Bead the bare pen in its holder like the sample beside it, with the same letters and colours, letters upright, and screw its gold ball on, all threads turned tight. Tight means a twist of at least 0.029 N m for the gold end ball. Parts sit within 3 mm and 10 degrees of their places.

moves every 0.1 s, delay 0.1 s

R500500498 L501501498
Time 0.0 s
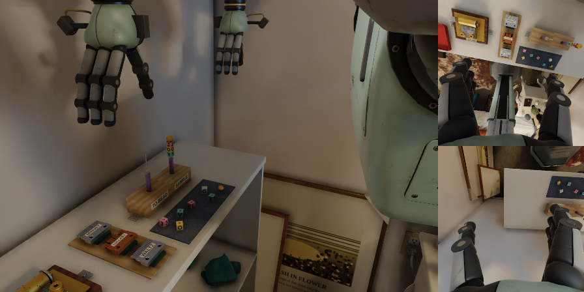C524 R508538484499600500470500405126t500425645i523574647m500574647r477574647e578448455 L459535375500600501531499595126t500576645i523426647m500426647r477426647e471449297

B499504500
B498513500
L500500496 B496526500
B494539499
B492549499
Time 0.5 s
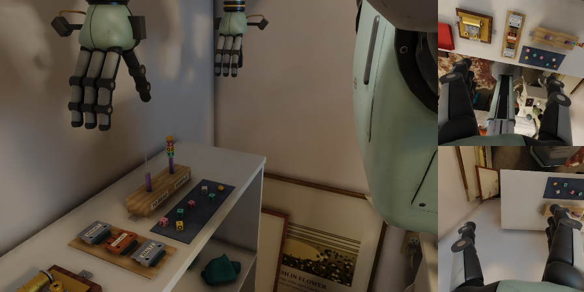C524 R507539475499600500469500405126t500425645i523574647m500574647r477574647e576448444 L457535366500600500531500595126t500576645i523426647m500426647r477426647e469449286

B490556499
B489561500
B490562499
R501502500 B491559499
B491555498
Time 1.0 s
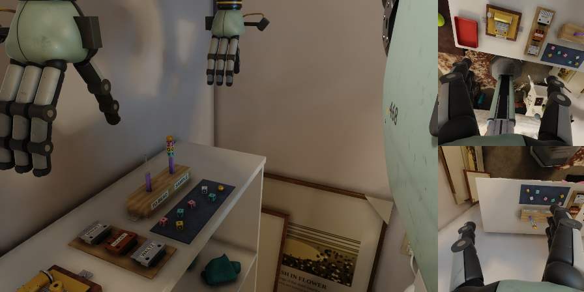C524 R501537441500600501470501405126t500425645i523574647m500574647r477574647e572448413 L452535332501600501531499595126t500576645i523426647m500426647r477426647e465448255

B491549498
B494538499
B495528502
B498513502
hold
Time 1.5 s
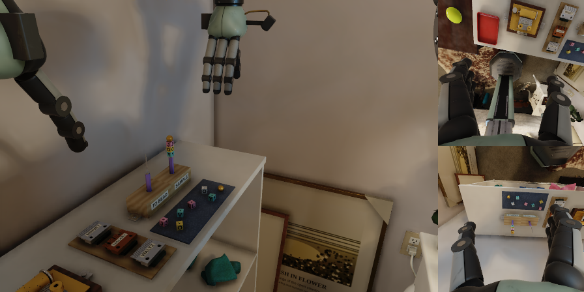C524 R499537421500600501469501405126t500425645i523574647m500574647r477574647e569449395 L449535312501600502531498595126t500576645i523426647m500426647r477426647e463449241

hold
hold
hold
hold
hold
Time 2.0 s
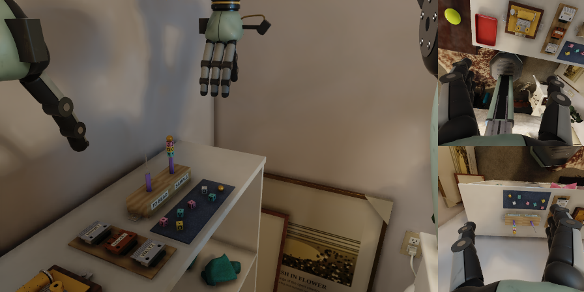C524 R501537423499600501469500405126t500425645i523574647m500574647r477574647e569449396 L451535315500600501531499595126t500576645i523426647m500426647r477426647e463449242

hold
hold
hold
hold
Ri500503499r500503499
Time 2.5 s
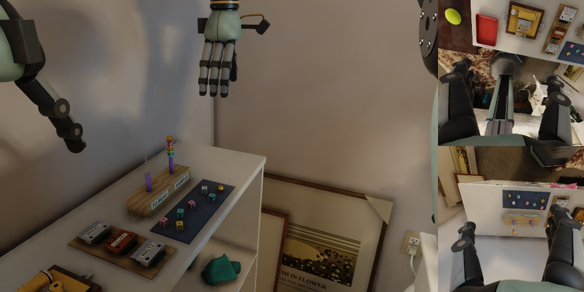C524 R500538423499600500469500405126t500425645i523574647m500574647r477574647e569449396 L450535315500600501531499595126t500576645i523426647m500426647r477426647e463449242

Ri500512495r500512495
Ri500518491r500518491
Ri500518490r500518490
Ri500518487r500518487
hold
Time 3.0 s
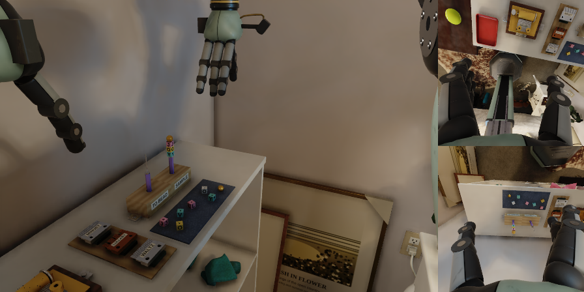C524 R500538423499600501469500405126t500424645i523595635m500574647r477595635e569449396 L450535315500600501531499595126t500576645i523426647m500426647r477426647e463449242

hold
hold
R499512500500492500500t500501500
R498523499500483500500t500504500i500503497m500496500r500503497
R497529498500479500500t500507500m500493500
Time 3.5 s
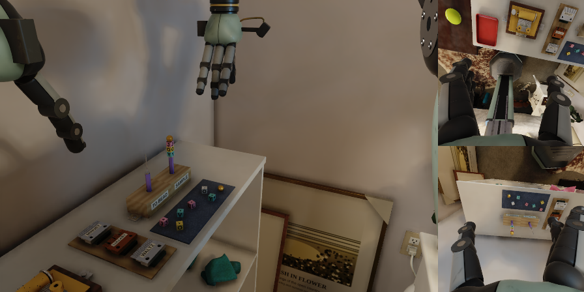C524 R500542423499600501481501402126t500426645i523600632m500573647r477600632e568451397 L450535315500600501531499595126t500576645i523426647m500426647r477426647e463449242

R497530498500479500500t500510500m500490500
R497530498500479500500t500511500m500490500
R497530498500478500500t500509500m500490500
R497529498499478500500t500508499m500489499
R497529498499479500500t500506499m500489499
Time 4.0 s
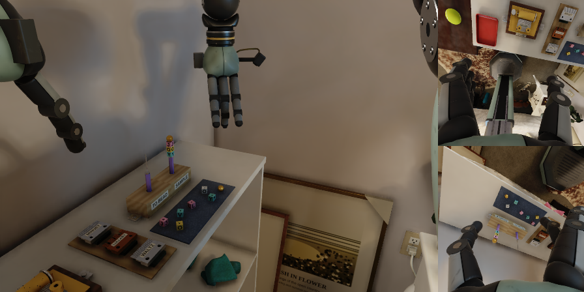C524 R498557421500600500522500402099t500440645i523599632m500557647r477599632e563455400 L450535315500600501531499595126t500576645i523426647m500426647r477426647e463449242

R497530498500479500500t500506500m500489500
R497530498500479501500t500507500m500490500
R497529498500479501500t500508500m500489500
R497529497500478500500t500509500m500489500
R497529497500478500500t500509500m500488500
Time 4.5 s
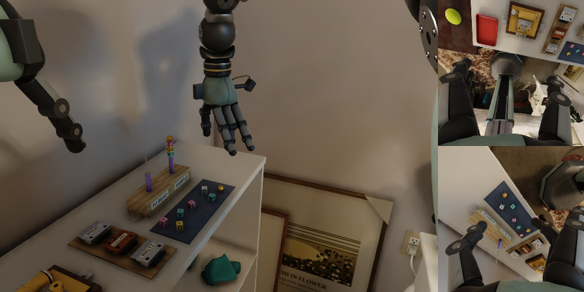C524 R496573419500600500559500419074t500449645i523599632m500540646r477599632e557459403 L450535315500600501531499595126t500576645i523426647m500426647r477426647e463449242

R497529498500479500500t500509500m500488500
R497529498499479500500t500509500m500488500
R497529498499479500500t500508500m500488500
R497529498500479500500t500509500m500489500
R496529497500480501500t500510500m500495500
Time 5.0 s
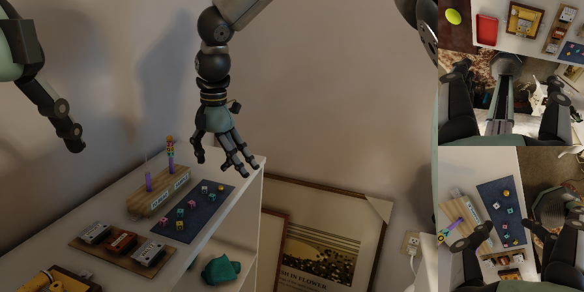C524 R494588418501600500586499449045t500461645i523599632m500523647r477599632e547465405 L450535315500600501531499595126t500576645i523426647m500426647r477426647e463449242

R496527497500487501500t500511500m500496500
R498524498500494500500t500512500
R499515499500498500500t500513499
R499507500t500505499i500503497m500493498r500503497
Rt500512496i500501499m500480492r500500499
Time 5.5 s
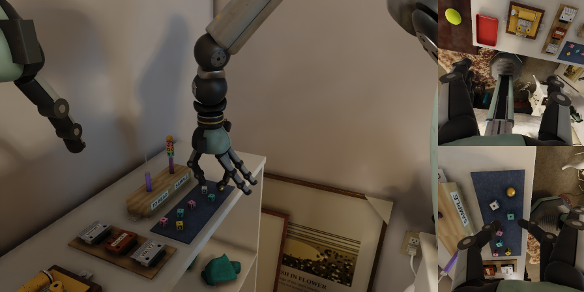C524 R493598416500600500592500461022t500476645i523599632m500516646r477599632e542470406 L450535315500600501531499595126t500576645i523426647m500426647r477426647e463449242

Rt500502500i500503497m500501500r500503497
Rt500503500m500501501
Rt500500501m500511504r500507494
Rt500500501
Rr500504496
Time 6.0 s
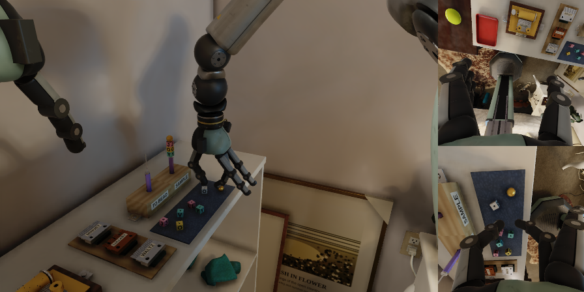C524 R493598416500600500592500461020t500479644i523598633m500517646r477601630e542470406 L450535315500600501531499595126t500576645i523426647m500426647r477426647e463449242

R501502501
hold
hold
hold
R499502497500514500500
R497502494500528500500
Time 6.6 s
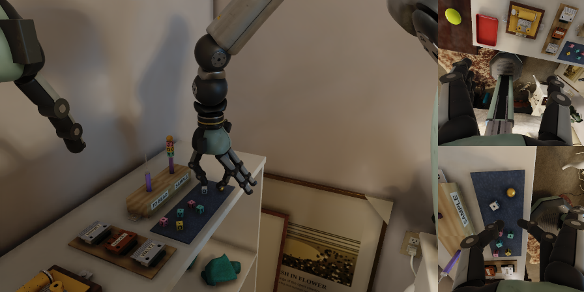C524 R493598416500600500588500453022t500479645i523598633m500519646r477603629e542470406 L450535315500600501531499595126t500576645i523426647m500426647r477426647e463449242

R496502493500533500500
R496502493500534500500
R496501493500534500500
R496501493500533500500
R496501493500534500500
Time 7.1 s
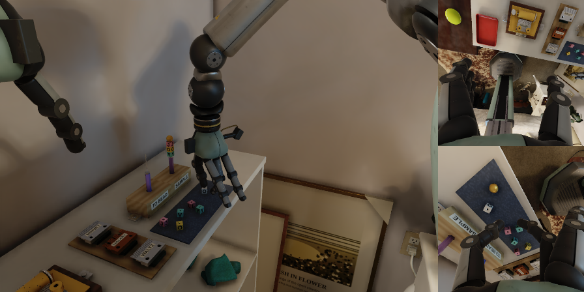C524 R490598411500600500543500410022t500479645i523598633m500519646r477603629e544474408 L450535315500600501531499595126t500576645i523426647m500426647r477426647e463449242

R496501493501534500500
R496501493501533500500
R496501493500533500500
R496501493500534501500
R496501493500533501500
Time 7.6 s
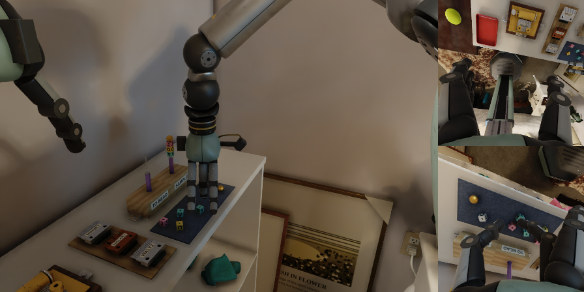C524 R488598408500600500488500401022t500479645i523598633m500519646r477603629e544477409 L450535315500600501531499595126t500576645i523426647m500426647r477426647e463449242

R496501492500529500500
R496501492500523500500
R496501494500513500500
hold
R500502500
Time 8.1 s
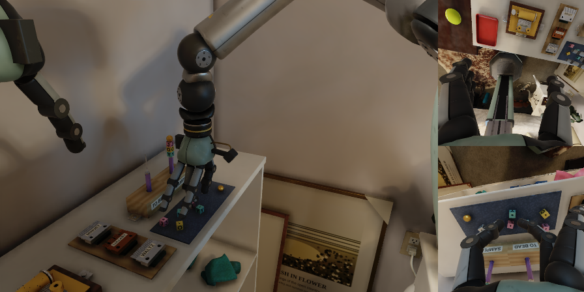C524 R486598404500600500449500414022t500479645i523598633m500519646r477603629e543479409 L450535315500600501531499595126t500576645i523426647m500426647r477426647e463449242

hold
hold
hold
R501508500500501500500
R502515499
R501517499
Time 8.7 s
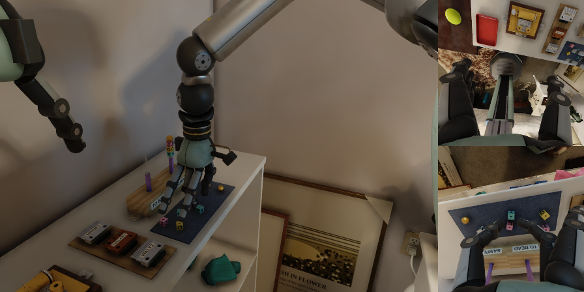C524 R486602403500600500449500414022t500479645i523598633m500519646r477603629e541480409 L450535315500600501531499595126t500576645i523426647m500426647r477426647e463449242

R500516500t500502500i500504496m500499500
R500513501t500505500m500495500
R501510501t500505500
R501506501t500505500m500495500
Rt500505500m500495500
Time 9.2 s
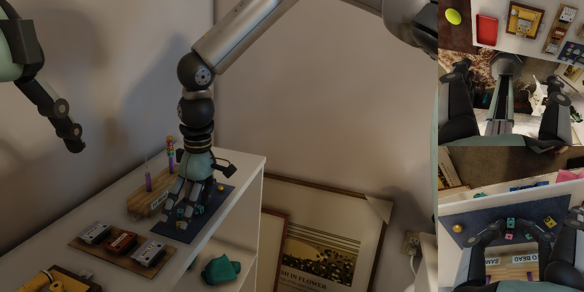C524 R486607403500600500449500414013t500483645i523598633m500514647r477603629e539483409 L450535315500600501531499595126t500576645i523426647m500426647r477426647e463449242

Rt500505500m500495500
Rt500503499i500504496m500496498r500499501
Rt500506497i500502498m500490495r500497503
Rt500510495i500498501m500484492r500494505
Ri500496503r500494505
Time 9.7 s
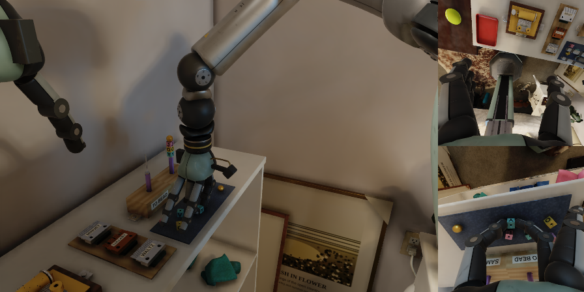C524 R486606403500600500449500414009t500486645i523596635m500513646r477600631e539483409 L450535315500600501531499595126t500576645i523426647m500426647r477426647e463449242

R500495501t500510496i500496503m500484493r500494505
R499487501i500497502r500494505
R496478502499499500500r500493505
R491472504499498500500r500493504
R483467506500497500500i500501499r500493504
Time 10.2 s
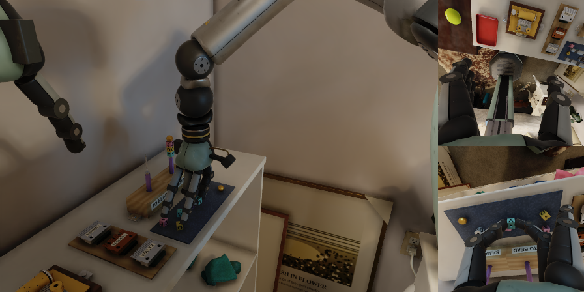C524 R484597404500600500450500413009t500486644i523587641m500512646r477590639e541478409 L450535315500600501531499595126t500576645i523426647m500426647r477426647e463449242

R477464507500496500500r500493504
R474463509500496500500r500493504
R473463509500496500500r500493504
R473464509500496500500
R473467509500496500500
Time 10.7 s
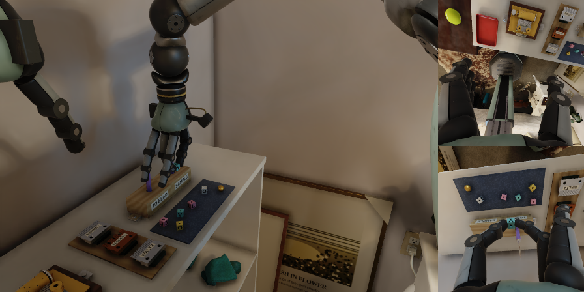C524 R470576408500600500457500410009t500486644i523584643m500512646r477580644e536468403 L450535315500600501531499595126t500576645i523426647m500426647r477426647e463449242

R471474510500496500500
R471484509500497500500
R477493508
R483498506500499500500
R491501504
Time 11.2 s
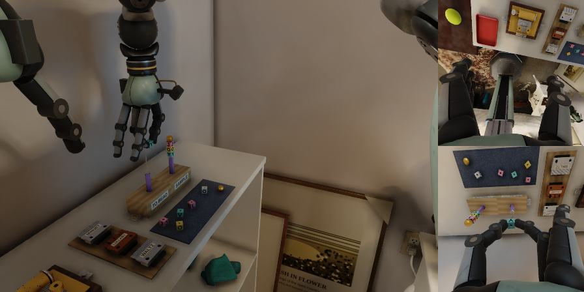C524 R456568412500600499461500408009t500486644i523584643m500512646r477579645e524465396 L450535315500600501531499595126t500576645i523426647m500426647r477426647e463449242

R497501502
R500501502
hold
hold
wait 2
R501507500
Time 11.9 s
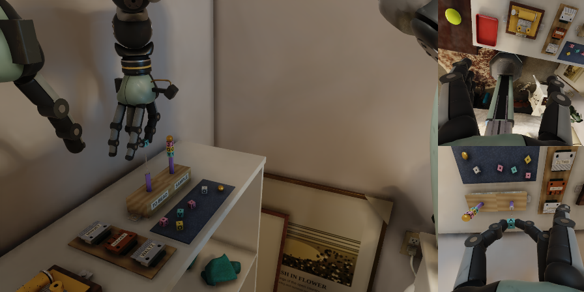C524 R455568412500600500461500408009t500486644i523584643m500512646r477579645e523465396 L450535315500600501531499595126t500576645i523426647m500426647r477426647e463449242

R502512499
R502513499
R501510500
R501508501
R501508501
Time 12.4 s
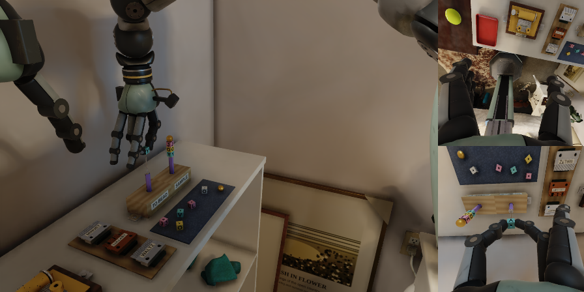C524 R455573412500600500461500408009t500486644i523584643m500512646r477579645e522468397 L450535315500600501531499595126t500576645i523426647m500426647r477426647e463449242

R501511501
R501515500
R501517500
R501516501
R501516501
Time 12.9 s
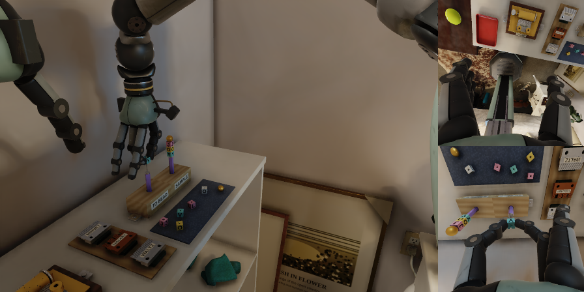C524 R455580411500600500461500408009t500486644i523584643m500512646r477579645e521471397 L450535315500600501531499595126t500576645i523426647m500426647r477426647e463449242

R501516501t500507497i500504498m500488495r500499500
R501512501t500502499i500501499m500496499
R501506501t500499500i500499500m500501500r500501500
R500503500i500499501r500501500
R501502500t500499500
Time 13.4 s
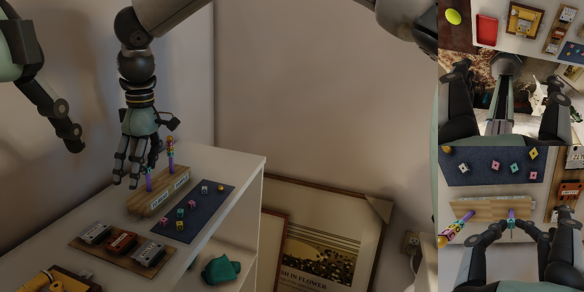C524 R455585411500600500461500408012t500485645i523584643m500514647r477580645e519474398 L450535315500600501531499595126t500576645i523426647m500426647r477426647e463449242

Rt500499500m500501500
Rt500497500i500502499m500503500r500504498
Rt500495500i500503498m500504500
Rt500496500i500505497r500507496
Ri500510493r500511493
R501500501i500508494r500512492
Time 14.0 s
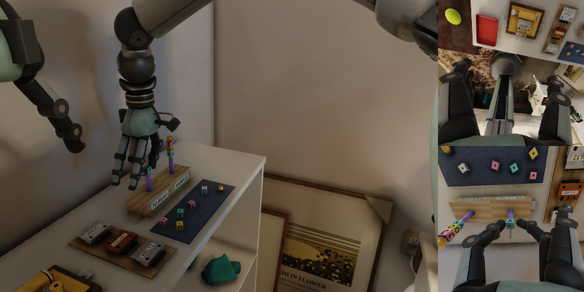C524 R455585411500600500461500408020t500480645i523587641m500518647r477585642e520474398 L450535315500600501531499595126t500576645i523426647m500426647r477426647e463449242

R501491501i500511491r500512491
R501480501i500509493r500510492
R504472496500498500500i500508494r500508494
R510470491500494500500
R513481487500484500500
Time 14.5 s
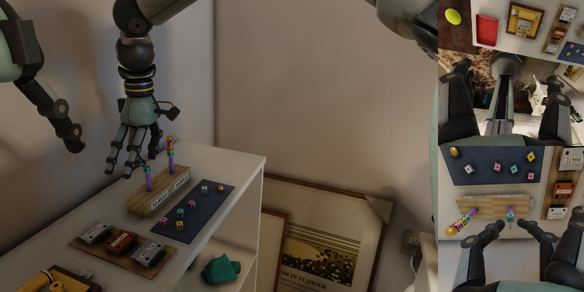C524 R457573409499600500465500406021t500480645i523602630m500518647r477602630e524467397 L450535315500600501531499595126t500576645i523426647m500426647r477426647e463449242

R514495486500473500500i500501499
R514504486499468500500i500502498
R514507486499467500500e510496503
R514508486500467500500e511502506
R514508486500467500500e509500504
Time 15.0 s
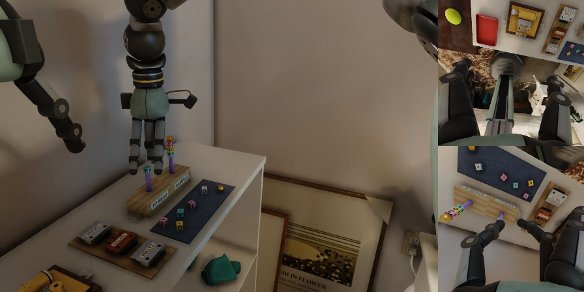C524 R464573402499600500515500401021t500480645i523601631m500518647r477602629e530464398 L450535315500600501531499595126t500576645i523426647m500426647r477426647e463449242

R513509487500467500500e505496500
R512510488500467500500e502495498
R512513488500467499500i500503497e502500501
R510516490499467500500e502506504
R509519493499467500500e500506503
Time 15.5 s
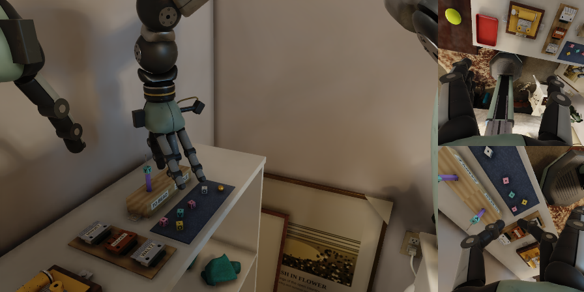C524 R470579395500600500571500429021t500480645i523601631m500518647r477602629e532464399 L450535315500600501531499595126t500576645i523426647m500426647r477426647e463449242

R508520494500467500500e496503500
R506520494500467500500
R506520494500467500500e494505500
R506520494500467500500e498510504
R506520495499468500500e497509503
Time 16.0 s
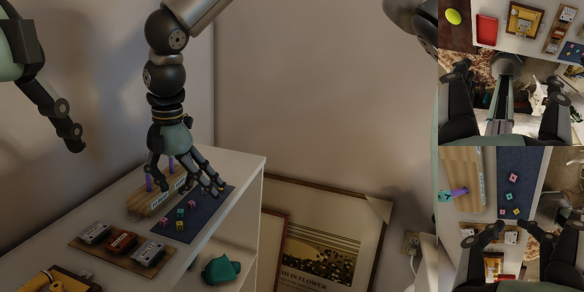C524 R474589391500600500599500484021t500480645i523601631m500518647r477602629e529468400 L450535315500600501531499595126t500576645i523426647m500426647r477426647e463449242

R506520495499473500500
R506519494500481501500
R505514496500489501500
R503507499
hold
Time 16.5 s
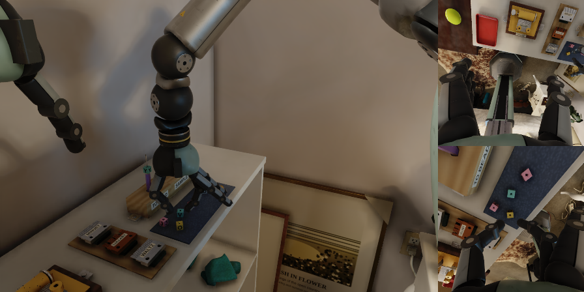C524 R476598388500600500598500522021t500480645i523601631m500518647r477602629e526471400 L450535315500600501531499595126t500576645i523426647m500426647r477426647e463449242

hold
R500508501
R499515500500501500500
R500518500
R500516501t500501500i500502498m500498500
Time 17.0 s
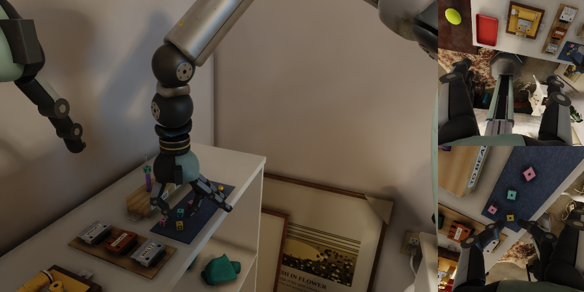C524 R476603388500600500598500521021t500480645i523601631m500518647r477602629e523474400 L450535315500600501531499595126t500576645i523426647m500426647r477426647e463449242

R500513501t500505500m500495500
R501510501
R501506501500500500500m500495500
Rt500505500m500495500
Rt500502500m500498500
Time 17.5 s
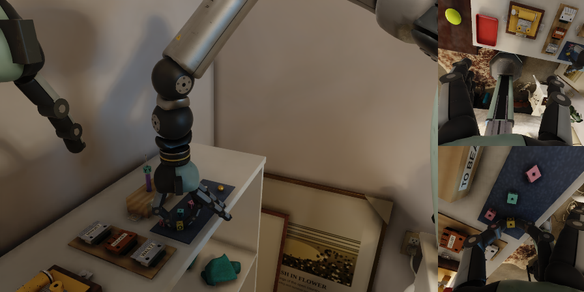C524 R476606388500600500598500521012t500484645i523600632m500513647r477602629e522476400 L450535315500600501531499595126t500576645i523426647m500426647r477426647e463449242

Rt500503499i500502498m500494498
Rt500507497i500499501m500488495r500497503
Rt500510495i500496504m500484492r500493506
Ri500494505r500492506
R500495501t500510496i500493505m500484493r500493506
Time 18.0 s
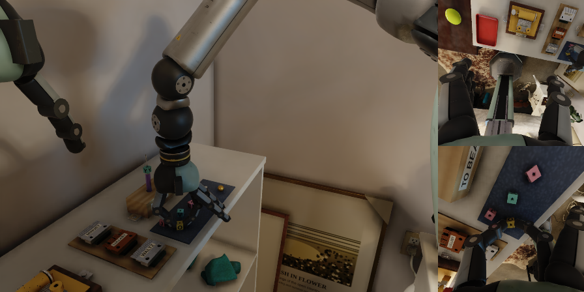C524 R476606388500600500598500521009t500486644i523595636m500512646r477595635e522476400 L450535315500600501531499595126t500576645i523426647m500426647r477426647e463449242

R500486502500501500500i500494505r500494505
R497478504500504500500i500495503r500493504
R494472508500509500500
R489467513500513500500r500498501
R486464518500517500500
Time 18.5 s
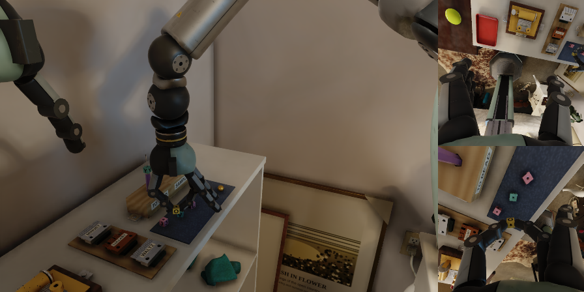C524 R473593391500600500600500509009t500486644i523585642m500512646r477584643e527469400 L450535315500600501531499595126t500576645i523426647m500426647r477426647e463449242

R483463521500519500500
R482463521500519500500
R482464521500518500500
R482466522500518499500
R481474524500517499500
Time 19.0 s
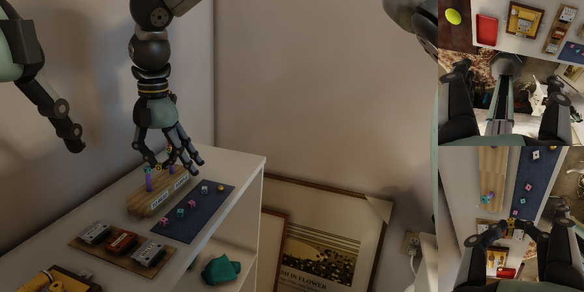C524 R462571404500600500596500470009t500486644i523584643m500512646r477584643e528462397 L450535315500600501531499595126t500576645i523426647m500426647r477426647e463449242

R481484523500514500500
R484493520501509500500
R489498515501504500500
R494501508
R498501504
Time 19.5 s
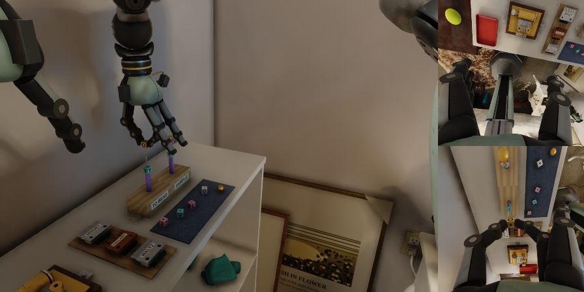C524 R455568411501600500591499460009t500486644i523584643m500512646r477584643e522463394 L450535315500600501531499595126t500576645i523426647m500426647r477426647e463449242

R500501502500500501500
R501501501
hold
hold
hold
R500507501
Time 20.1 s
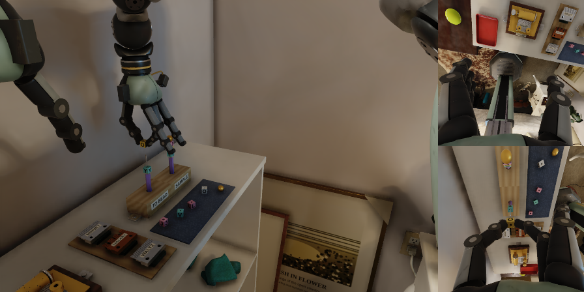C524 R455568412500600500591500460009t500486644i523584643m500512646r477584643e523463394 L450535315500600501531499595126t500576645i523426647m500426647r477426647e463449242

R500512502
R501513502e499508504
R501510502
R501508501
R501508500
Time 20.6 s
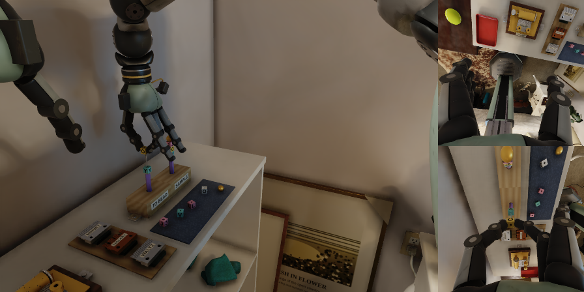C524 R455573412500600500591500460009t500486644i523584643m500512646r477584643e521467395 L450535315500600501531499595126t500576645i523426647m500426647r477426647e463449242

R501511500
R501514501
R501516502
R501516501t500508497i500504498m500488495r500504498
R501512501t500503499i500501499m500496498r500501499
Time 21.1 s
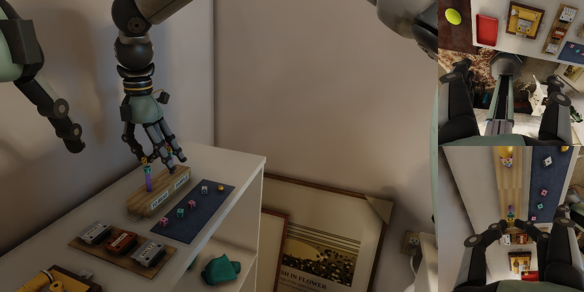C524 R455580412500600500591500460009t500486644i523584643m500512646r477585643e520470396 L450535315500600501531499595126t500576645i523426647m500426647r477426647e463449242

R501507500t500499500i500499500m500501500r500499500
Ri500499501r500499501
Rt500499500
Rt500499500m500501500
Rt500496500i500502499m500504500r500502499
Rt500495500i500503498m500505500r500503498
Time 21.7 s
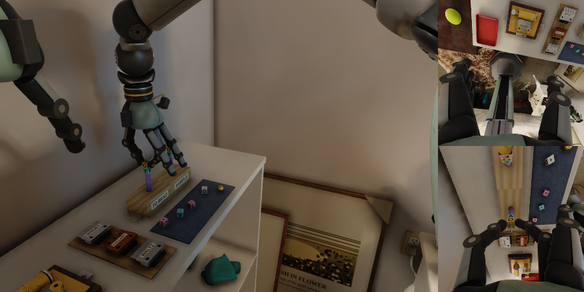C524 R455581412500600500591500460014t500483644i523585642m500515646r477585642e519471396 L450535315500600501531499595126t500576645i523426647m500426647r477426647e463449242

R501501501t500496500i500505497r500505497
Rt500498500i500510493m500502500r500509493
R501500501i500508494r500508494
R501492501i500511491r500512491
R501481500i500509493r500511491
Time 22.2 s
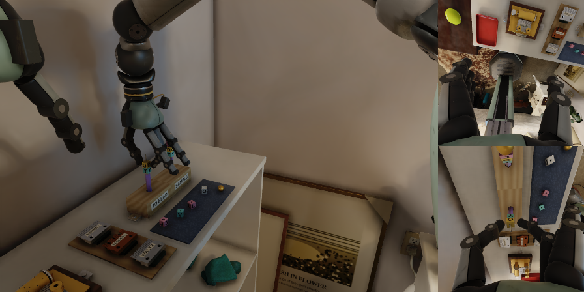C524 R455580412500600500591500460021t500480645i523595636m500519646r477592638e520470396 L450535315500600501531499595126t500576645i523426647m500426647r477426647e463449242

R506475491500498500500
R513476480500496500500i500504496r500507494
R517484474500486500500e519484502
R518495473499475500500r500504496e517493505
R517503474499469499500r500502498e513495503
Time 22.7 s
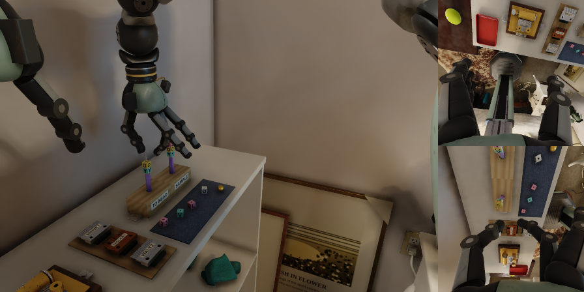C524 R461570401500600500598501480021t500480645i523602629m500519646r477601630e528463397 L450535315500600501531499595126t500576645i523426647m500426647r477426647e463449242

R516507474500468499500
R513515479500468500500e503499501
R509524486499468500500e499510506
R505532494499468500500e493514505
R502534499499468500500e488512501
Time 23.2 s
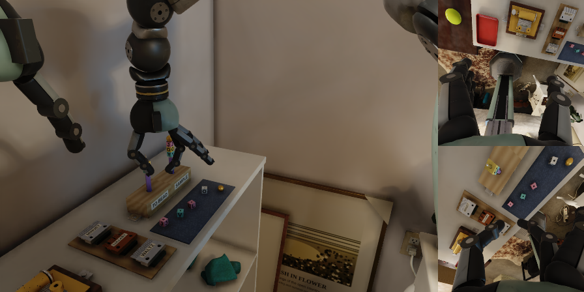C524 R467579392500600500592500540021t500480645i523602629m500519646r477602630e529465399 L450535315500600501531499595126t500576645i523426647m500426647r477426647e463449242

R501534501500468500500e486510498
R501533501500468500500
R501531500500474500500
R501527501500482500500
R500518501499491501500
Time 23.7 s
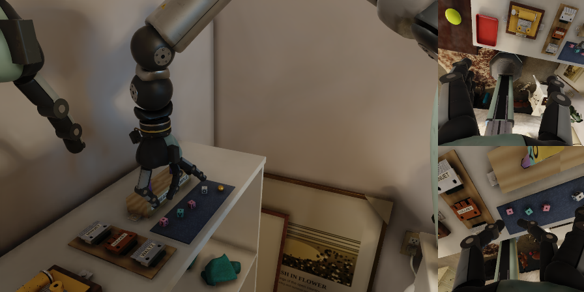C524 R467596392501600500561499580021t500480645i523602629m500519646r477602630e520471397 L450535315500600501531499595126t500576645i523426647m500426647r477426647e463449242

R501509501
R501503501500500500500
hold
hold
hold
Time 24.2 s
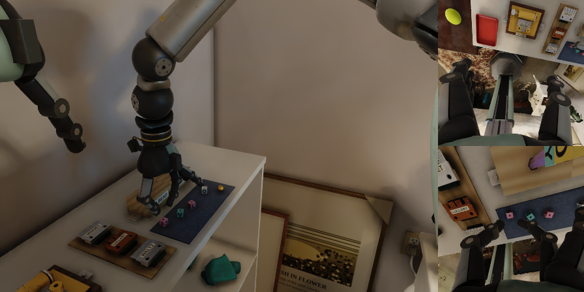C524 R467598392500600500559500581021t500480645i523602629m500519646r477602630e520473397 L450535315500600501531499595126t500576645i523426647m500426647r477426647e463449242

R501508500
R500515499
R500517499
R500516500500500501500t500501500m500499500
R500513500t500504500m500495500
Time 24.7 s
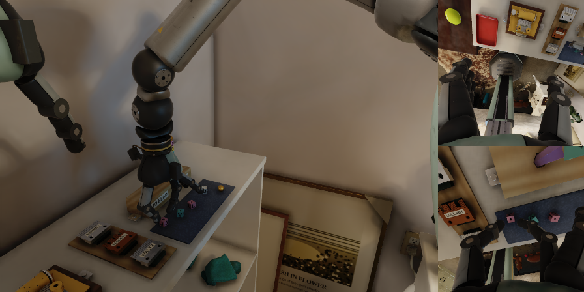C524 R466604391500600500559500581021t500480645i523602629m500519646r477602630e517476397 L450535315500600501531499595126t500576645i523426647m500426647r477426647e463449242

R501510501
Rt500504500m500495500
R501502501t500504500m500495500
Rt500504500m500495500
Rt500501500m500498499
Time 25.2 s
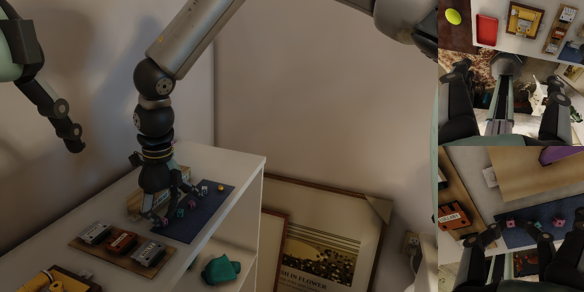C524 R466606391500600500559500581011t500484645i523602629m500513647r477602630e516478397 L450535315500600501531499595126t500576645i523426647m500426647r477426647e463449242

Rt500504498i500499501m500492496r500498502
Rt500508496i500497503m500486493r500494505
R501500501t500510496i500494505m500485493
R500493501i500494505m500485494r500494505
R500484502500502500500i500494505r500494505
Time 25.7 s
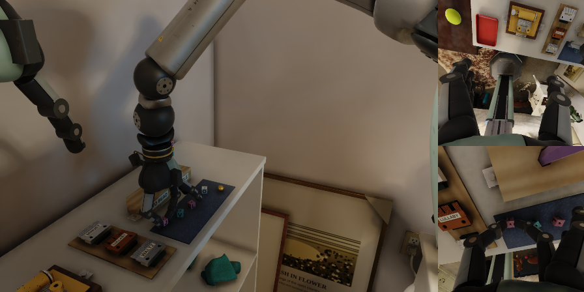C524 R466605391500600500559500581009t500485644i523597633m500512646r477597634e517477397 L450535315500600501531499595126t500576645i523426647m500426647r477426647e463449242

R498474505500514500500i500494505r500493505
R497469507500526500500i500493504r500494505
R495467510500532500500i500493504e516489505
R495468512500534500500i500493504r500497502
R493468514500534500500i500493504r500499501
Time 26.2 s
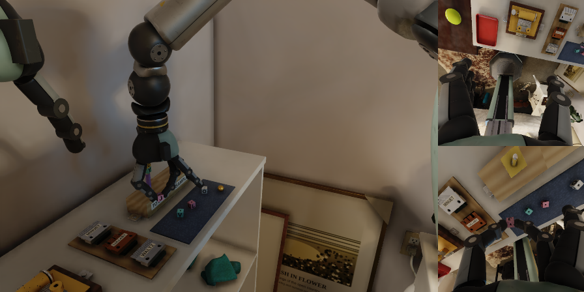C524 R464588395499600500589500546009t500485644i523588640m500512646r477588641e524471399 L450535315500600501531499595126t500576645i523426647m500426647r477426647e463449242

R493469515500534500500
R493469514500534500500i500494503
R492470515500535499500i500494503
R490474519500534499500
R488479523500533500500
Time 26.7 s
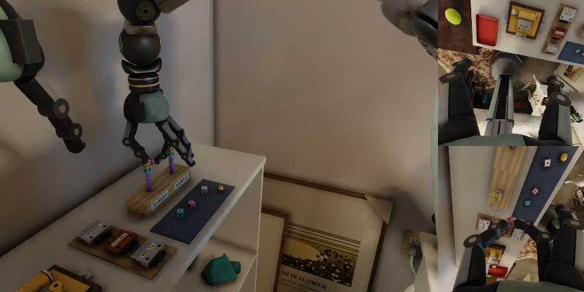C524 R459571404500600500599500483009t500485644i523579644m500512646r477589640e527467399 L450535315500600501531499595126t500576645i523426647m500426647r477426647e463449242

R488488522500524500500
R491496519501515500500
R495500512501507500500
R498501506
hold
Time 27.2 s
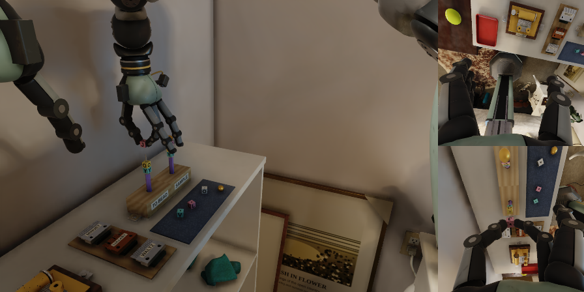C524 R455568412500600500591500458009t500485644i523578645m500512646r477589640e524467397 L450535315500600501531499595126t500576645i523426647m500426647r477426647e463449242

hold
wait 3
R501507501e501505503
R502513500
R502513500
R501510501
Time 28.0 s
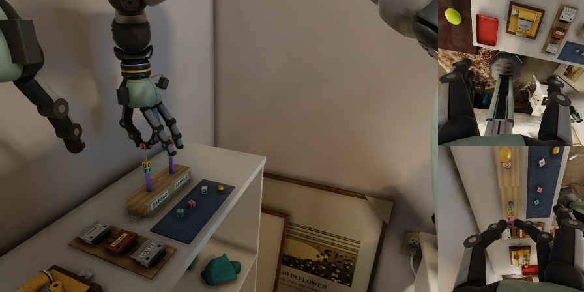C524 R455571412500600500591500458009t500485644i523578645m500512646r477589640e523470398 L450535315500600501531499595126t500576645i523426647m500426647r477426647e463449242

R501508501
R501508501
R501511501
R501513501t500507498m500489496
R501511501t500502499m500496499
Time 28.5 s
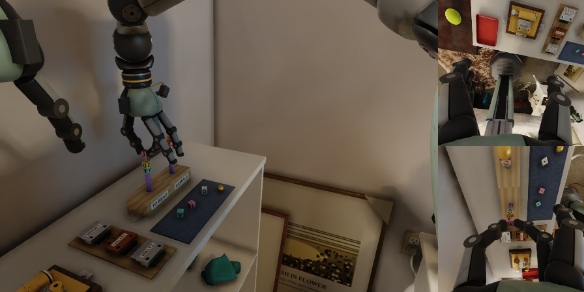C524 R455576412500600500591500458009t500485644i523578645m500512646r477589640e522472399 L450535315500600501531499595126t500576645i523426647m500426647r477426647e463449242

R501507501t500499500m500501500
hold
Rt500499500
Rt500499500m500501500
Rt500497500m500503500
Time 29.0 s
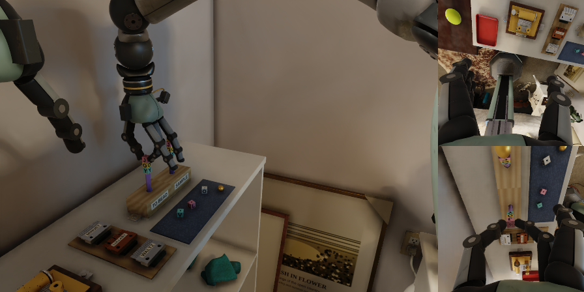C524 R455578412500600500591500458013t500483645i523578645m500514647r477589640e522473399 L450535315500600501531499595126t500576645i523426647m500426647r477426647e463449242

Rt500496500m500504500
Rt500497500i500504498r500502498
Ri500513493m500503500r500507495
R501499500i500514492r500508494
R503491501t500498500i500513492m500503500r500509493
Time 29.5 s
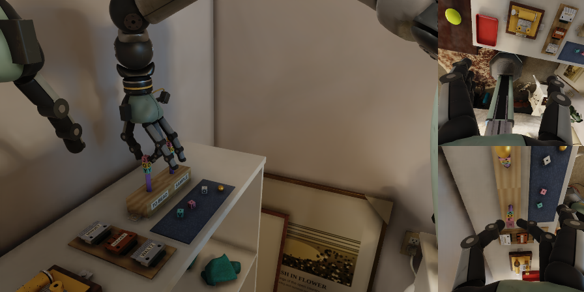C524 R455577412500600500591500458021t500480645i523588640m500518647r477595636e522473399 L450535315500600501531499595126t500576645i523426647m500426647r477426647e463449242

R508483503i500511492
R521486508i500509493r500507494
R535494513i500507495r500507494
R543504516499499500500r500504496
R546509516i500503498r500502498
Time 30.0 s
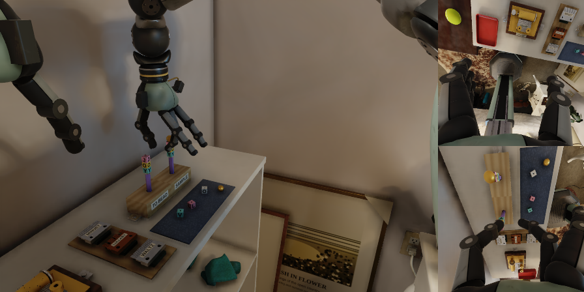C524 R468572416500600500591500459025t500478645i523602630m500520647r477602630e535470404 L450535315500600501531499595126t500576645i523426647m500426647r477426647e463449242

R546513516500498500500r500501499e542509515
R543516514500498500500e540514514
R539525513500498499500
R532534511500498499500
R527539510500498500500
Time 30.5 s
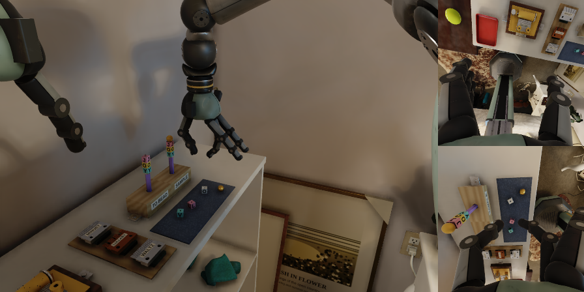C524 R490584424500600500592500462025t500478645i523603629m500520647r477603629e554478411 L450535315500600501531499595126t500576645i523426647m500426647r477426647e463449242

R523537509500498500500
R519531507
R513524505
R507514503
R503506502
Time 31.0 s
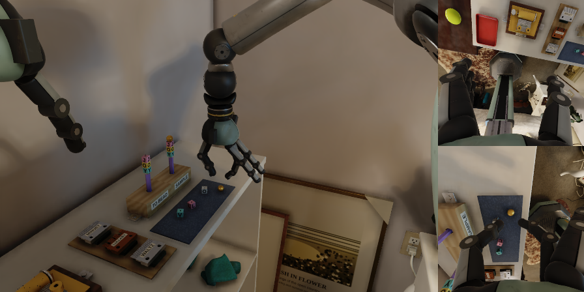C524 R499598427500600500593500463025t500478645i523603629m500520647r477603629e558484413 L450535315500600501531499595126t500576645i523426647m500426647r477426647e463449242

hold
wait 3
R499509501
R499516501
R499518501
R500516501t500501500m500498500
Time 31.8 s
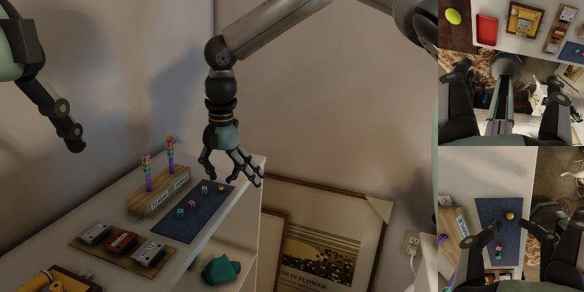C524 R498603427500600500593500463025t500478645i523603629m500520647r477603629e556486413 L450535315500600501531499595126t500576645i523426647m500426647r477426647e463449242

R501514501t500504500m500495500
R500511501
Rt500504500m500495500
R500503500t500504500m500495500
Rt500504500m500495500
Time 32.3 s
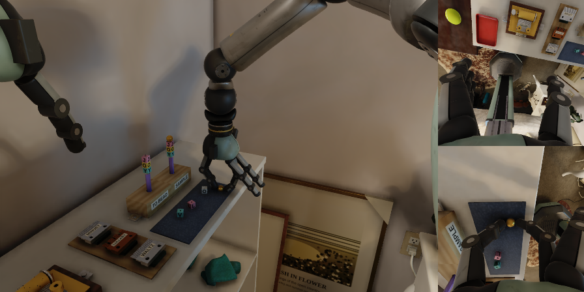C524 R498607427500600500593500463016t500482645i523603629m500515647r477603629e554487413 L450535315500600501531499595126t500576645i523426647m500426647r477426647e463449242

Rt500504500m500495500
Rt500502499m500496498
Rt500506497i500497502m500490495r500496503
R500500501t500509496i500494505m500484492r500494505
R499493501t500510496i500492507m500485493r500494505
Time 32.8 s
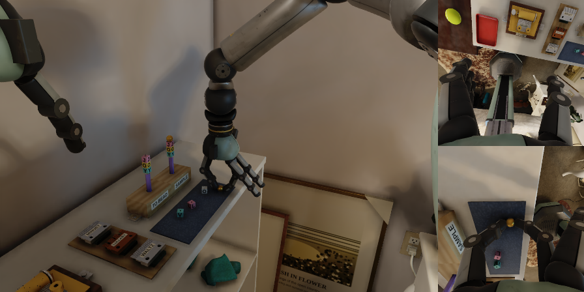C524 R499607427500600500593500463011t500484644i523600632m500512646r477600631e554487413 L450535315500600501531499595126t500576645i523426647m500426647r477426647e463449242

R497484500500499500500i500493505r500494505
R490475497500493500500i500495503r500494505
R482469494500485500500i500496503r500493505
R472467491500479500500i500494504r500493504e483478492
R464466489500475500500e476478490
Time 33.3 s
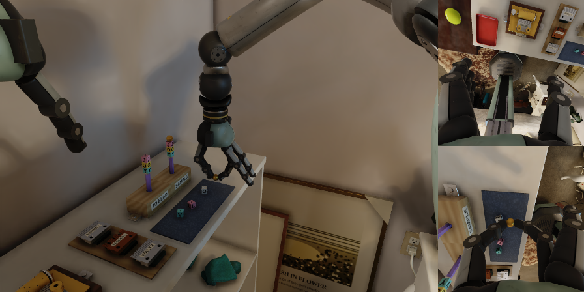C524 R493594425500600500598500478010t500484644i523590639m500512646r477591638e551479411 L450535315500600501531499595126t500576645i523426647m500426647r477426647e463449242

R462466489499473500500i500498501r500494503e472474486
R462466488499472500500i500499500r500493504e470473483
R462466488500473500500e470475481
R462468488500473500500i500497502r500494503e470478480
R462475488500475500500i500495502
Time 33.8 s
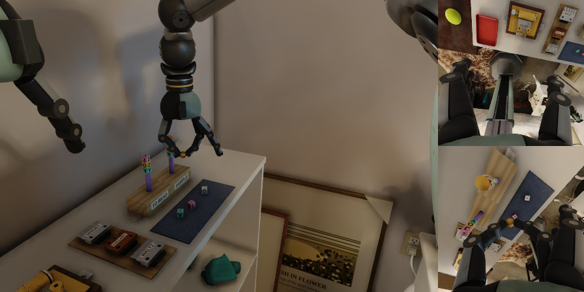C524 R472574417500600500596500529010t500484644i523586642m500512646r477582644e535466402 L450535315500600501531499595126t500576645i523426647m500426647r477426647e463449242

R463482488499478500500
R471491491499485500500
R480498494500493501500t500510496i500496501r500498501
R489501497500498501500
R497501500
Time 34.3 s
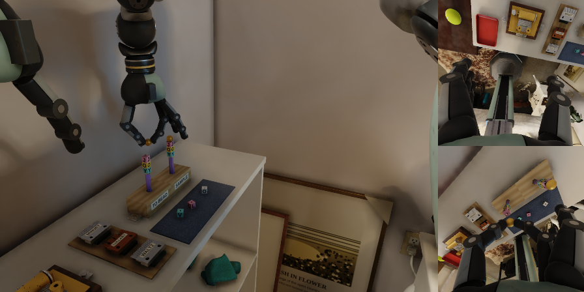C524 R456567412500600500583500555010t500484644i523579644m500512646r477578645e523463395 L450535315500600501531499595126t500576645i523426647m500426647r477426647e463449242

R500501501
hold
hold
hold
hold
hold
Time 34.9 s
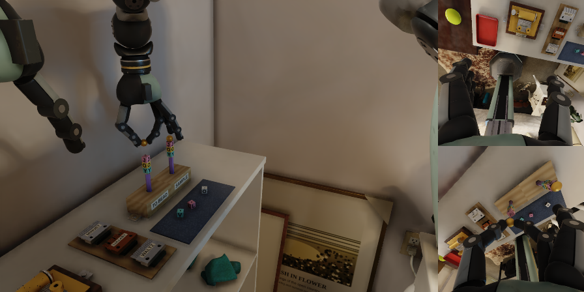C524 R455567412500600500583500555010t500484644i523577645m500512646r477577645e523464394 L450535315500600501531499595126t500576645i523426647m500426647r477426647e463449242

hold
hold
R502501501
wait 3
R501507501
R501513501
R501514501
R501511501
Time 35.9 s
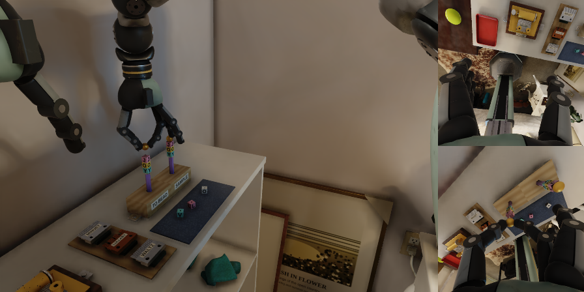C524 R455572412500600500583500555010t500484644i523577645m500512646r477577645e522465395 L450535315500600501531499595126t500576645i523426647m500426647r477426647e463449242

R501507501
R501505501
R501505501
R501505501500503500500
R501503500500522500500
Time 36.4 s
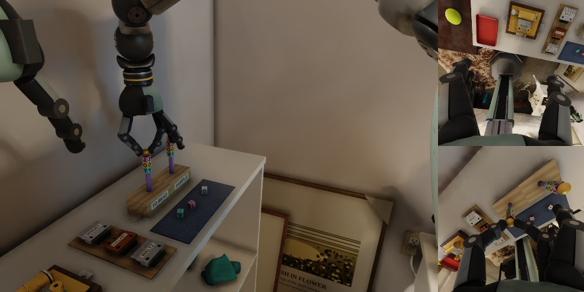C524 R455574412500600500587500550010t500484644i523577645m500512646r477577645e521467396 L450535315500600501531499595126t500576645i523426647m500426647r477426647e463449242

R501502500500542500500
R502502500500551500500e505511509
R502502501500553500500
R501502501500553500500
R500502500501553500500
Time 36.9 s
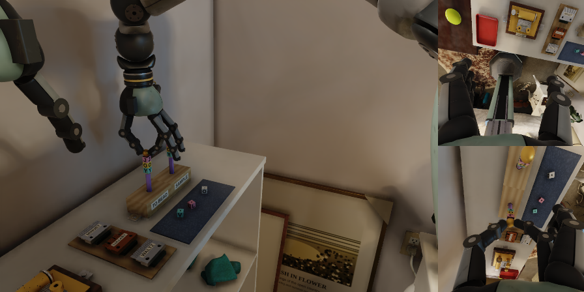C524 R456574412500600499594500467010t500484644i523577645m500512646r477577645e524472400 L450535315500600501531499595126t500576645i523426647m500426647r477426647e463449242

R500502499501553500500e502510505
R500502499500552500500
R501502501500553500500
R500502501500553500500e500502501
R500502501500553500500e499498499
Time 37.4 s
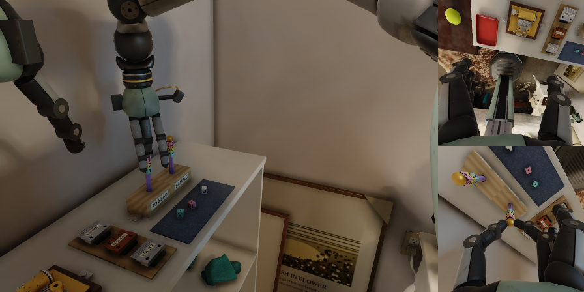C524 R455574411500600500514500401010t500484644i523577645m500512646r477577645e524477402 L450535315500600501531499595126t500576645i523426647m500426647r477426647e463449242

R500502500500553500500
R500502500500553500500e500499499
R500502501500553500500
R500502501501552500500e500498499
R501502502501553500500
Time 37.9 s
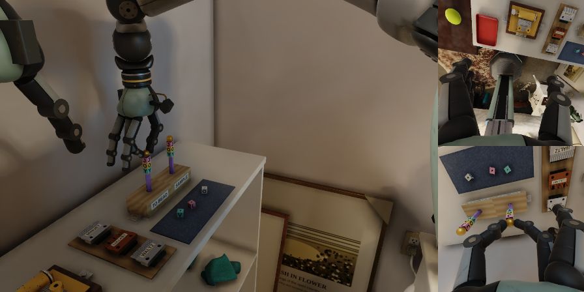C524 R455574411500600500431500428010t500484644i523577645m500512646r477577645e524477402 L450535315500600501531499595126t500576645i523426647m500426647r477426647e463449242

R501502501500553500500e499496498
R500503501500552500500t500508497m500490496
R500502501500553500500t500503499m500496499e500497499
R501502502500553501500t500499500m500501500
R501502502500553500500e501499500
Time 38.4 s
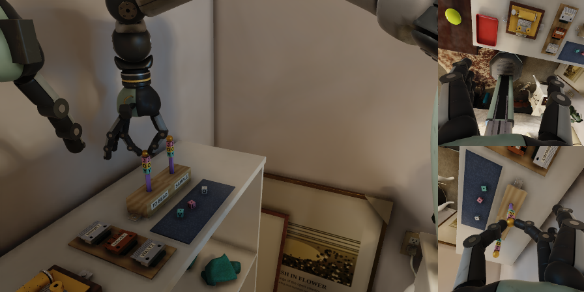C524 R455574412500600500402500518012t500484644i523577645m500513646r477577645e524477402 L450535315500600501531499595126t500576645i523426647m500426647r477426647e463449242

R501503502500550500500t500499500
R500502501501531500500t500499500m500500499
R501502501500511500500t500496500i500503499m500503500r500503499
Rt500495500m500505500
Rm500505500
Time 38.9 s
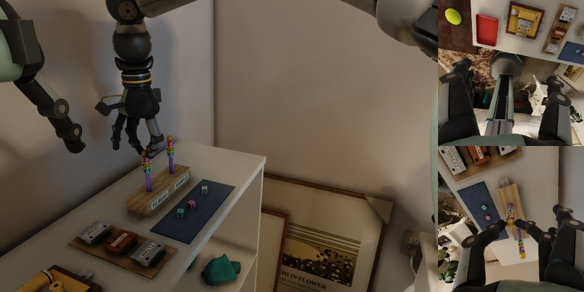C524 R455574412500600500421500562020t500479644i523579644m500517646r477580644e524478402 L450535315500600501531499595126t500576645i523426647m500426647r477426647e463449242

Rt500498500i500511494m500504500r500511494
R501500500500496500500i500514492r500513492
R501500500500478500500i500514492r500513492
R501500500500458500500i500511493r500511492
R501500501500449500500i500509493r500510492
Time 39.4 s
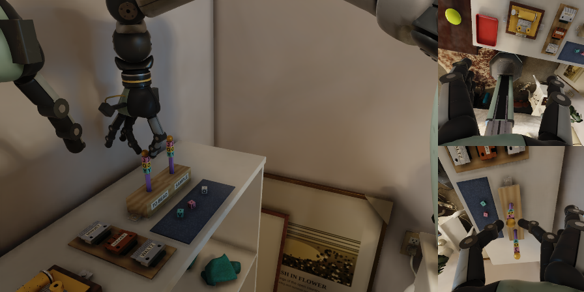C524 R455574412500600500403500523024t500478644i523597634m500520646r477597634e524476401 L450535315500600501531499595126t500576645i523426647m500426647r477426647e463449242

R501500501499447500500i500507494m500500501r500505496
R502501500499447500500
R502500500500448500500r500504496
R501500501500448500500
R501500501499447500500r500503497
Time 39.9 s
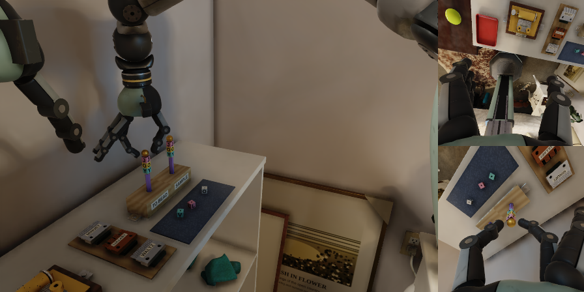C524 R455574412500600500421500438025t500478644i523602629m500520647r477600632e522469397 L450535315500600501531499595126t500576645i523426647m500426647r477426647e463449242

R501501501499447500500
R501501501500447500500e499492495
R501501500500448500500e501497499
R501501501499447500500r500504496e501497499
R501502501499447500500e501498499
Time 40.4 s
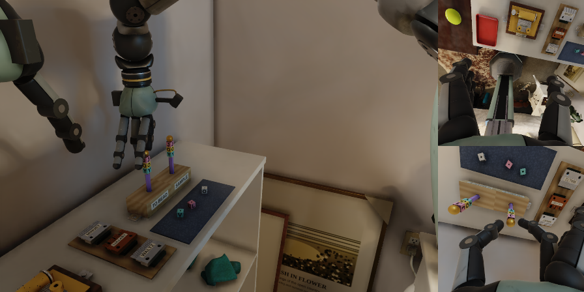C524 R455574412500600500509500400025t500478644i523602629m500520647r477600632e521466395 L450535315500600501531499595126t500576645i523426647m500426647r477426647e463449242

R501501501500447500500e502499500
R501501500500447500500e501498499
R501501501499448500500e501498499
R501501501499447500500e501499500
R501501501500447500500e501497499
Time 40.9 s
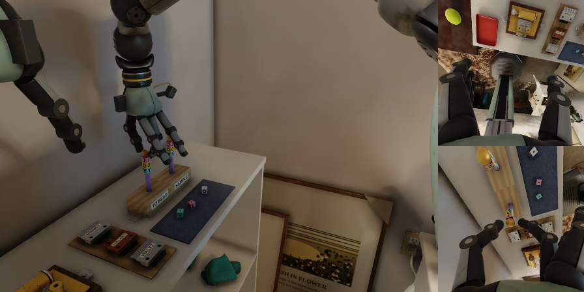C524 R455574412500600499588500453025t500478644i523602629m500520647r477600632e521467395 L450535315500600501531499595126t500576645i523426647m500426647r477426647e463449242

R501501501500447500500e501498500
R501501500500448500500t500501501m500497500r500503498e501498499
R501502500499447500500t500504501m500494500e501498499
R501501501499451500500t500504500e500498499
R500501501500470500500t500505500m500494500
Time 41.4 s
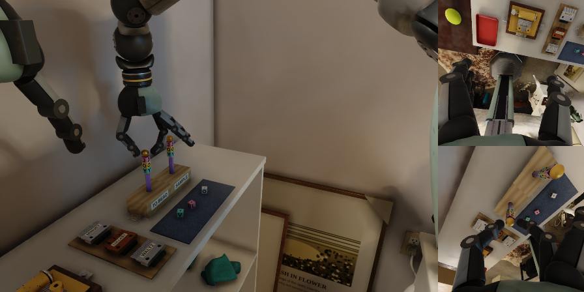C524 R455574412500600500588500547018t500480645i523602629m500516647r477602630e521466395 L450535315500600501531499595126t500576645i523426647m500426647r477426647e463449242

R501501501500489500500t500506500m500494500
Rm500494500
R501501501t500502499m500496498
R501502501500504500500t500505497i500497502m500490495r500497503
R501502501500522500500t500509495i500494505m500484492r500494505
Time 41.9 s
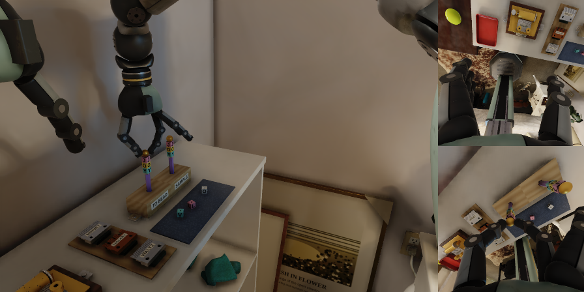C524 R455574412500600500584500554012t500483645i523601630m500512647r477602629e521466395 L450535315500600501531499595126t500576645i523426647m500426647r477426647e463449242

R501501501500542501500t500511495i500494505m500484492r500494505
R501501500501551501500i500494505m500484493r500494505
R502501500501553500500i500494505r500494505
R502501500500553500500i500493504r500494505e504512508
R501501501500553500500i500493504r500494504
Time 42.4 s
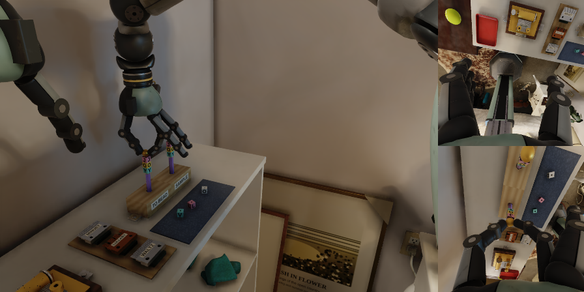C524 R455574411500600500594500467010t500484644i523592637m500511646r477593637e523471399 L450535315500600501531499595126t500576645i523426647m500426647r477426647e463449242

R501501501500552500500i500493504
R501501500500552500500i500493504r500497502
R501501500500553500500i500493504r500496503
R500501500500553500500i500493503
R500502500500553500500i500494503r500499501
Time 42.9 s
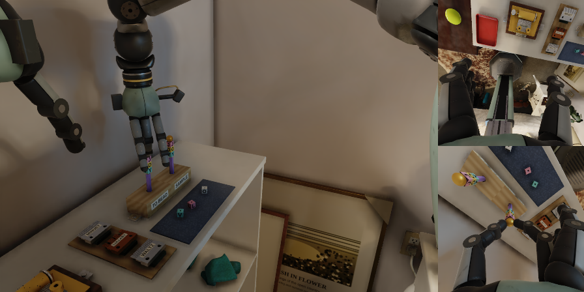C524 R455574411500600500523500403010t500484644i523581643m500511646r477587641e524476402 L450535315500600501531499595126t500576645i523426647m500426647r477426647e463449242

R501501500501552500500r500502499e500497499
R501501501501553500500
R500501501500553500500e499497498
R500502501500553501500
R500501501501553500500e500497499
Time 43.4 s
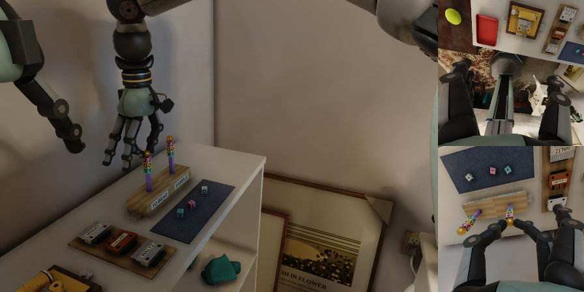C524 R455574411500600500424500434010t500484644i523578645m500511646r477589640e524477402 L450535315500600501531499595126t500576645i523426647m500426647r477426647e463449242

R500501501500553500500
R500502501500553500500t500508497m500488495e499498499
R501502501500553500500t500503499m500496499
R500501501500553500500t500499500m500501500e500497498
R501502502500553500500
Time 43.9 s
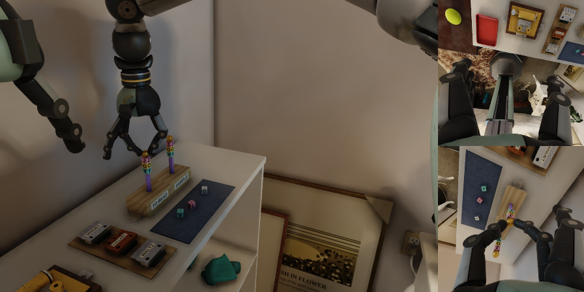C524 R455574411500600500402500518012t500483645i523578645m500513647r477589640e524477401 L450535315500600501531499595126t500576645i523426647m500426647r477426647e463449242

R501502502501549500500t500499500e500497499
R501502502500531500500t500499500m500501500
Rt500497500m500503500
R501501500500502500500t500494500i500508496m500507500r500504497
Ri500516491r500507495
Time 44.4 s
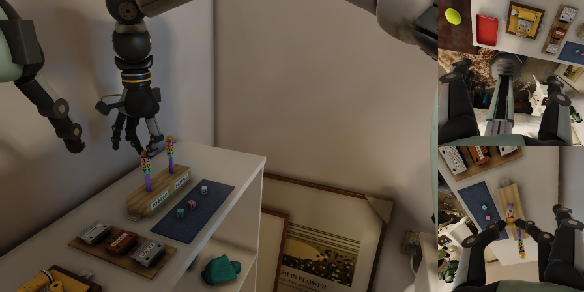C524 R455574412500600500421501562019t500480645i523579644m500516647r477589640e523477401 L450535315500600501531499595126t500576645i523426647m500426647r477426647e463449242

Rt500497500i500517490r500510492
R500501501500496501500t500500501i500516490
R501501501500477501500t500501500i500510493
R502501500500458500500i500507494r500504497
R501500499500449500500
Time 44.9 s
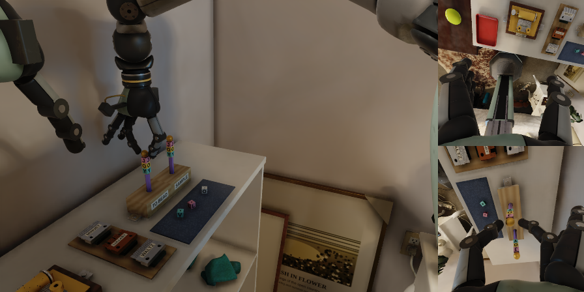C524 R455574411500600500403500523025t500478645i523600631m500521647r477597634e524475401 L450535315500600501531499595126t500576645i523426647m500426647r477426647e463449242

R501500500500447500500
R501501501499448500500r500504496
R501501500499447499500i500502498r500504496
R502501500500447500500
R502501500500448500500i500502498r500502498
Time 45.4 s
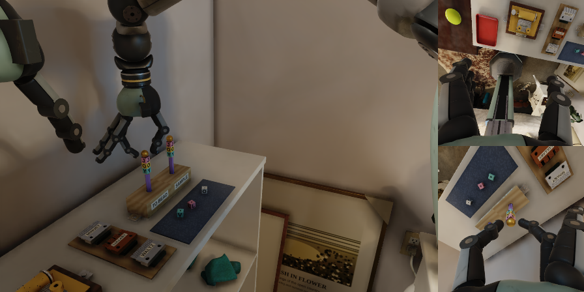C524 R455574411500600500421500438025t500478645i523597634m500521647r477598633e522468397 L450535315500600501531499595126t500576645i523426647m500426647r477426647e463449242

R501500501500448500500e498492494
R500500501500447500500e499496497
R501501501499447500500r500503498e500498499
R501502501499448500500e501499500
R501502501500448500500r500504497e501498499
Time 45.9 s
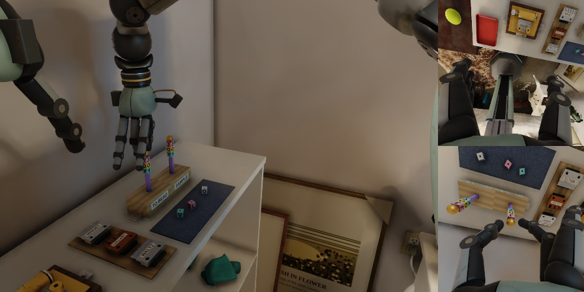C524 R455574411500600500509500400025t500478645i523596635m500521647r477599633e521467395 L450535315500600501531499595126t500576645i523426647m500426647r477426647e463449242

R501501500500447500500r500504496e500498499
R501500500500447500500e501499500
R501501501499447500500r500503497e501498499
R501502501499447500500r500503498e500498499
R501501501500447500500e501500501
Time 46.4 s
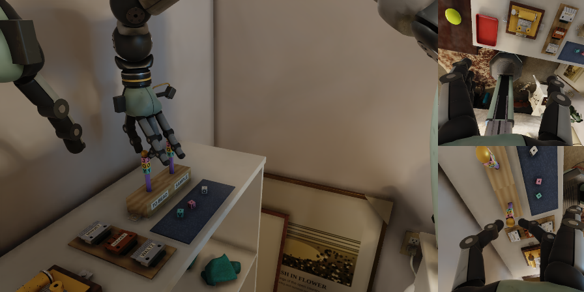C524 R455574411500600499589500454025t500478645i523596635m500521647r477600632e521466395 L450535315500600501531499595126t500576645i523426647m500426647r477426647e463449242

R501501501500448500500r500503497e501498500
R501501501500448500500t500501500i500507494m500498500e500498499
R501501500500447500500t500505500m500495500r500501499e501499500
R501501500499451500500m500495500
R501501501499469500500t500505500m500495500
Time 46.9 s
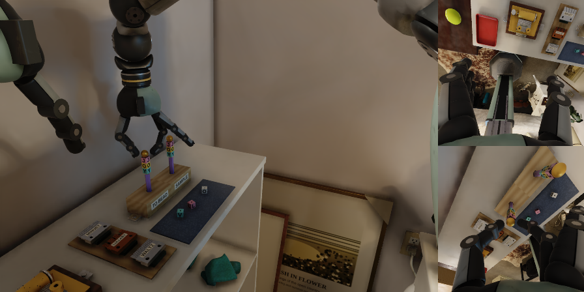C524 R455574411500600500588500547019t500481645i523600632m500517647r477603629e521466395 L450535315500600501531499595126t500576645i523426647m500426647r477426647e463449242

Rt500505500m500495500
Rt500505500m500495500
Rt500502500m500498500
R501501501500504500500t500503498i500501499m500494497r500499501
R501502501500522500500t500507497i500498501m500487494r500494505
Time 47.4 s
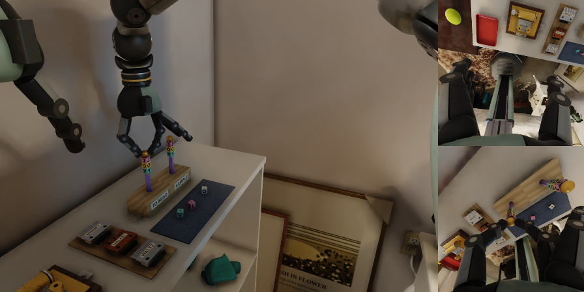C524 R455574411500600500584500553012t500484645i523601631m500514647r477603629e520465394 L450535315500600501531499595126t500576645i523426647m500426647r477426647e463449242

R501502501501542500500t500510495i500495504m500483492e506510509
R501501501501551500500t500510496i500494505m500485493r500494505
R501502502500553500500i500495504m500485494r500494505
R501501502500552501500i500496503r500494505
R501501501500552500500r500493505
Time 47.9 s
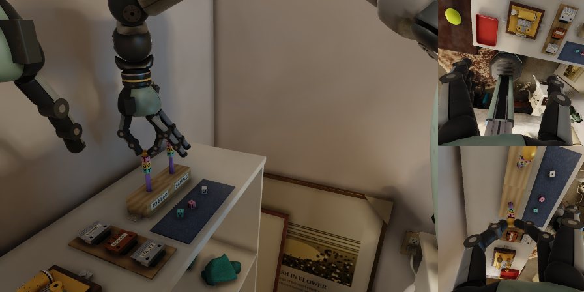C524 R455574411500600500594500467010t500485644i523592638m500512646r477594636e523471399 L450535315500600501531499595126t500576645i523426647m500426647r477426647e463449242

R502502501500553500500r500493504
R501502501501553500500e504511506
R501502501500552500500i500499501r500495503
R501502501500553500500r500493504e501504502
R501502501500553500500
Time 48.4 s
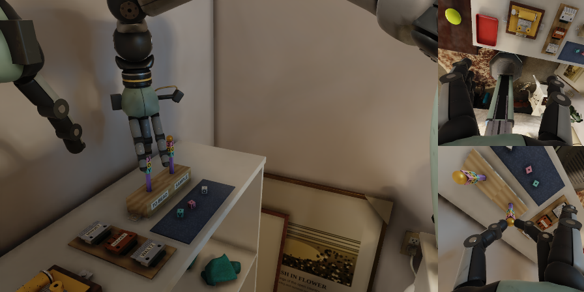C524 R455574412500600500524500403010t500485644i523589640m500512646r477585642e524476401 L450535315500600501531499595126t500576645i523426647m500426647r477426647e463449242

R500502500500553500500e499498499
R500502501500553500500
R501502501500552500500e500498499
R501502501500552500500
R501502501500553500500e500498499
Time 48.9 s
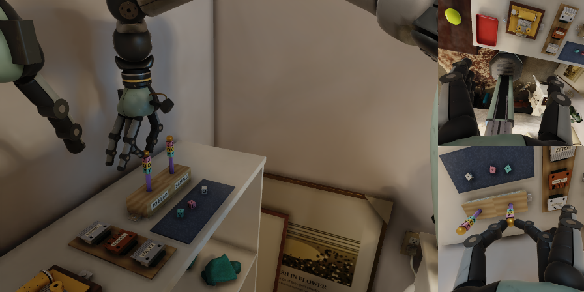C524 R455574411500600500432500427010t500485644i523589640m500512646r477581644e524477402 L450535315500600501531499595126t500576645i523426647m500426647r477426647e463449242

R501502501500554500500
R501502501501553500500t500507497m500489495r500499500e499497499
R501502501501552500500t500502499m500496499
R501502501500552500500t500499500m500501500r500501500e500497499
R501502501500553500500r500501500
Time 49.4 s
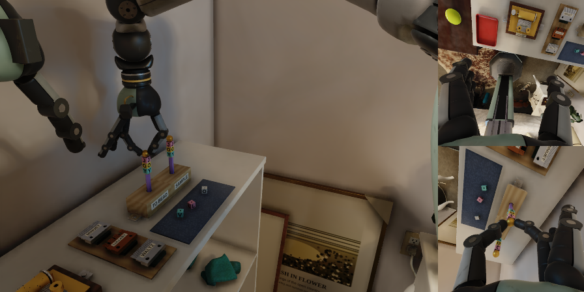C524 R455574412500600500402500519012t500484644i523589640m500513646r477580644e524477402 L450535315500600501531499595126t500576645i523426647m500426647r477426647e463449242

R500502501500549500500t500499500m500501500e500498499
R501502501500531501500t500499500
R501501501t500497500m500502500
Rt500494500i500504497m500506500r500507496
R500501501500500500500i500507495m500507500r500512493
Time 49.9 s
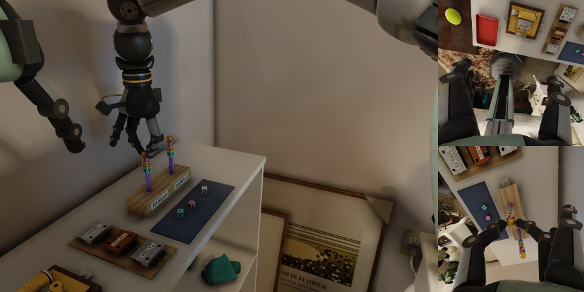C524 R455574412500600500421500561018t500481645i523590640m500517646r477582644e524477402 L450535315500600501531499595126t500576645i523426647m500426647r477426647e463449242

Rt500497500i500507494m500504500r500516489
R501501501500496500500i500507494r500514490
R501501501500478500500
R501501500500458500500r500506495
R501500500500449500500r500503497
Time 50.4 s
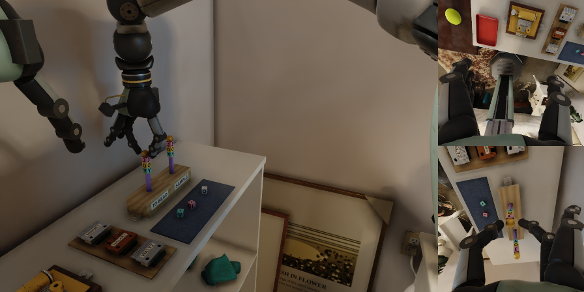C524 R455574412500600500406500533025t500478645i523594636m500521647r477601631e524475401 L450535315500600501531499595126t500576645i523426647m500426647r477426647e463449242

R501500500500447500500
R501500501499448500500r500503498
R502501501499447500500r500504496
R502501500500447500500r500503497
R501501500500447500500r500501499
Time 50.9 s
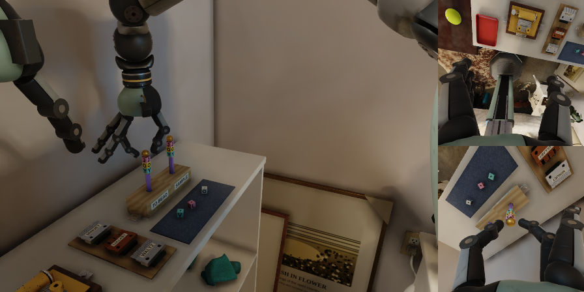C524 R455574411500600500421500438025t500478645i523594636m500521647r477603629e522469397 L450535315500600501531499595126t500576645i523426647m500426647r477426647e463449242

R501500501500448500500e497491493
R501501501500448500500e499496497
R501501501499447500500e500498499
R501501501499448500500e500499500
R501501501500447500500e500499499
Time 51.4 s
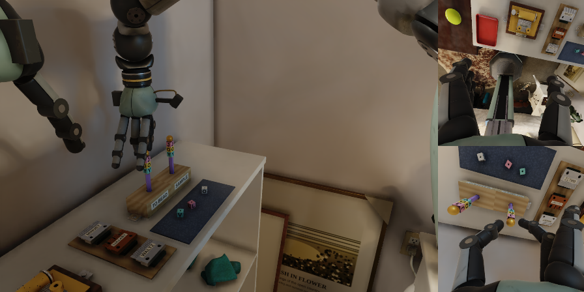C524 R455574411500600499508499400025t500478645i523594636m500521647r477603629e521467395 L450535315500600501531499595126t500576645i523426647m500426647r477426647e463449242

R501501501500447500500e500499499
R501501500500447500500e500498499
R501501500500447500500e500498500
R501502501500447500500e500499500
R501502501499448500500e500499499
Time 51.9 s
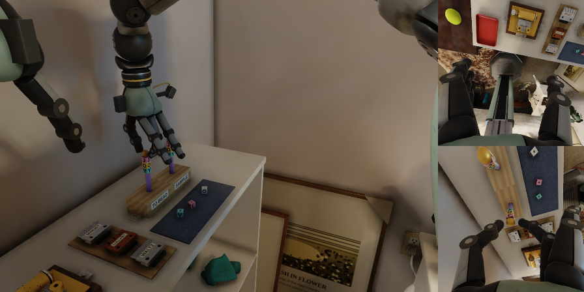C524 R455574411500600500593500462025t500478645i523594636m500521647r477603629e521467395 L450535315500600501531499595126t500576645i523426647m500426647r477426647e463449242

R501501501499448500500e501498499
R500500501500447500500t500501500i500508493m500498500e501499500
R500501501500447500500t500504500m500495500e501499500
R501502501499451500500
R501501501499469500500t500504500m500495500e500496498
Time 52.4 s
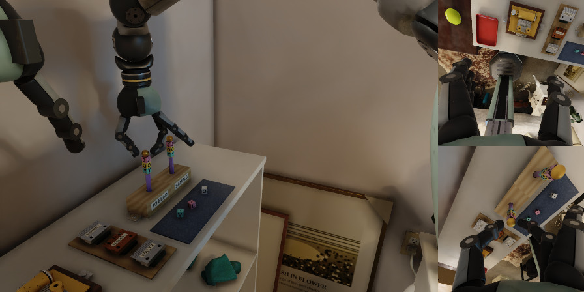C524 R455574412500600500588500547019t500480645i523598633m500517647r477603629e521466395 L450535315500600501531499595126t500576645i523426647m500426647r477426647e463449242

R501500500t500504500m500495500
Rt500504500m500495500
Rt500504500m500495500
R501501501500504500500t500501500m500496499
R501502501501522500500t500505498i500502498m500490496r500496503
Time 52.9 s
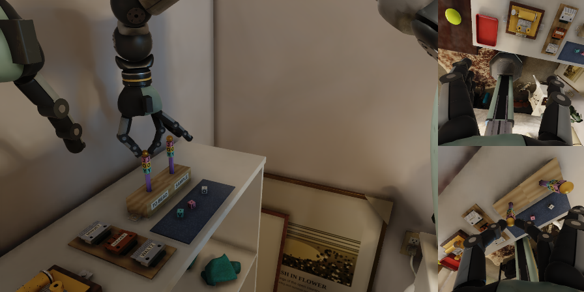C524 R455574411500600500585500553012t500483645i523599633m500513647r477603629e521466395 L450535315500600501531499595126t500576645i523426647m500426647r477426647e463449242

R501502501501542500500t500509496i500498501m500485493r500494505
R501502501500551500500t500510496i500495504m500485493r500494505
R501502502500553501500t500511496i500495504m500484493r500494505
R501502502500553501500i500497502r500494505e506512509
R501502501500553500500i500498502r500493505
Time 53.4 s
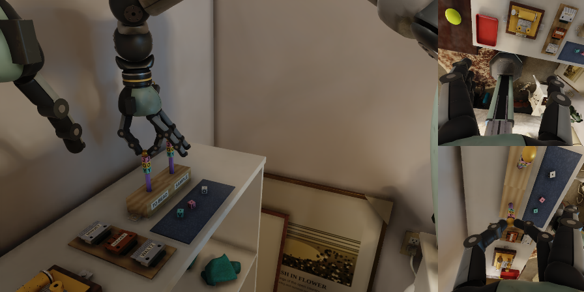C524 R455574412499600500594501467010t500485644i523591638m500512646r477595636e523472399 L450535315500600501531499595126t500576645i523426647m500426647r477426647e463449242

R501502501500553500500t500510496i500498501r500493504
R501502501500552500500i500498501r500493504
R501502501500552500500r500493504
R501502501500553500500r500493504
R501502500500553500500r500493504
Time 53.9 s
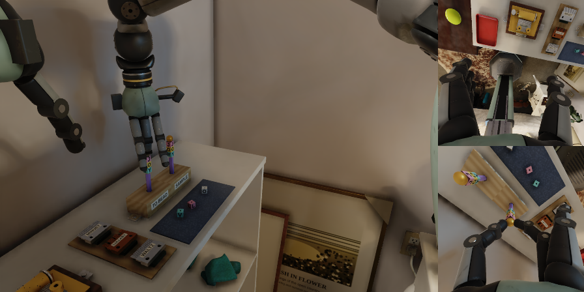C524 R455574412500600500514500401010t500485644i523584643m500512646r477583643e524477402 L450535315500600501531499595126t500576645i523426647m500426647r477426647e463449242

R501502500500553500500e499498499
R501502500500553500500
R501502500500552500500e499496498
R501502501500553500500
R501502501500553500500e499498499
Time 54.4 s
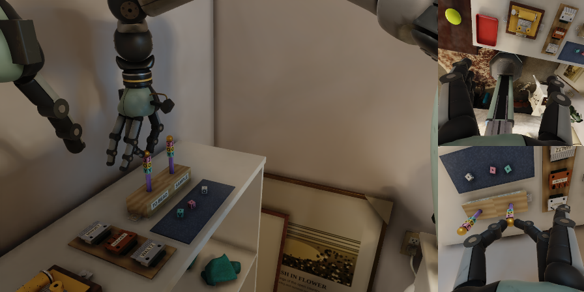C524 R455574412500600500431500428010t500485644i523584643m500512646r477579645e524477402 L450535315500600501531499595126t500576645i523426647m500426647r477426647e463449242

R501502501500553500500
R501502500500552500500t500508497i500504498m500488495e499498499
R501502500500553500500t500503499i500501499m500496499
R500502500501553500500t500499500i500499500m500501500e499497498
R500503501500553500500i500499501
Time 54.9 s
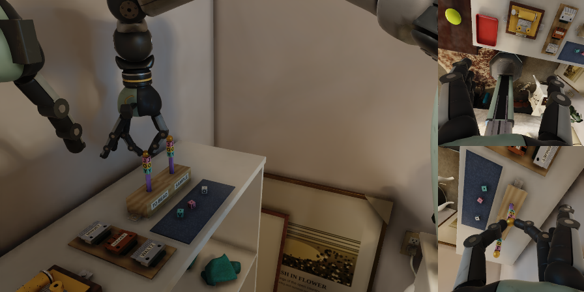C524 R455574411500600500404500529012t500484645i523584643m500514647r477579645e524477402 L450535315500600501531499595126t500576645i523426647m500426647r477426647e463449242

R500502501500549500500t500499500e499499499
R501502501500531500500t500499500m500501500
Rt500497500i500502499m500504500r500504498
Rt500494500i500508495m500507500r500511494
R501501501i500512491r500514492
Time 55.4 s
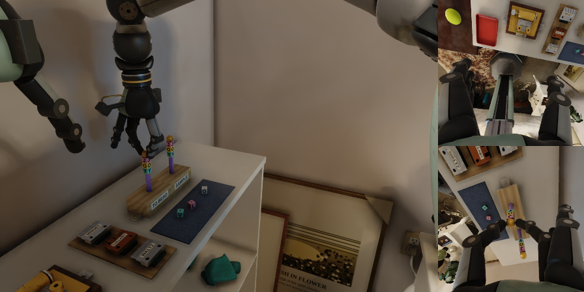C524 R455574411500600500421500562019t500481645i523587641m500517647r477583643e524477402 L450535315500600501531499595126t500576645i523426647m500426647r477426647e463449242

Rt500497500i500508494r500513492
R501501501500496500500i500511491m500501500r500510493
R501501501500478500500r500507495
R501500500500458500500r500505496
R501500500500449500500i500506495r500504497
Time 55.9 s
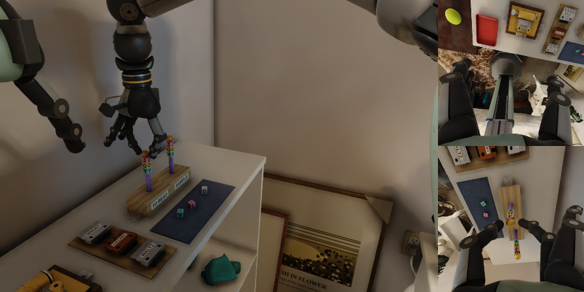C524 R455574411500600500403500524026t500478645i523598633m500521647r477598633e524475401 L450535315500600501531499595126t500576645i523426647m500426647r477426647e463449242

R501500500499447500500i500505495r500504496
R501500501499447500500i500504496r500504497
R501501501500447500500i500503497r500504496
R501501500500448500500i500502498
R501500501499448500500r500502498
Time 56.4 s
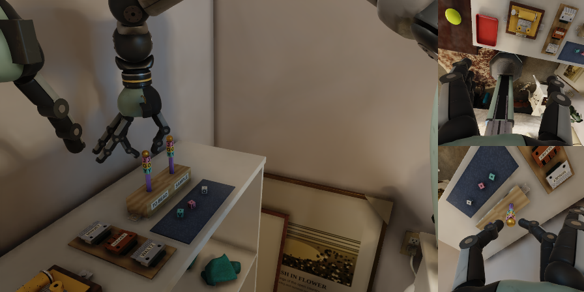C524 R455574411500600500427500431026t500478645i523599633m500521647r477602629e522469397 L450535315500600501531499595126t500576645i523426647m500426647r477426647e463449242

R501500501499447500500e498491494
R501501501500447500500
R501501501500447500500i500502498e500496498
R501501500499447500500e502501502
R501502501499448500500e501499500
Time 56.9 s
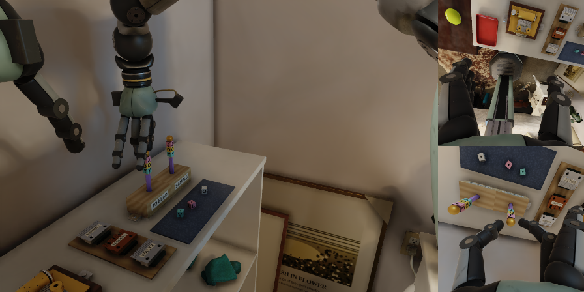C524 R455574411500600500519500402026t500478645i523597634m500521647r477603629e521467395 L450535315500600501531499595126t500576645i523426647m500426647r477426647e463449242

R501502501500447500500i500502498e501498499
R501501500500447500500e501499500
R501501500499447500500i500503497e501498499
R501501501499448500500e501498499
R501501501500447500500i500505496e501499500
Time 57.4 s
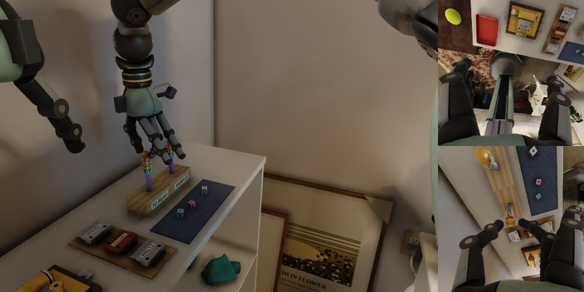C524 R455574411500600499588500453026t500478645i523595636m500521647r477603629e521466395 L450535315500600501531499595126t500576645i523426647m500426647r477426647e463449242

R501501501500447500500e501497499
R501501501500448500500t500501500i500507494m500498500e501498500
R500501501499448500500t500505500m500495500e501500501
R501501501499450500500m500495500e501499500
R501501501500469500500t500505500m500495500
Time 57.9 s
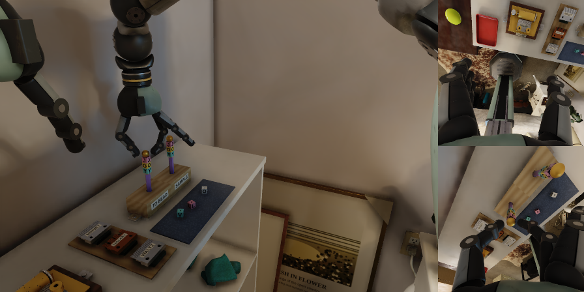C524 R455574411500600500588500547019t500481645i523600631m500517647r477603629e521467395 L450535315500600501531499595126t500576645i523426647m500426647r477426647e463449242

R501501500500490500500t500505500m500495500
R501501500t500505500m500495500
Rt500505500m500495500
R501501501500503501500t500502499m500495498r500499501
R501502501500522501500t500505497i500499500m500489495r500495505
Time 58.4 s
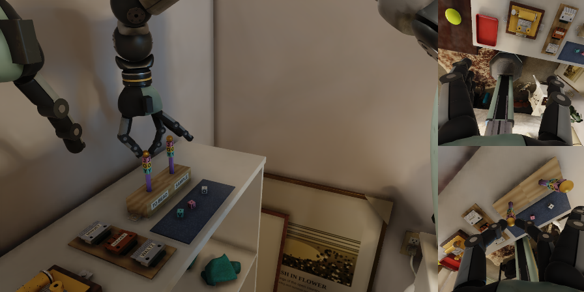C524 R455574411500600500584500554012t500485645i523600631m500514647r477603629e521466395 L450535315500600501531499595126t500576645i523426647m500426647r477426647e463449242

R501502501500542500500t500509496i500496503m500483492r500494505
R501502502500551500500t500510496i500494505r500494505
R501502502500553500500t500511496i500495504r500494505
R502502501500553500500i500496503r500494505e504512508
R501502501501553500500r500493505
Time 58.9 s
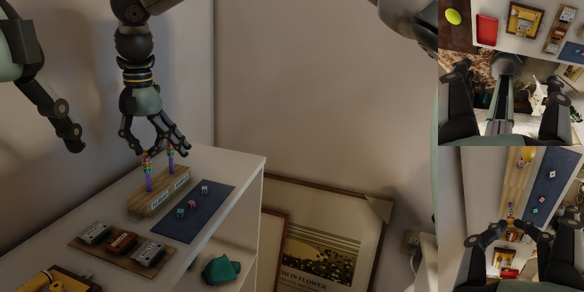C524 R455574411499600500594500467010t500485645i523592638m500512646r477595636e524472399 L450535315500600501531499595126t500576645i523426647m500426647r477426647e463449242

R501502501500553500500
R501502501500553500500
R501502501500553500500i500498501r500496503
R500502501500552500500r500495503
R500502500500552500500e499502500
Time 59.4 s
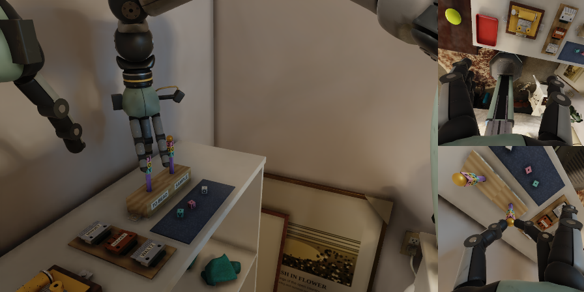C524 R455574412500600500523500403010t500485645i523588640m500512646r477587641e525477402 L450535315500600501531499595126t500576645i523426647m500426647r477426647e463449242

R501502500500553500500i500497502r500499500e498497498
R501502500500552500500i500496502r500499500
R500502501500553500500r500498501e499499499
R500502501500553500500r500496502
R500502501500553500500i500497501r500496502e499498499
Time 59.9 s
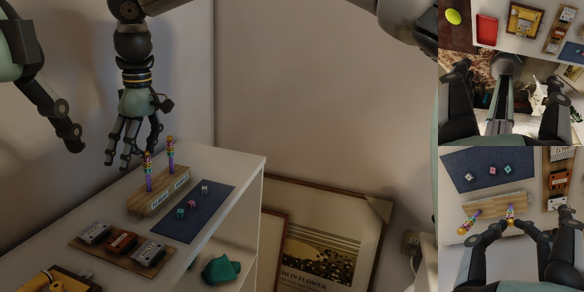C524 R455574411500600500431500428010t500485645i523584642m500512646r477583643e524477402 L450535315500600501531499595126t500576645i523426647m500426647r477426647e463449242

R500502501500552500500i500496502
R500502501501553500500t500508497i500498501m500489496e499498499
R501502501500553500500t500503499i500501500m500496499r500501500
R501502501500553500500t500499500i500503499m500501500e500498499
R501502502500553500500i500502499r500501499e499495497
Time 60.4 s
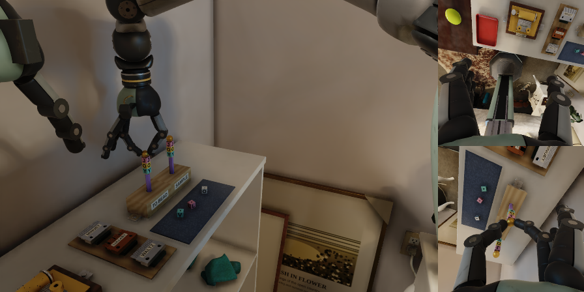C524 R455574411500600500402500519012t500484645i523583643m500513647r477582644e524477402 L450535315500600501531499595126t500576645i523426647m500426647r477426647e463449242

R500502501501549500500t500499500
R500502501500531500500t500499500m500501500
Rt500497500m500502500
Rt500494500i500506496m500506500r500507496
Rt500494500i500512492m500506500r500512493
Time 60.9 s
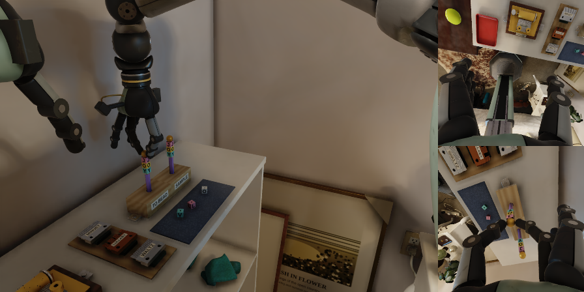C524 R455574412500600499421501561018t500481645i523585642m500516647r477583643e524477402 L450535315500600501531499595126t500576645i523426647m500426647r477426647e463449242

Rt500497500i500513491m500504500r500513492
R501501500500497500500i500512491r500512492
R501501500500478500500i500508494r500510493
R501500501500458501500i500506496
R501500501500449501500r500503497
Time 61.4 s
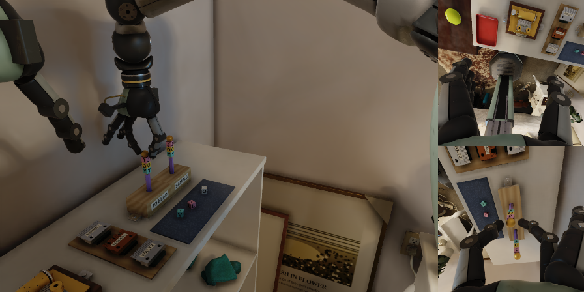C524 R455574412500600500406500533025t500478645i523602630m500520647r477600631e524476401 L450535315500600501531499595126t500576645i523426647m500426647r477426647e463449242

R501500500500447500500i500501499r500503497
R501501500500447500500
R501501500499447500500
R501500501499447500500i500502498
R501501501500448500500r500504496
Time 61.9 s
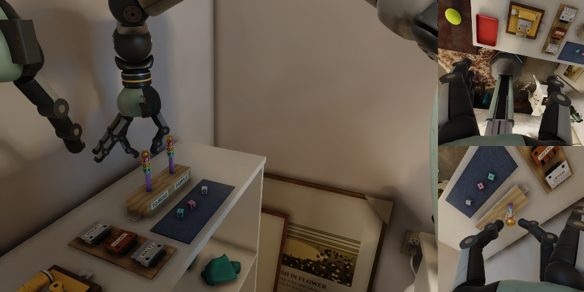C524 R455574411500600500421500438025t500478645i523601631m500520647r477600632e522469397 L450535315500600501531499595126t500576645i523426647m500426647r477426647e463449242

R501501500500448500500
R501501501500447500500e497493495
R501500501500447500500i500503497e500498500
R501501501499447500500e501500501
R501502501499447500500e500498499
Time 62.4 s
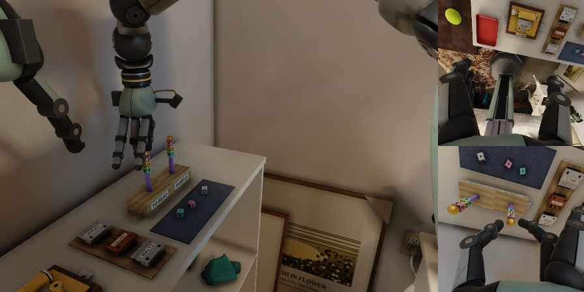C524 R455574411500600500508500400025t500478645i523601631m500520647r477600631e521467395 L450535315500600501531499595126t500576645i523426647m500426647r477426647e463449242

R501502501500447500500e500498499
R500501500500447500500e501499500
R501501500500447500500e500498499
R501501501500447500500e501498499
R501501501499447500500e501499500
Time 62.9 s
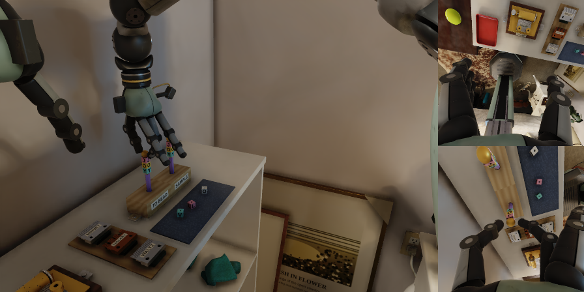C524 R455574411500600500588500453025t500478645i523601631m500520647r477600631e521466395 L450535315500600501531499595126t500576645i523426647m500426647r477426647e463449242

R501501501499447500500e500498499
R501501501500448500500t500502500i500502498m500498500r500503498e501498499
R501501500500447500500t500505500m500495500e501499500
R501501500499451500500e501498499
R501501501499470500500t500505500m500495500
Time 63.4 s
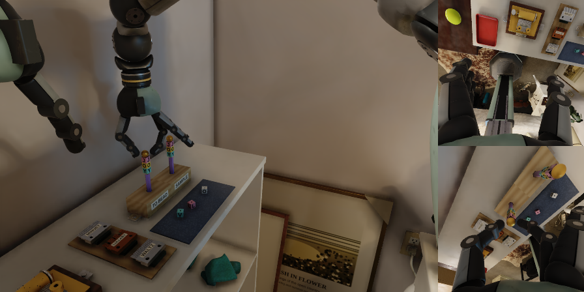C524 R455574411500600500588500547018t500481645i523600631m500517647r477602630e521466395 L450535315500600501531499595126t500576645i523426647m500426647r477426647e463449242

R500501501500489500500t500505500m500495500
Rt500505500m500495500
R501501501t500502500m500499500
R502501501500504500500t500503498i500502498m500494497r500499501
R502502501500522500500t500507497i500499501m500487495r500494505
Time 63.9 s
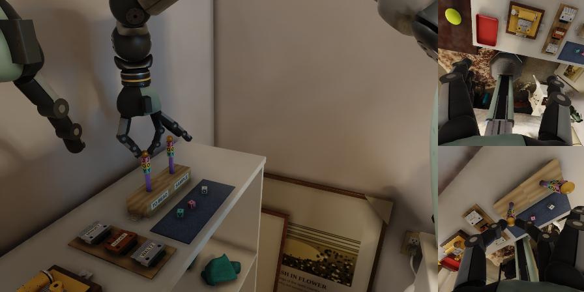C524 R455574411500600500584500553012t500484645i523600632m500514647r477602629e520466395 L450535315500600501531499595126t500576645i523426647m500426647r477426647e463449242

R501502501500542501500t500510495i500496504m500483492
R501501501500551501500t500510496i500493505m500484493r500494505
R502501502500553500500t500510496i500493505r500494505e505512509
R501502501500553500500i500493505r500494505
R501502501501552500500i500493504r500493505
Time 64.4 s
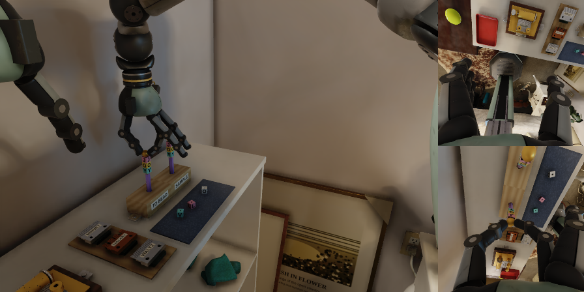C524 R455574412500600500594500467010t500485644i523592638m500512646r477594636e523472399 L450535315500600501531499595126t500576645i523426647m500426647r477426647e463449242

R502502501500553500500i500493504r500494504
R501502501500553500500
R501502501500553500500i500494503r500496502e502509505
R501502501500553500500
R501502501500553500500i500495503r500496502e500502501
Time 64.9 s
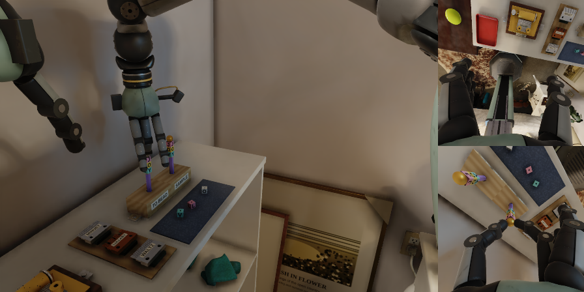C524 R455574412500600500523500403010t500485644i523582643m500512646r477586641e525477402 L450535315500600501531499595126t500576645i523426647m500426647r477426647e463449242

R501502500500553500500i500496502r500496502e499496498
R501502500500553500500r500495502
R501502500500553500500e500498499
R501502501500553500500i500499500r500496502
R501502501500553500500e500498499
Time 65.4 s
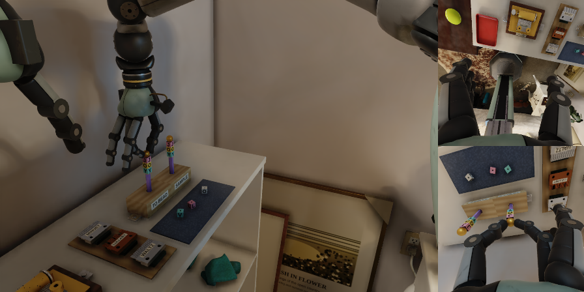C524 R455574411500600500431500428009t500485644i523578645m500512646r477580644e524477402 L450535315500600501531499595126t500576645i523426647m500426647r477426647e463449242

R501502501500553500500
R501502500501552500500t500508497m500488495e499498499
R500502501501553500500t500503499m500496499
R500502501500553500500t500499500m500501500r500501499e499498499
R501502501500553500500e500495498
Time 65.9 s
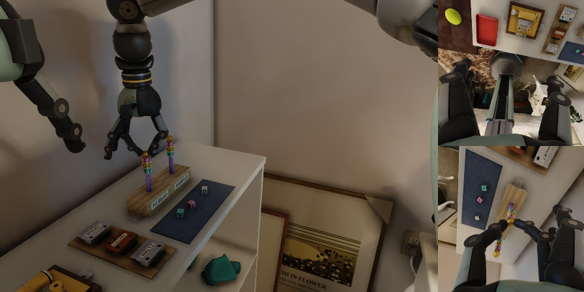C524 R455574412500600500404500529012t500484645i523578645m500514646r477579645e524477402 L450535315500600501531499595126t500576645i523426647m500426647r477426647e463449242

R501502501500549500500t500499500
R501502501500531500500t500499500m500500499
Rt500497500m500502500
Rt500494500i500508496m500506500r500508496
Rt500494500i500516491m500507500r500513493
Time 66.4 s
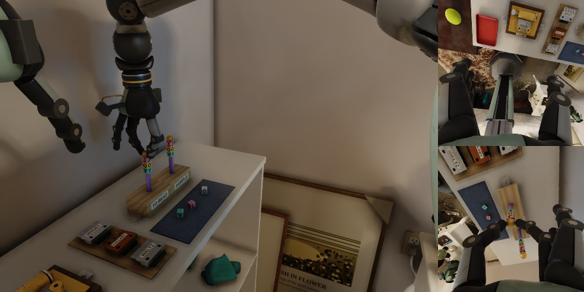C524 R455574412500600500421500562018t500481645i523579644m500517646r477581643e524477402 L450535315500600501531499595126t500576645i523426647m500426647r477426647e463449242

Rt500497500i500517490m500504500r500514492
R500501500500496501500i500516490r500513491
R501500500500478501500i500510493r500511492
R501500501500459500500i500507495r500508494
R501500501500451500500
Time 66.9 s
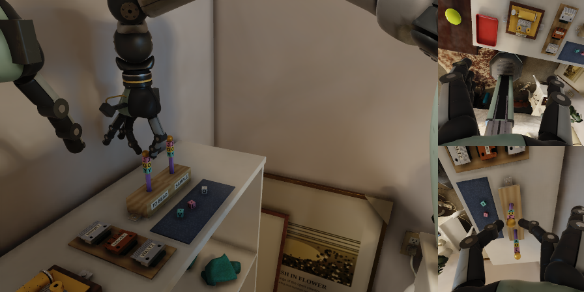C524 R455574412500600500406500533025t500478645i523601631m500521646r477601631e524475401 L450535315500600501531499595126t500576645i523426647m500426647r477426647e463449242

R501501500499449500500r500502498
R501500501499448500500i500502498
R502500501500448500500
R502500501500448500500r500502498
R502501501500448500500
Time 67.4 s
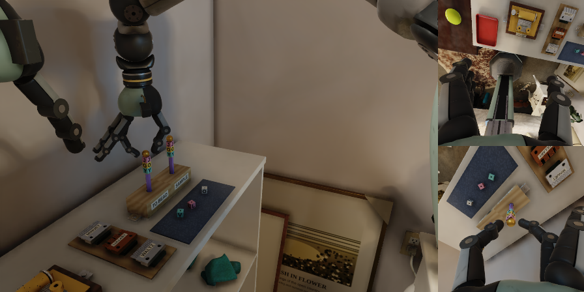C524 R455574412500600500426500433025t500478645i523601631m500521646r477601631e523469398 L450535315500600501531499595126t500576645i523426647m500426647r477426647e463449242

R500501501500448500500
R501501500499448500500e497492494
R501501500499448500500e500498499
R501502501500448500500e501499500
R501501501500448500500e500499499
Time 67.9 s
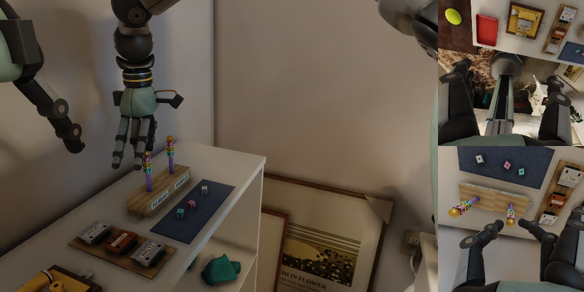C524 R455574412500600500505500400025t500478645i523601631m500521646r477601631e521467395 L450535315500600501531499595126t500576645i523426647m500426647r477426647e463449242

R501501501500448500500e500498499
R501501501499449500500e500498499
R501501501499448500500e500499500
R500501500500448500500e501499500
R500501501500448500500e500497498
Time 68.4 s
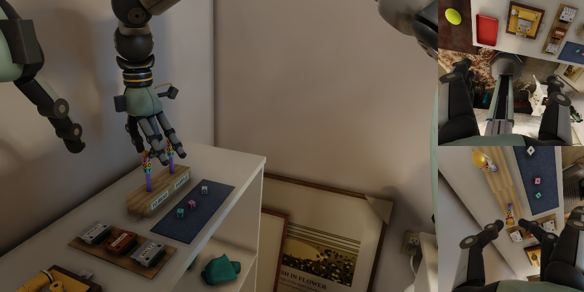C524 R455574411500600500590500457025t500478645i523601631m500521646r477601631e521467395 L450535315500600501531499595126t500576645i523426647m500426647r477426647e463449242

R501501501500448500500e500498499
R501501501500451500500e502499500
R501501500499467500500
R501501500499484500500e502501502
R501501501
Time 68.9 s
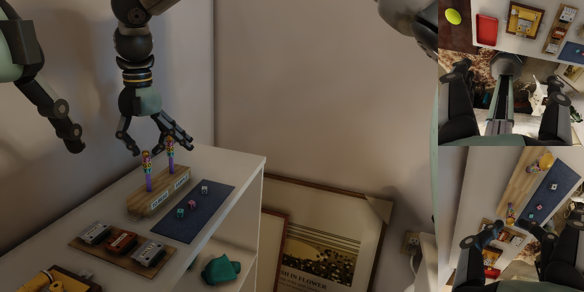C524 R455574411500600500599500516025t500478645i523601631m500521646r477601631e521467396 L450535315500600501531499595126t500576645i523426647m500426647r477426647e463449242

R502502501500499500500
hold
hold
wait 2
R500502501
Rt500501500i500502498m500499500r500502498
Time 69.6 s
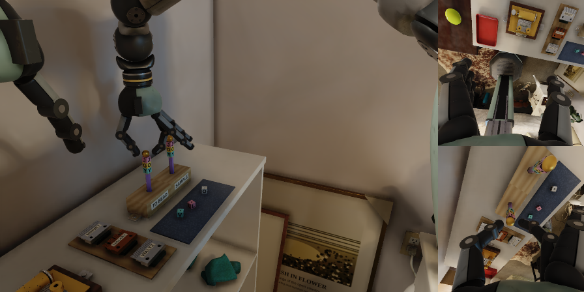C524 R455574411500600500599500517025t500478645i523601631m500521646r477601631e521467396 L450535315500600501531499595126t500576645i523426647m500426647r477426647e463449242

Rt500505500m500496500
hold
R501502501t500505500m500496500
Rt500505500m500496500
R501501501t500505500m500496500
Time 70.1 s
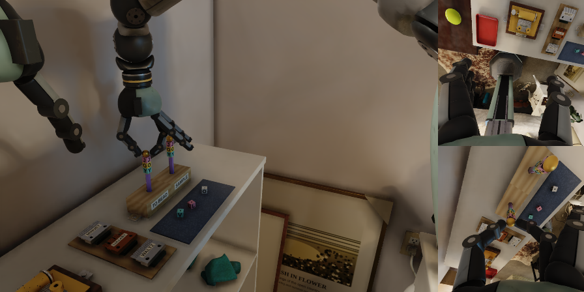C524 R455574412500600500599500517014t500484645i523600631m500516646r477600632e521467396 L450535315500600501531499595126t500576645i523426647m500426647r477426647e463449242

Rt500505500m500496500
Rt500503499i500502498m500495498
Rt500510495i500499500m500483492r500500499
Rt500517491i500497503m500472485r500497503
Rt500519490i500495504m500471484r500494505
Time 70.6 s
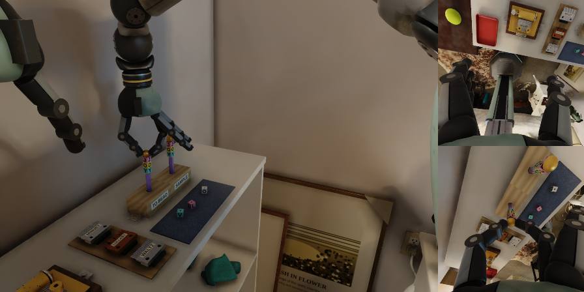C524 R455574412500600500599500517010t500486644i523597634m500513646r477597634e521467396 L450535315500600501531499595126t500576645i523426647m500426647r477426647e463449242

Rt500519491i500495504m500471485r500494504
Ri500494504r500494504
Rr500495503
Ri500496503r500493504
R501501501500503500500i500495503r500493504
R501501501500520500500r500493504
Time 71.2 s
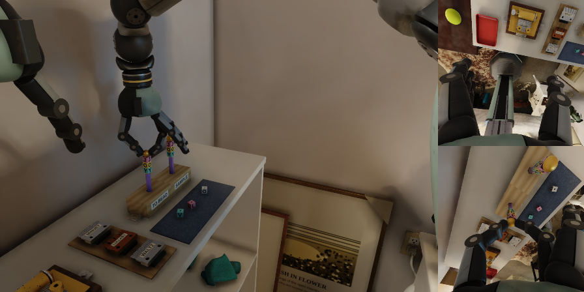C524 R455574412500600500599500516009t500487644i523590639m500513645r477587640e521467396 L450535315500600501531499595126t500576645i523426647m500426647r477426647e463449242

R500501501500539501500i500498501r500494503
R500502501501548500500i500498501r500495502
R501502501500550500500i500497501
R501502501500549500500r500497501
R501502502500549500500i500497502e504511507
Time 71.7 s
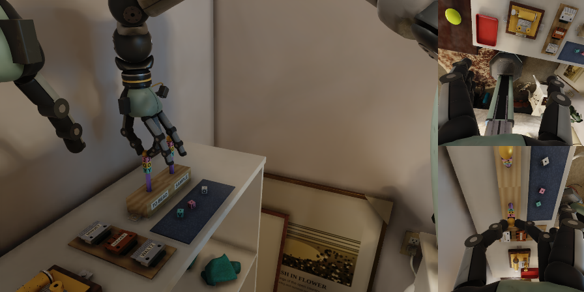C524 R455574412500600500582500443009t500487644i523584643m500513645r477579644e523472399 L450535315500600501531499595126t500576645i523426647m500426647r477426647e463449242

R501502501501549500500i500495502
R501502501501549500500
R501502501500549500500i500498501
R501502501500549500500i500499500e501502501
R501501501500549500500
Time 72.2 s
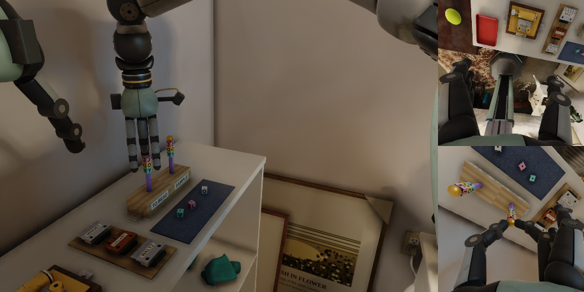C524 R455574412500600500504500400009t500487644i523579645m500513645r477578645e524477401 L450535315500600501531499595126t500576645i523426647m500426647r477426647e463449242

R501501501500549500500e501499500
R502502501500550500500
R502502500501550500500e500497499
R502502500501549500500
R501502500500549500500e501497499
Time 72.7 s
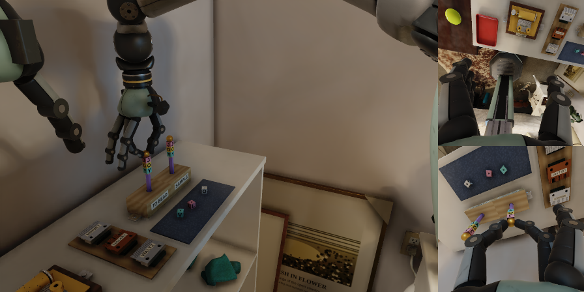C524 R455574412500600500423500437009t500486644i523578645m500513645r477578645e524477402 L450535315500600501531499595126t500576645i523426647m500426647r477426647e463449242

R501502500500550500500
R501502500500547500500e500497499
R501502500500532500500
R501502500500515500500
hold
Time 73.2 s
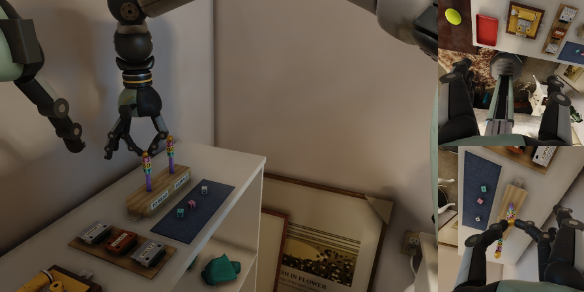C524 R455574412500600500400500508009t500486644i523578645m500513645r477578645e524477402 L450535315500600501531499595126t500576645i523426647m500426647r477426647e463449242

R501502501500501500500
hold
hold
R501502500500488500500t500510496m500485494
R501502500500478500500t500500499m500499500
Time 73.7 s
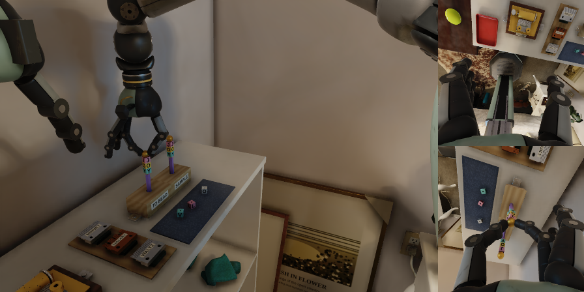C524 R455574412500600500400500508009t500486644i523578645m500513645r477578645e524476401 L450535315500600501531499595126t500576645i523426647m500426647r477426647e463449242

R501502500500484500500t500499500m500501500
R501502501500494500500
Rt500499500
R501500501t500500499
R501493500t500496500m500502500
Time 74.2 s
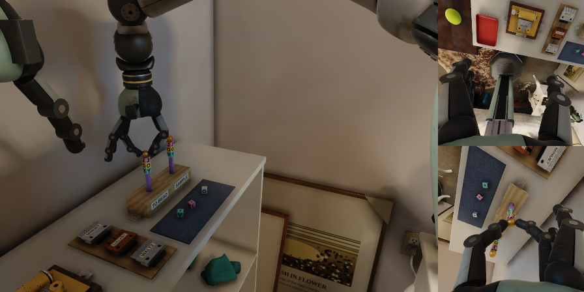C524 R455574412500600500401500489014t500484644i523578645m500515646r477578645e524475401 L450535315500600501531499595126t500576645i523426647m500426647r477426647e463449242

R501483500t500491500i500510495m500508500r500510495
R501472500t500488500i500517491m500512500r500514492
R501464501t500487501i500514492m500513501r500514492
R501460501i500513491r500512492
R501461501i500510492r500510493
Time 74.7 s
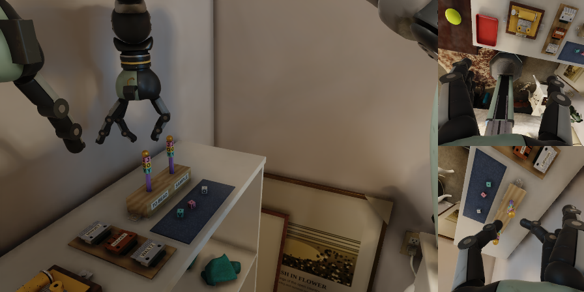C524 R455560412499600500401500489037t500472645i523593637m500527646r477592637e527467399 L450535315500600501531499595126t500576645i523426647m500426647r477426647e463449242

R501467501t500497500m500502500r500508494e501479489
R501477501t500498500i500505496r500506495e499480488
R500488501
hold
hold
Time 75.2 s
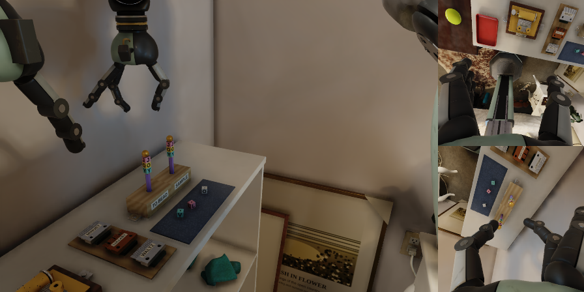C524 R455547411500600500401500489044t500468645i523603629m500530647r477602630e527460395 L450535315500600501531499595126t500576645i523426647m500426647r477426647e463449242

hold
hold
hold
hold
hold
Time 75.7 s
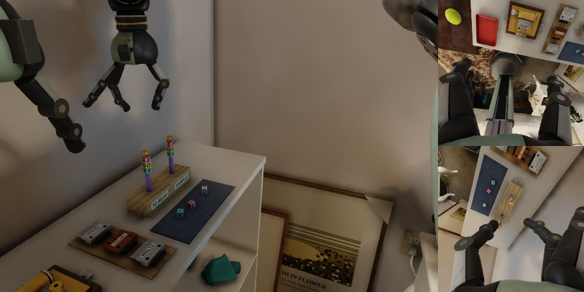C524 R455547412500600500401500489045t500468645i523603629m500530647r477602629e527460395 L450535315500600501531499595126t500576645i523426647m500426647r477426647e463449242

hold
hold
hold
hold
hold
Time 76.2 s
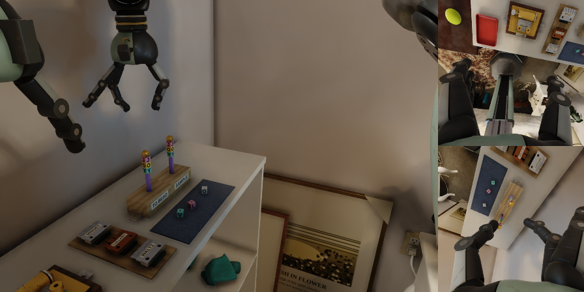C524 R455547412500600500401500489045t500468645i523603629m500530647r477602629e527460395 L450535315500600501531499595126t500576645i523426647m500426647r477426647e463449242

done
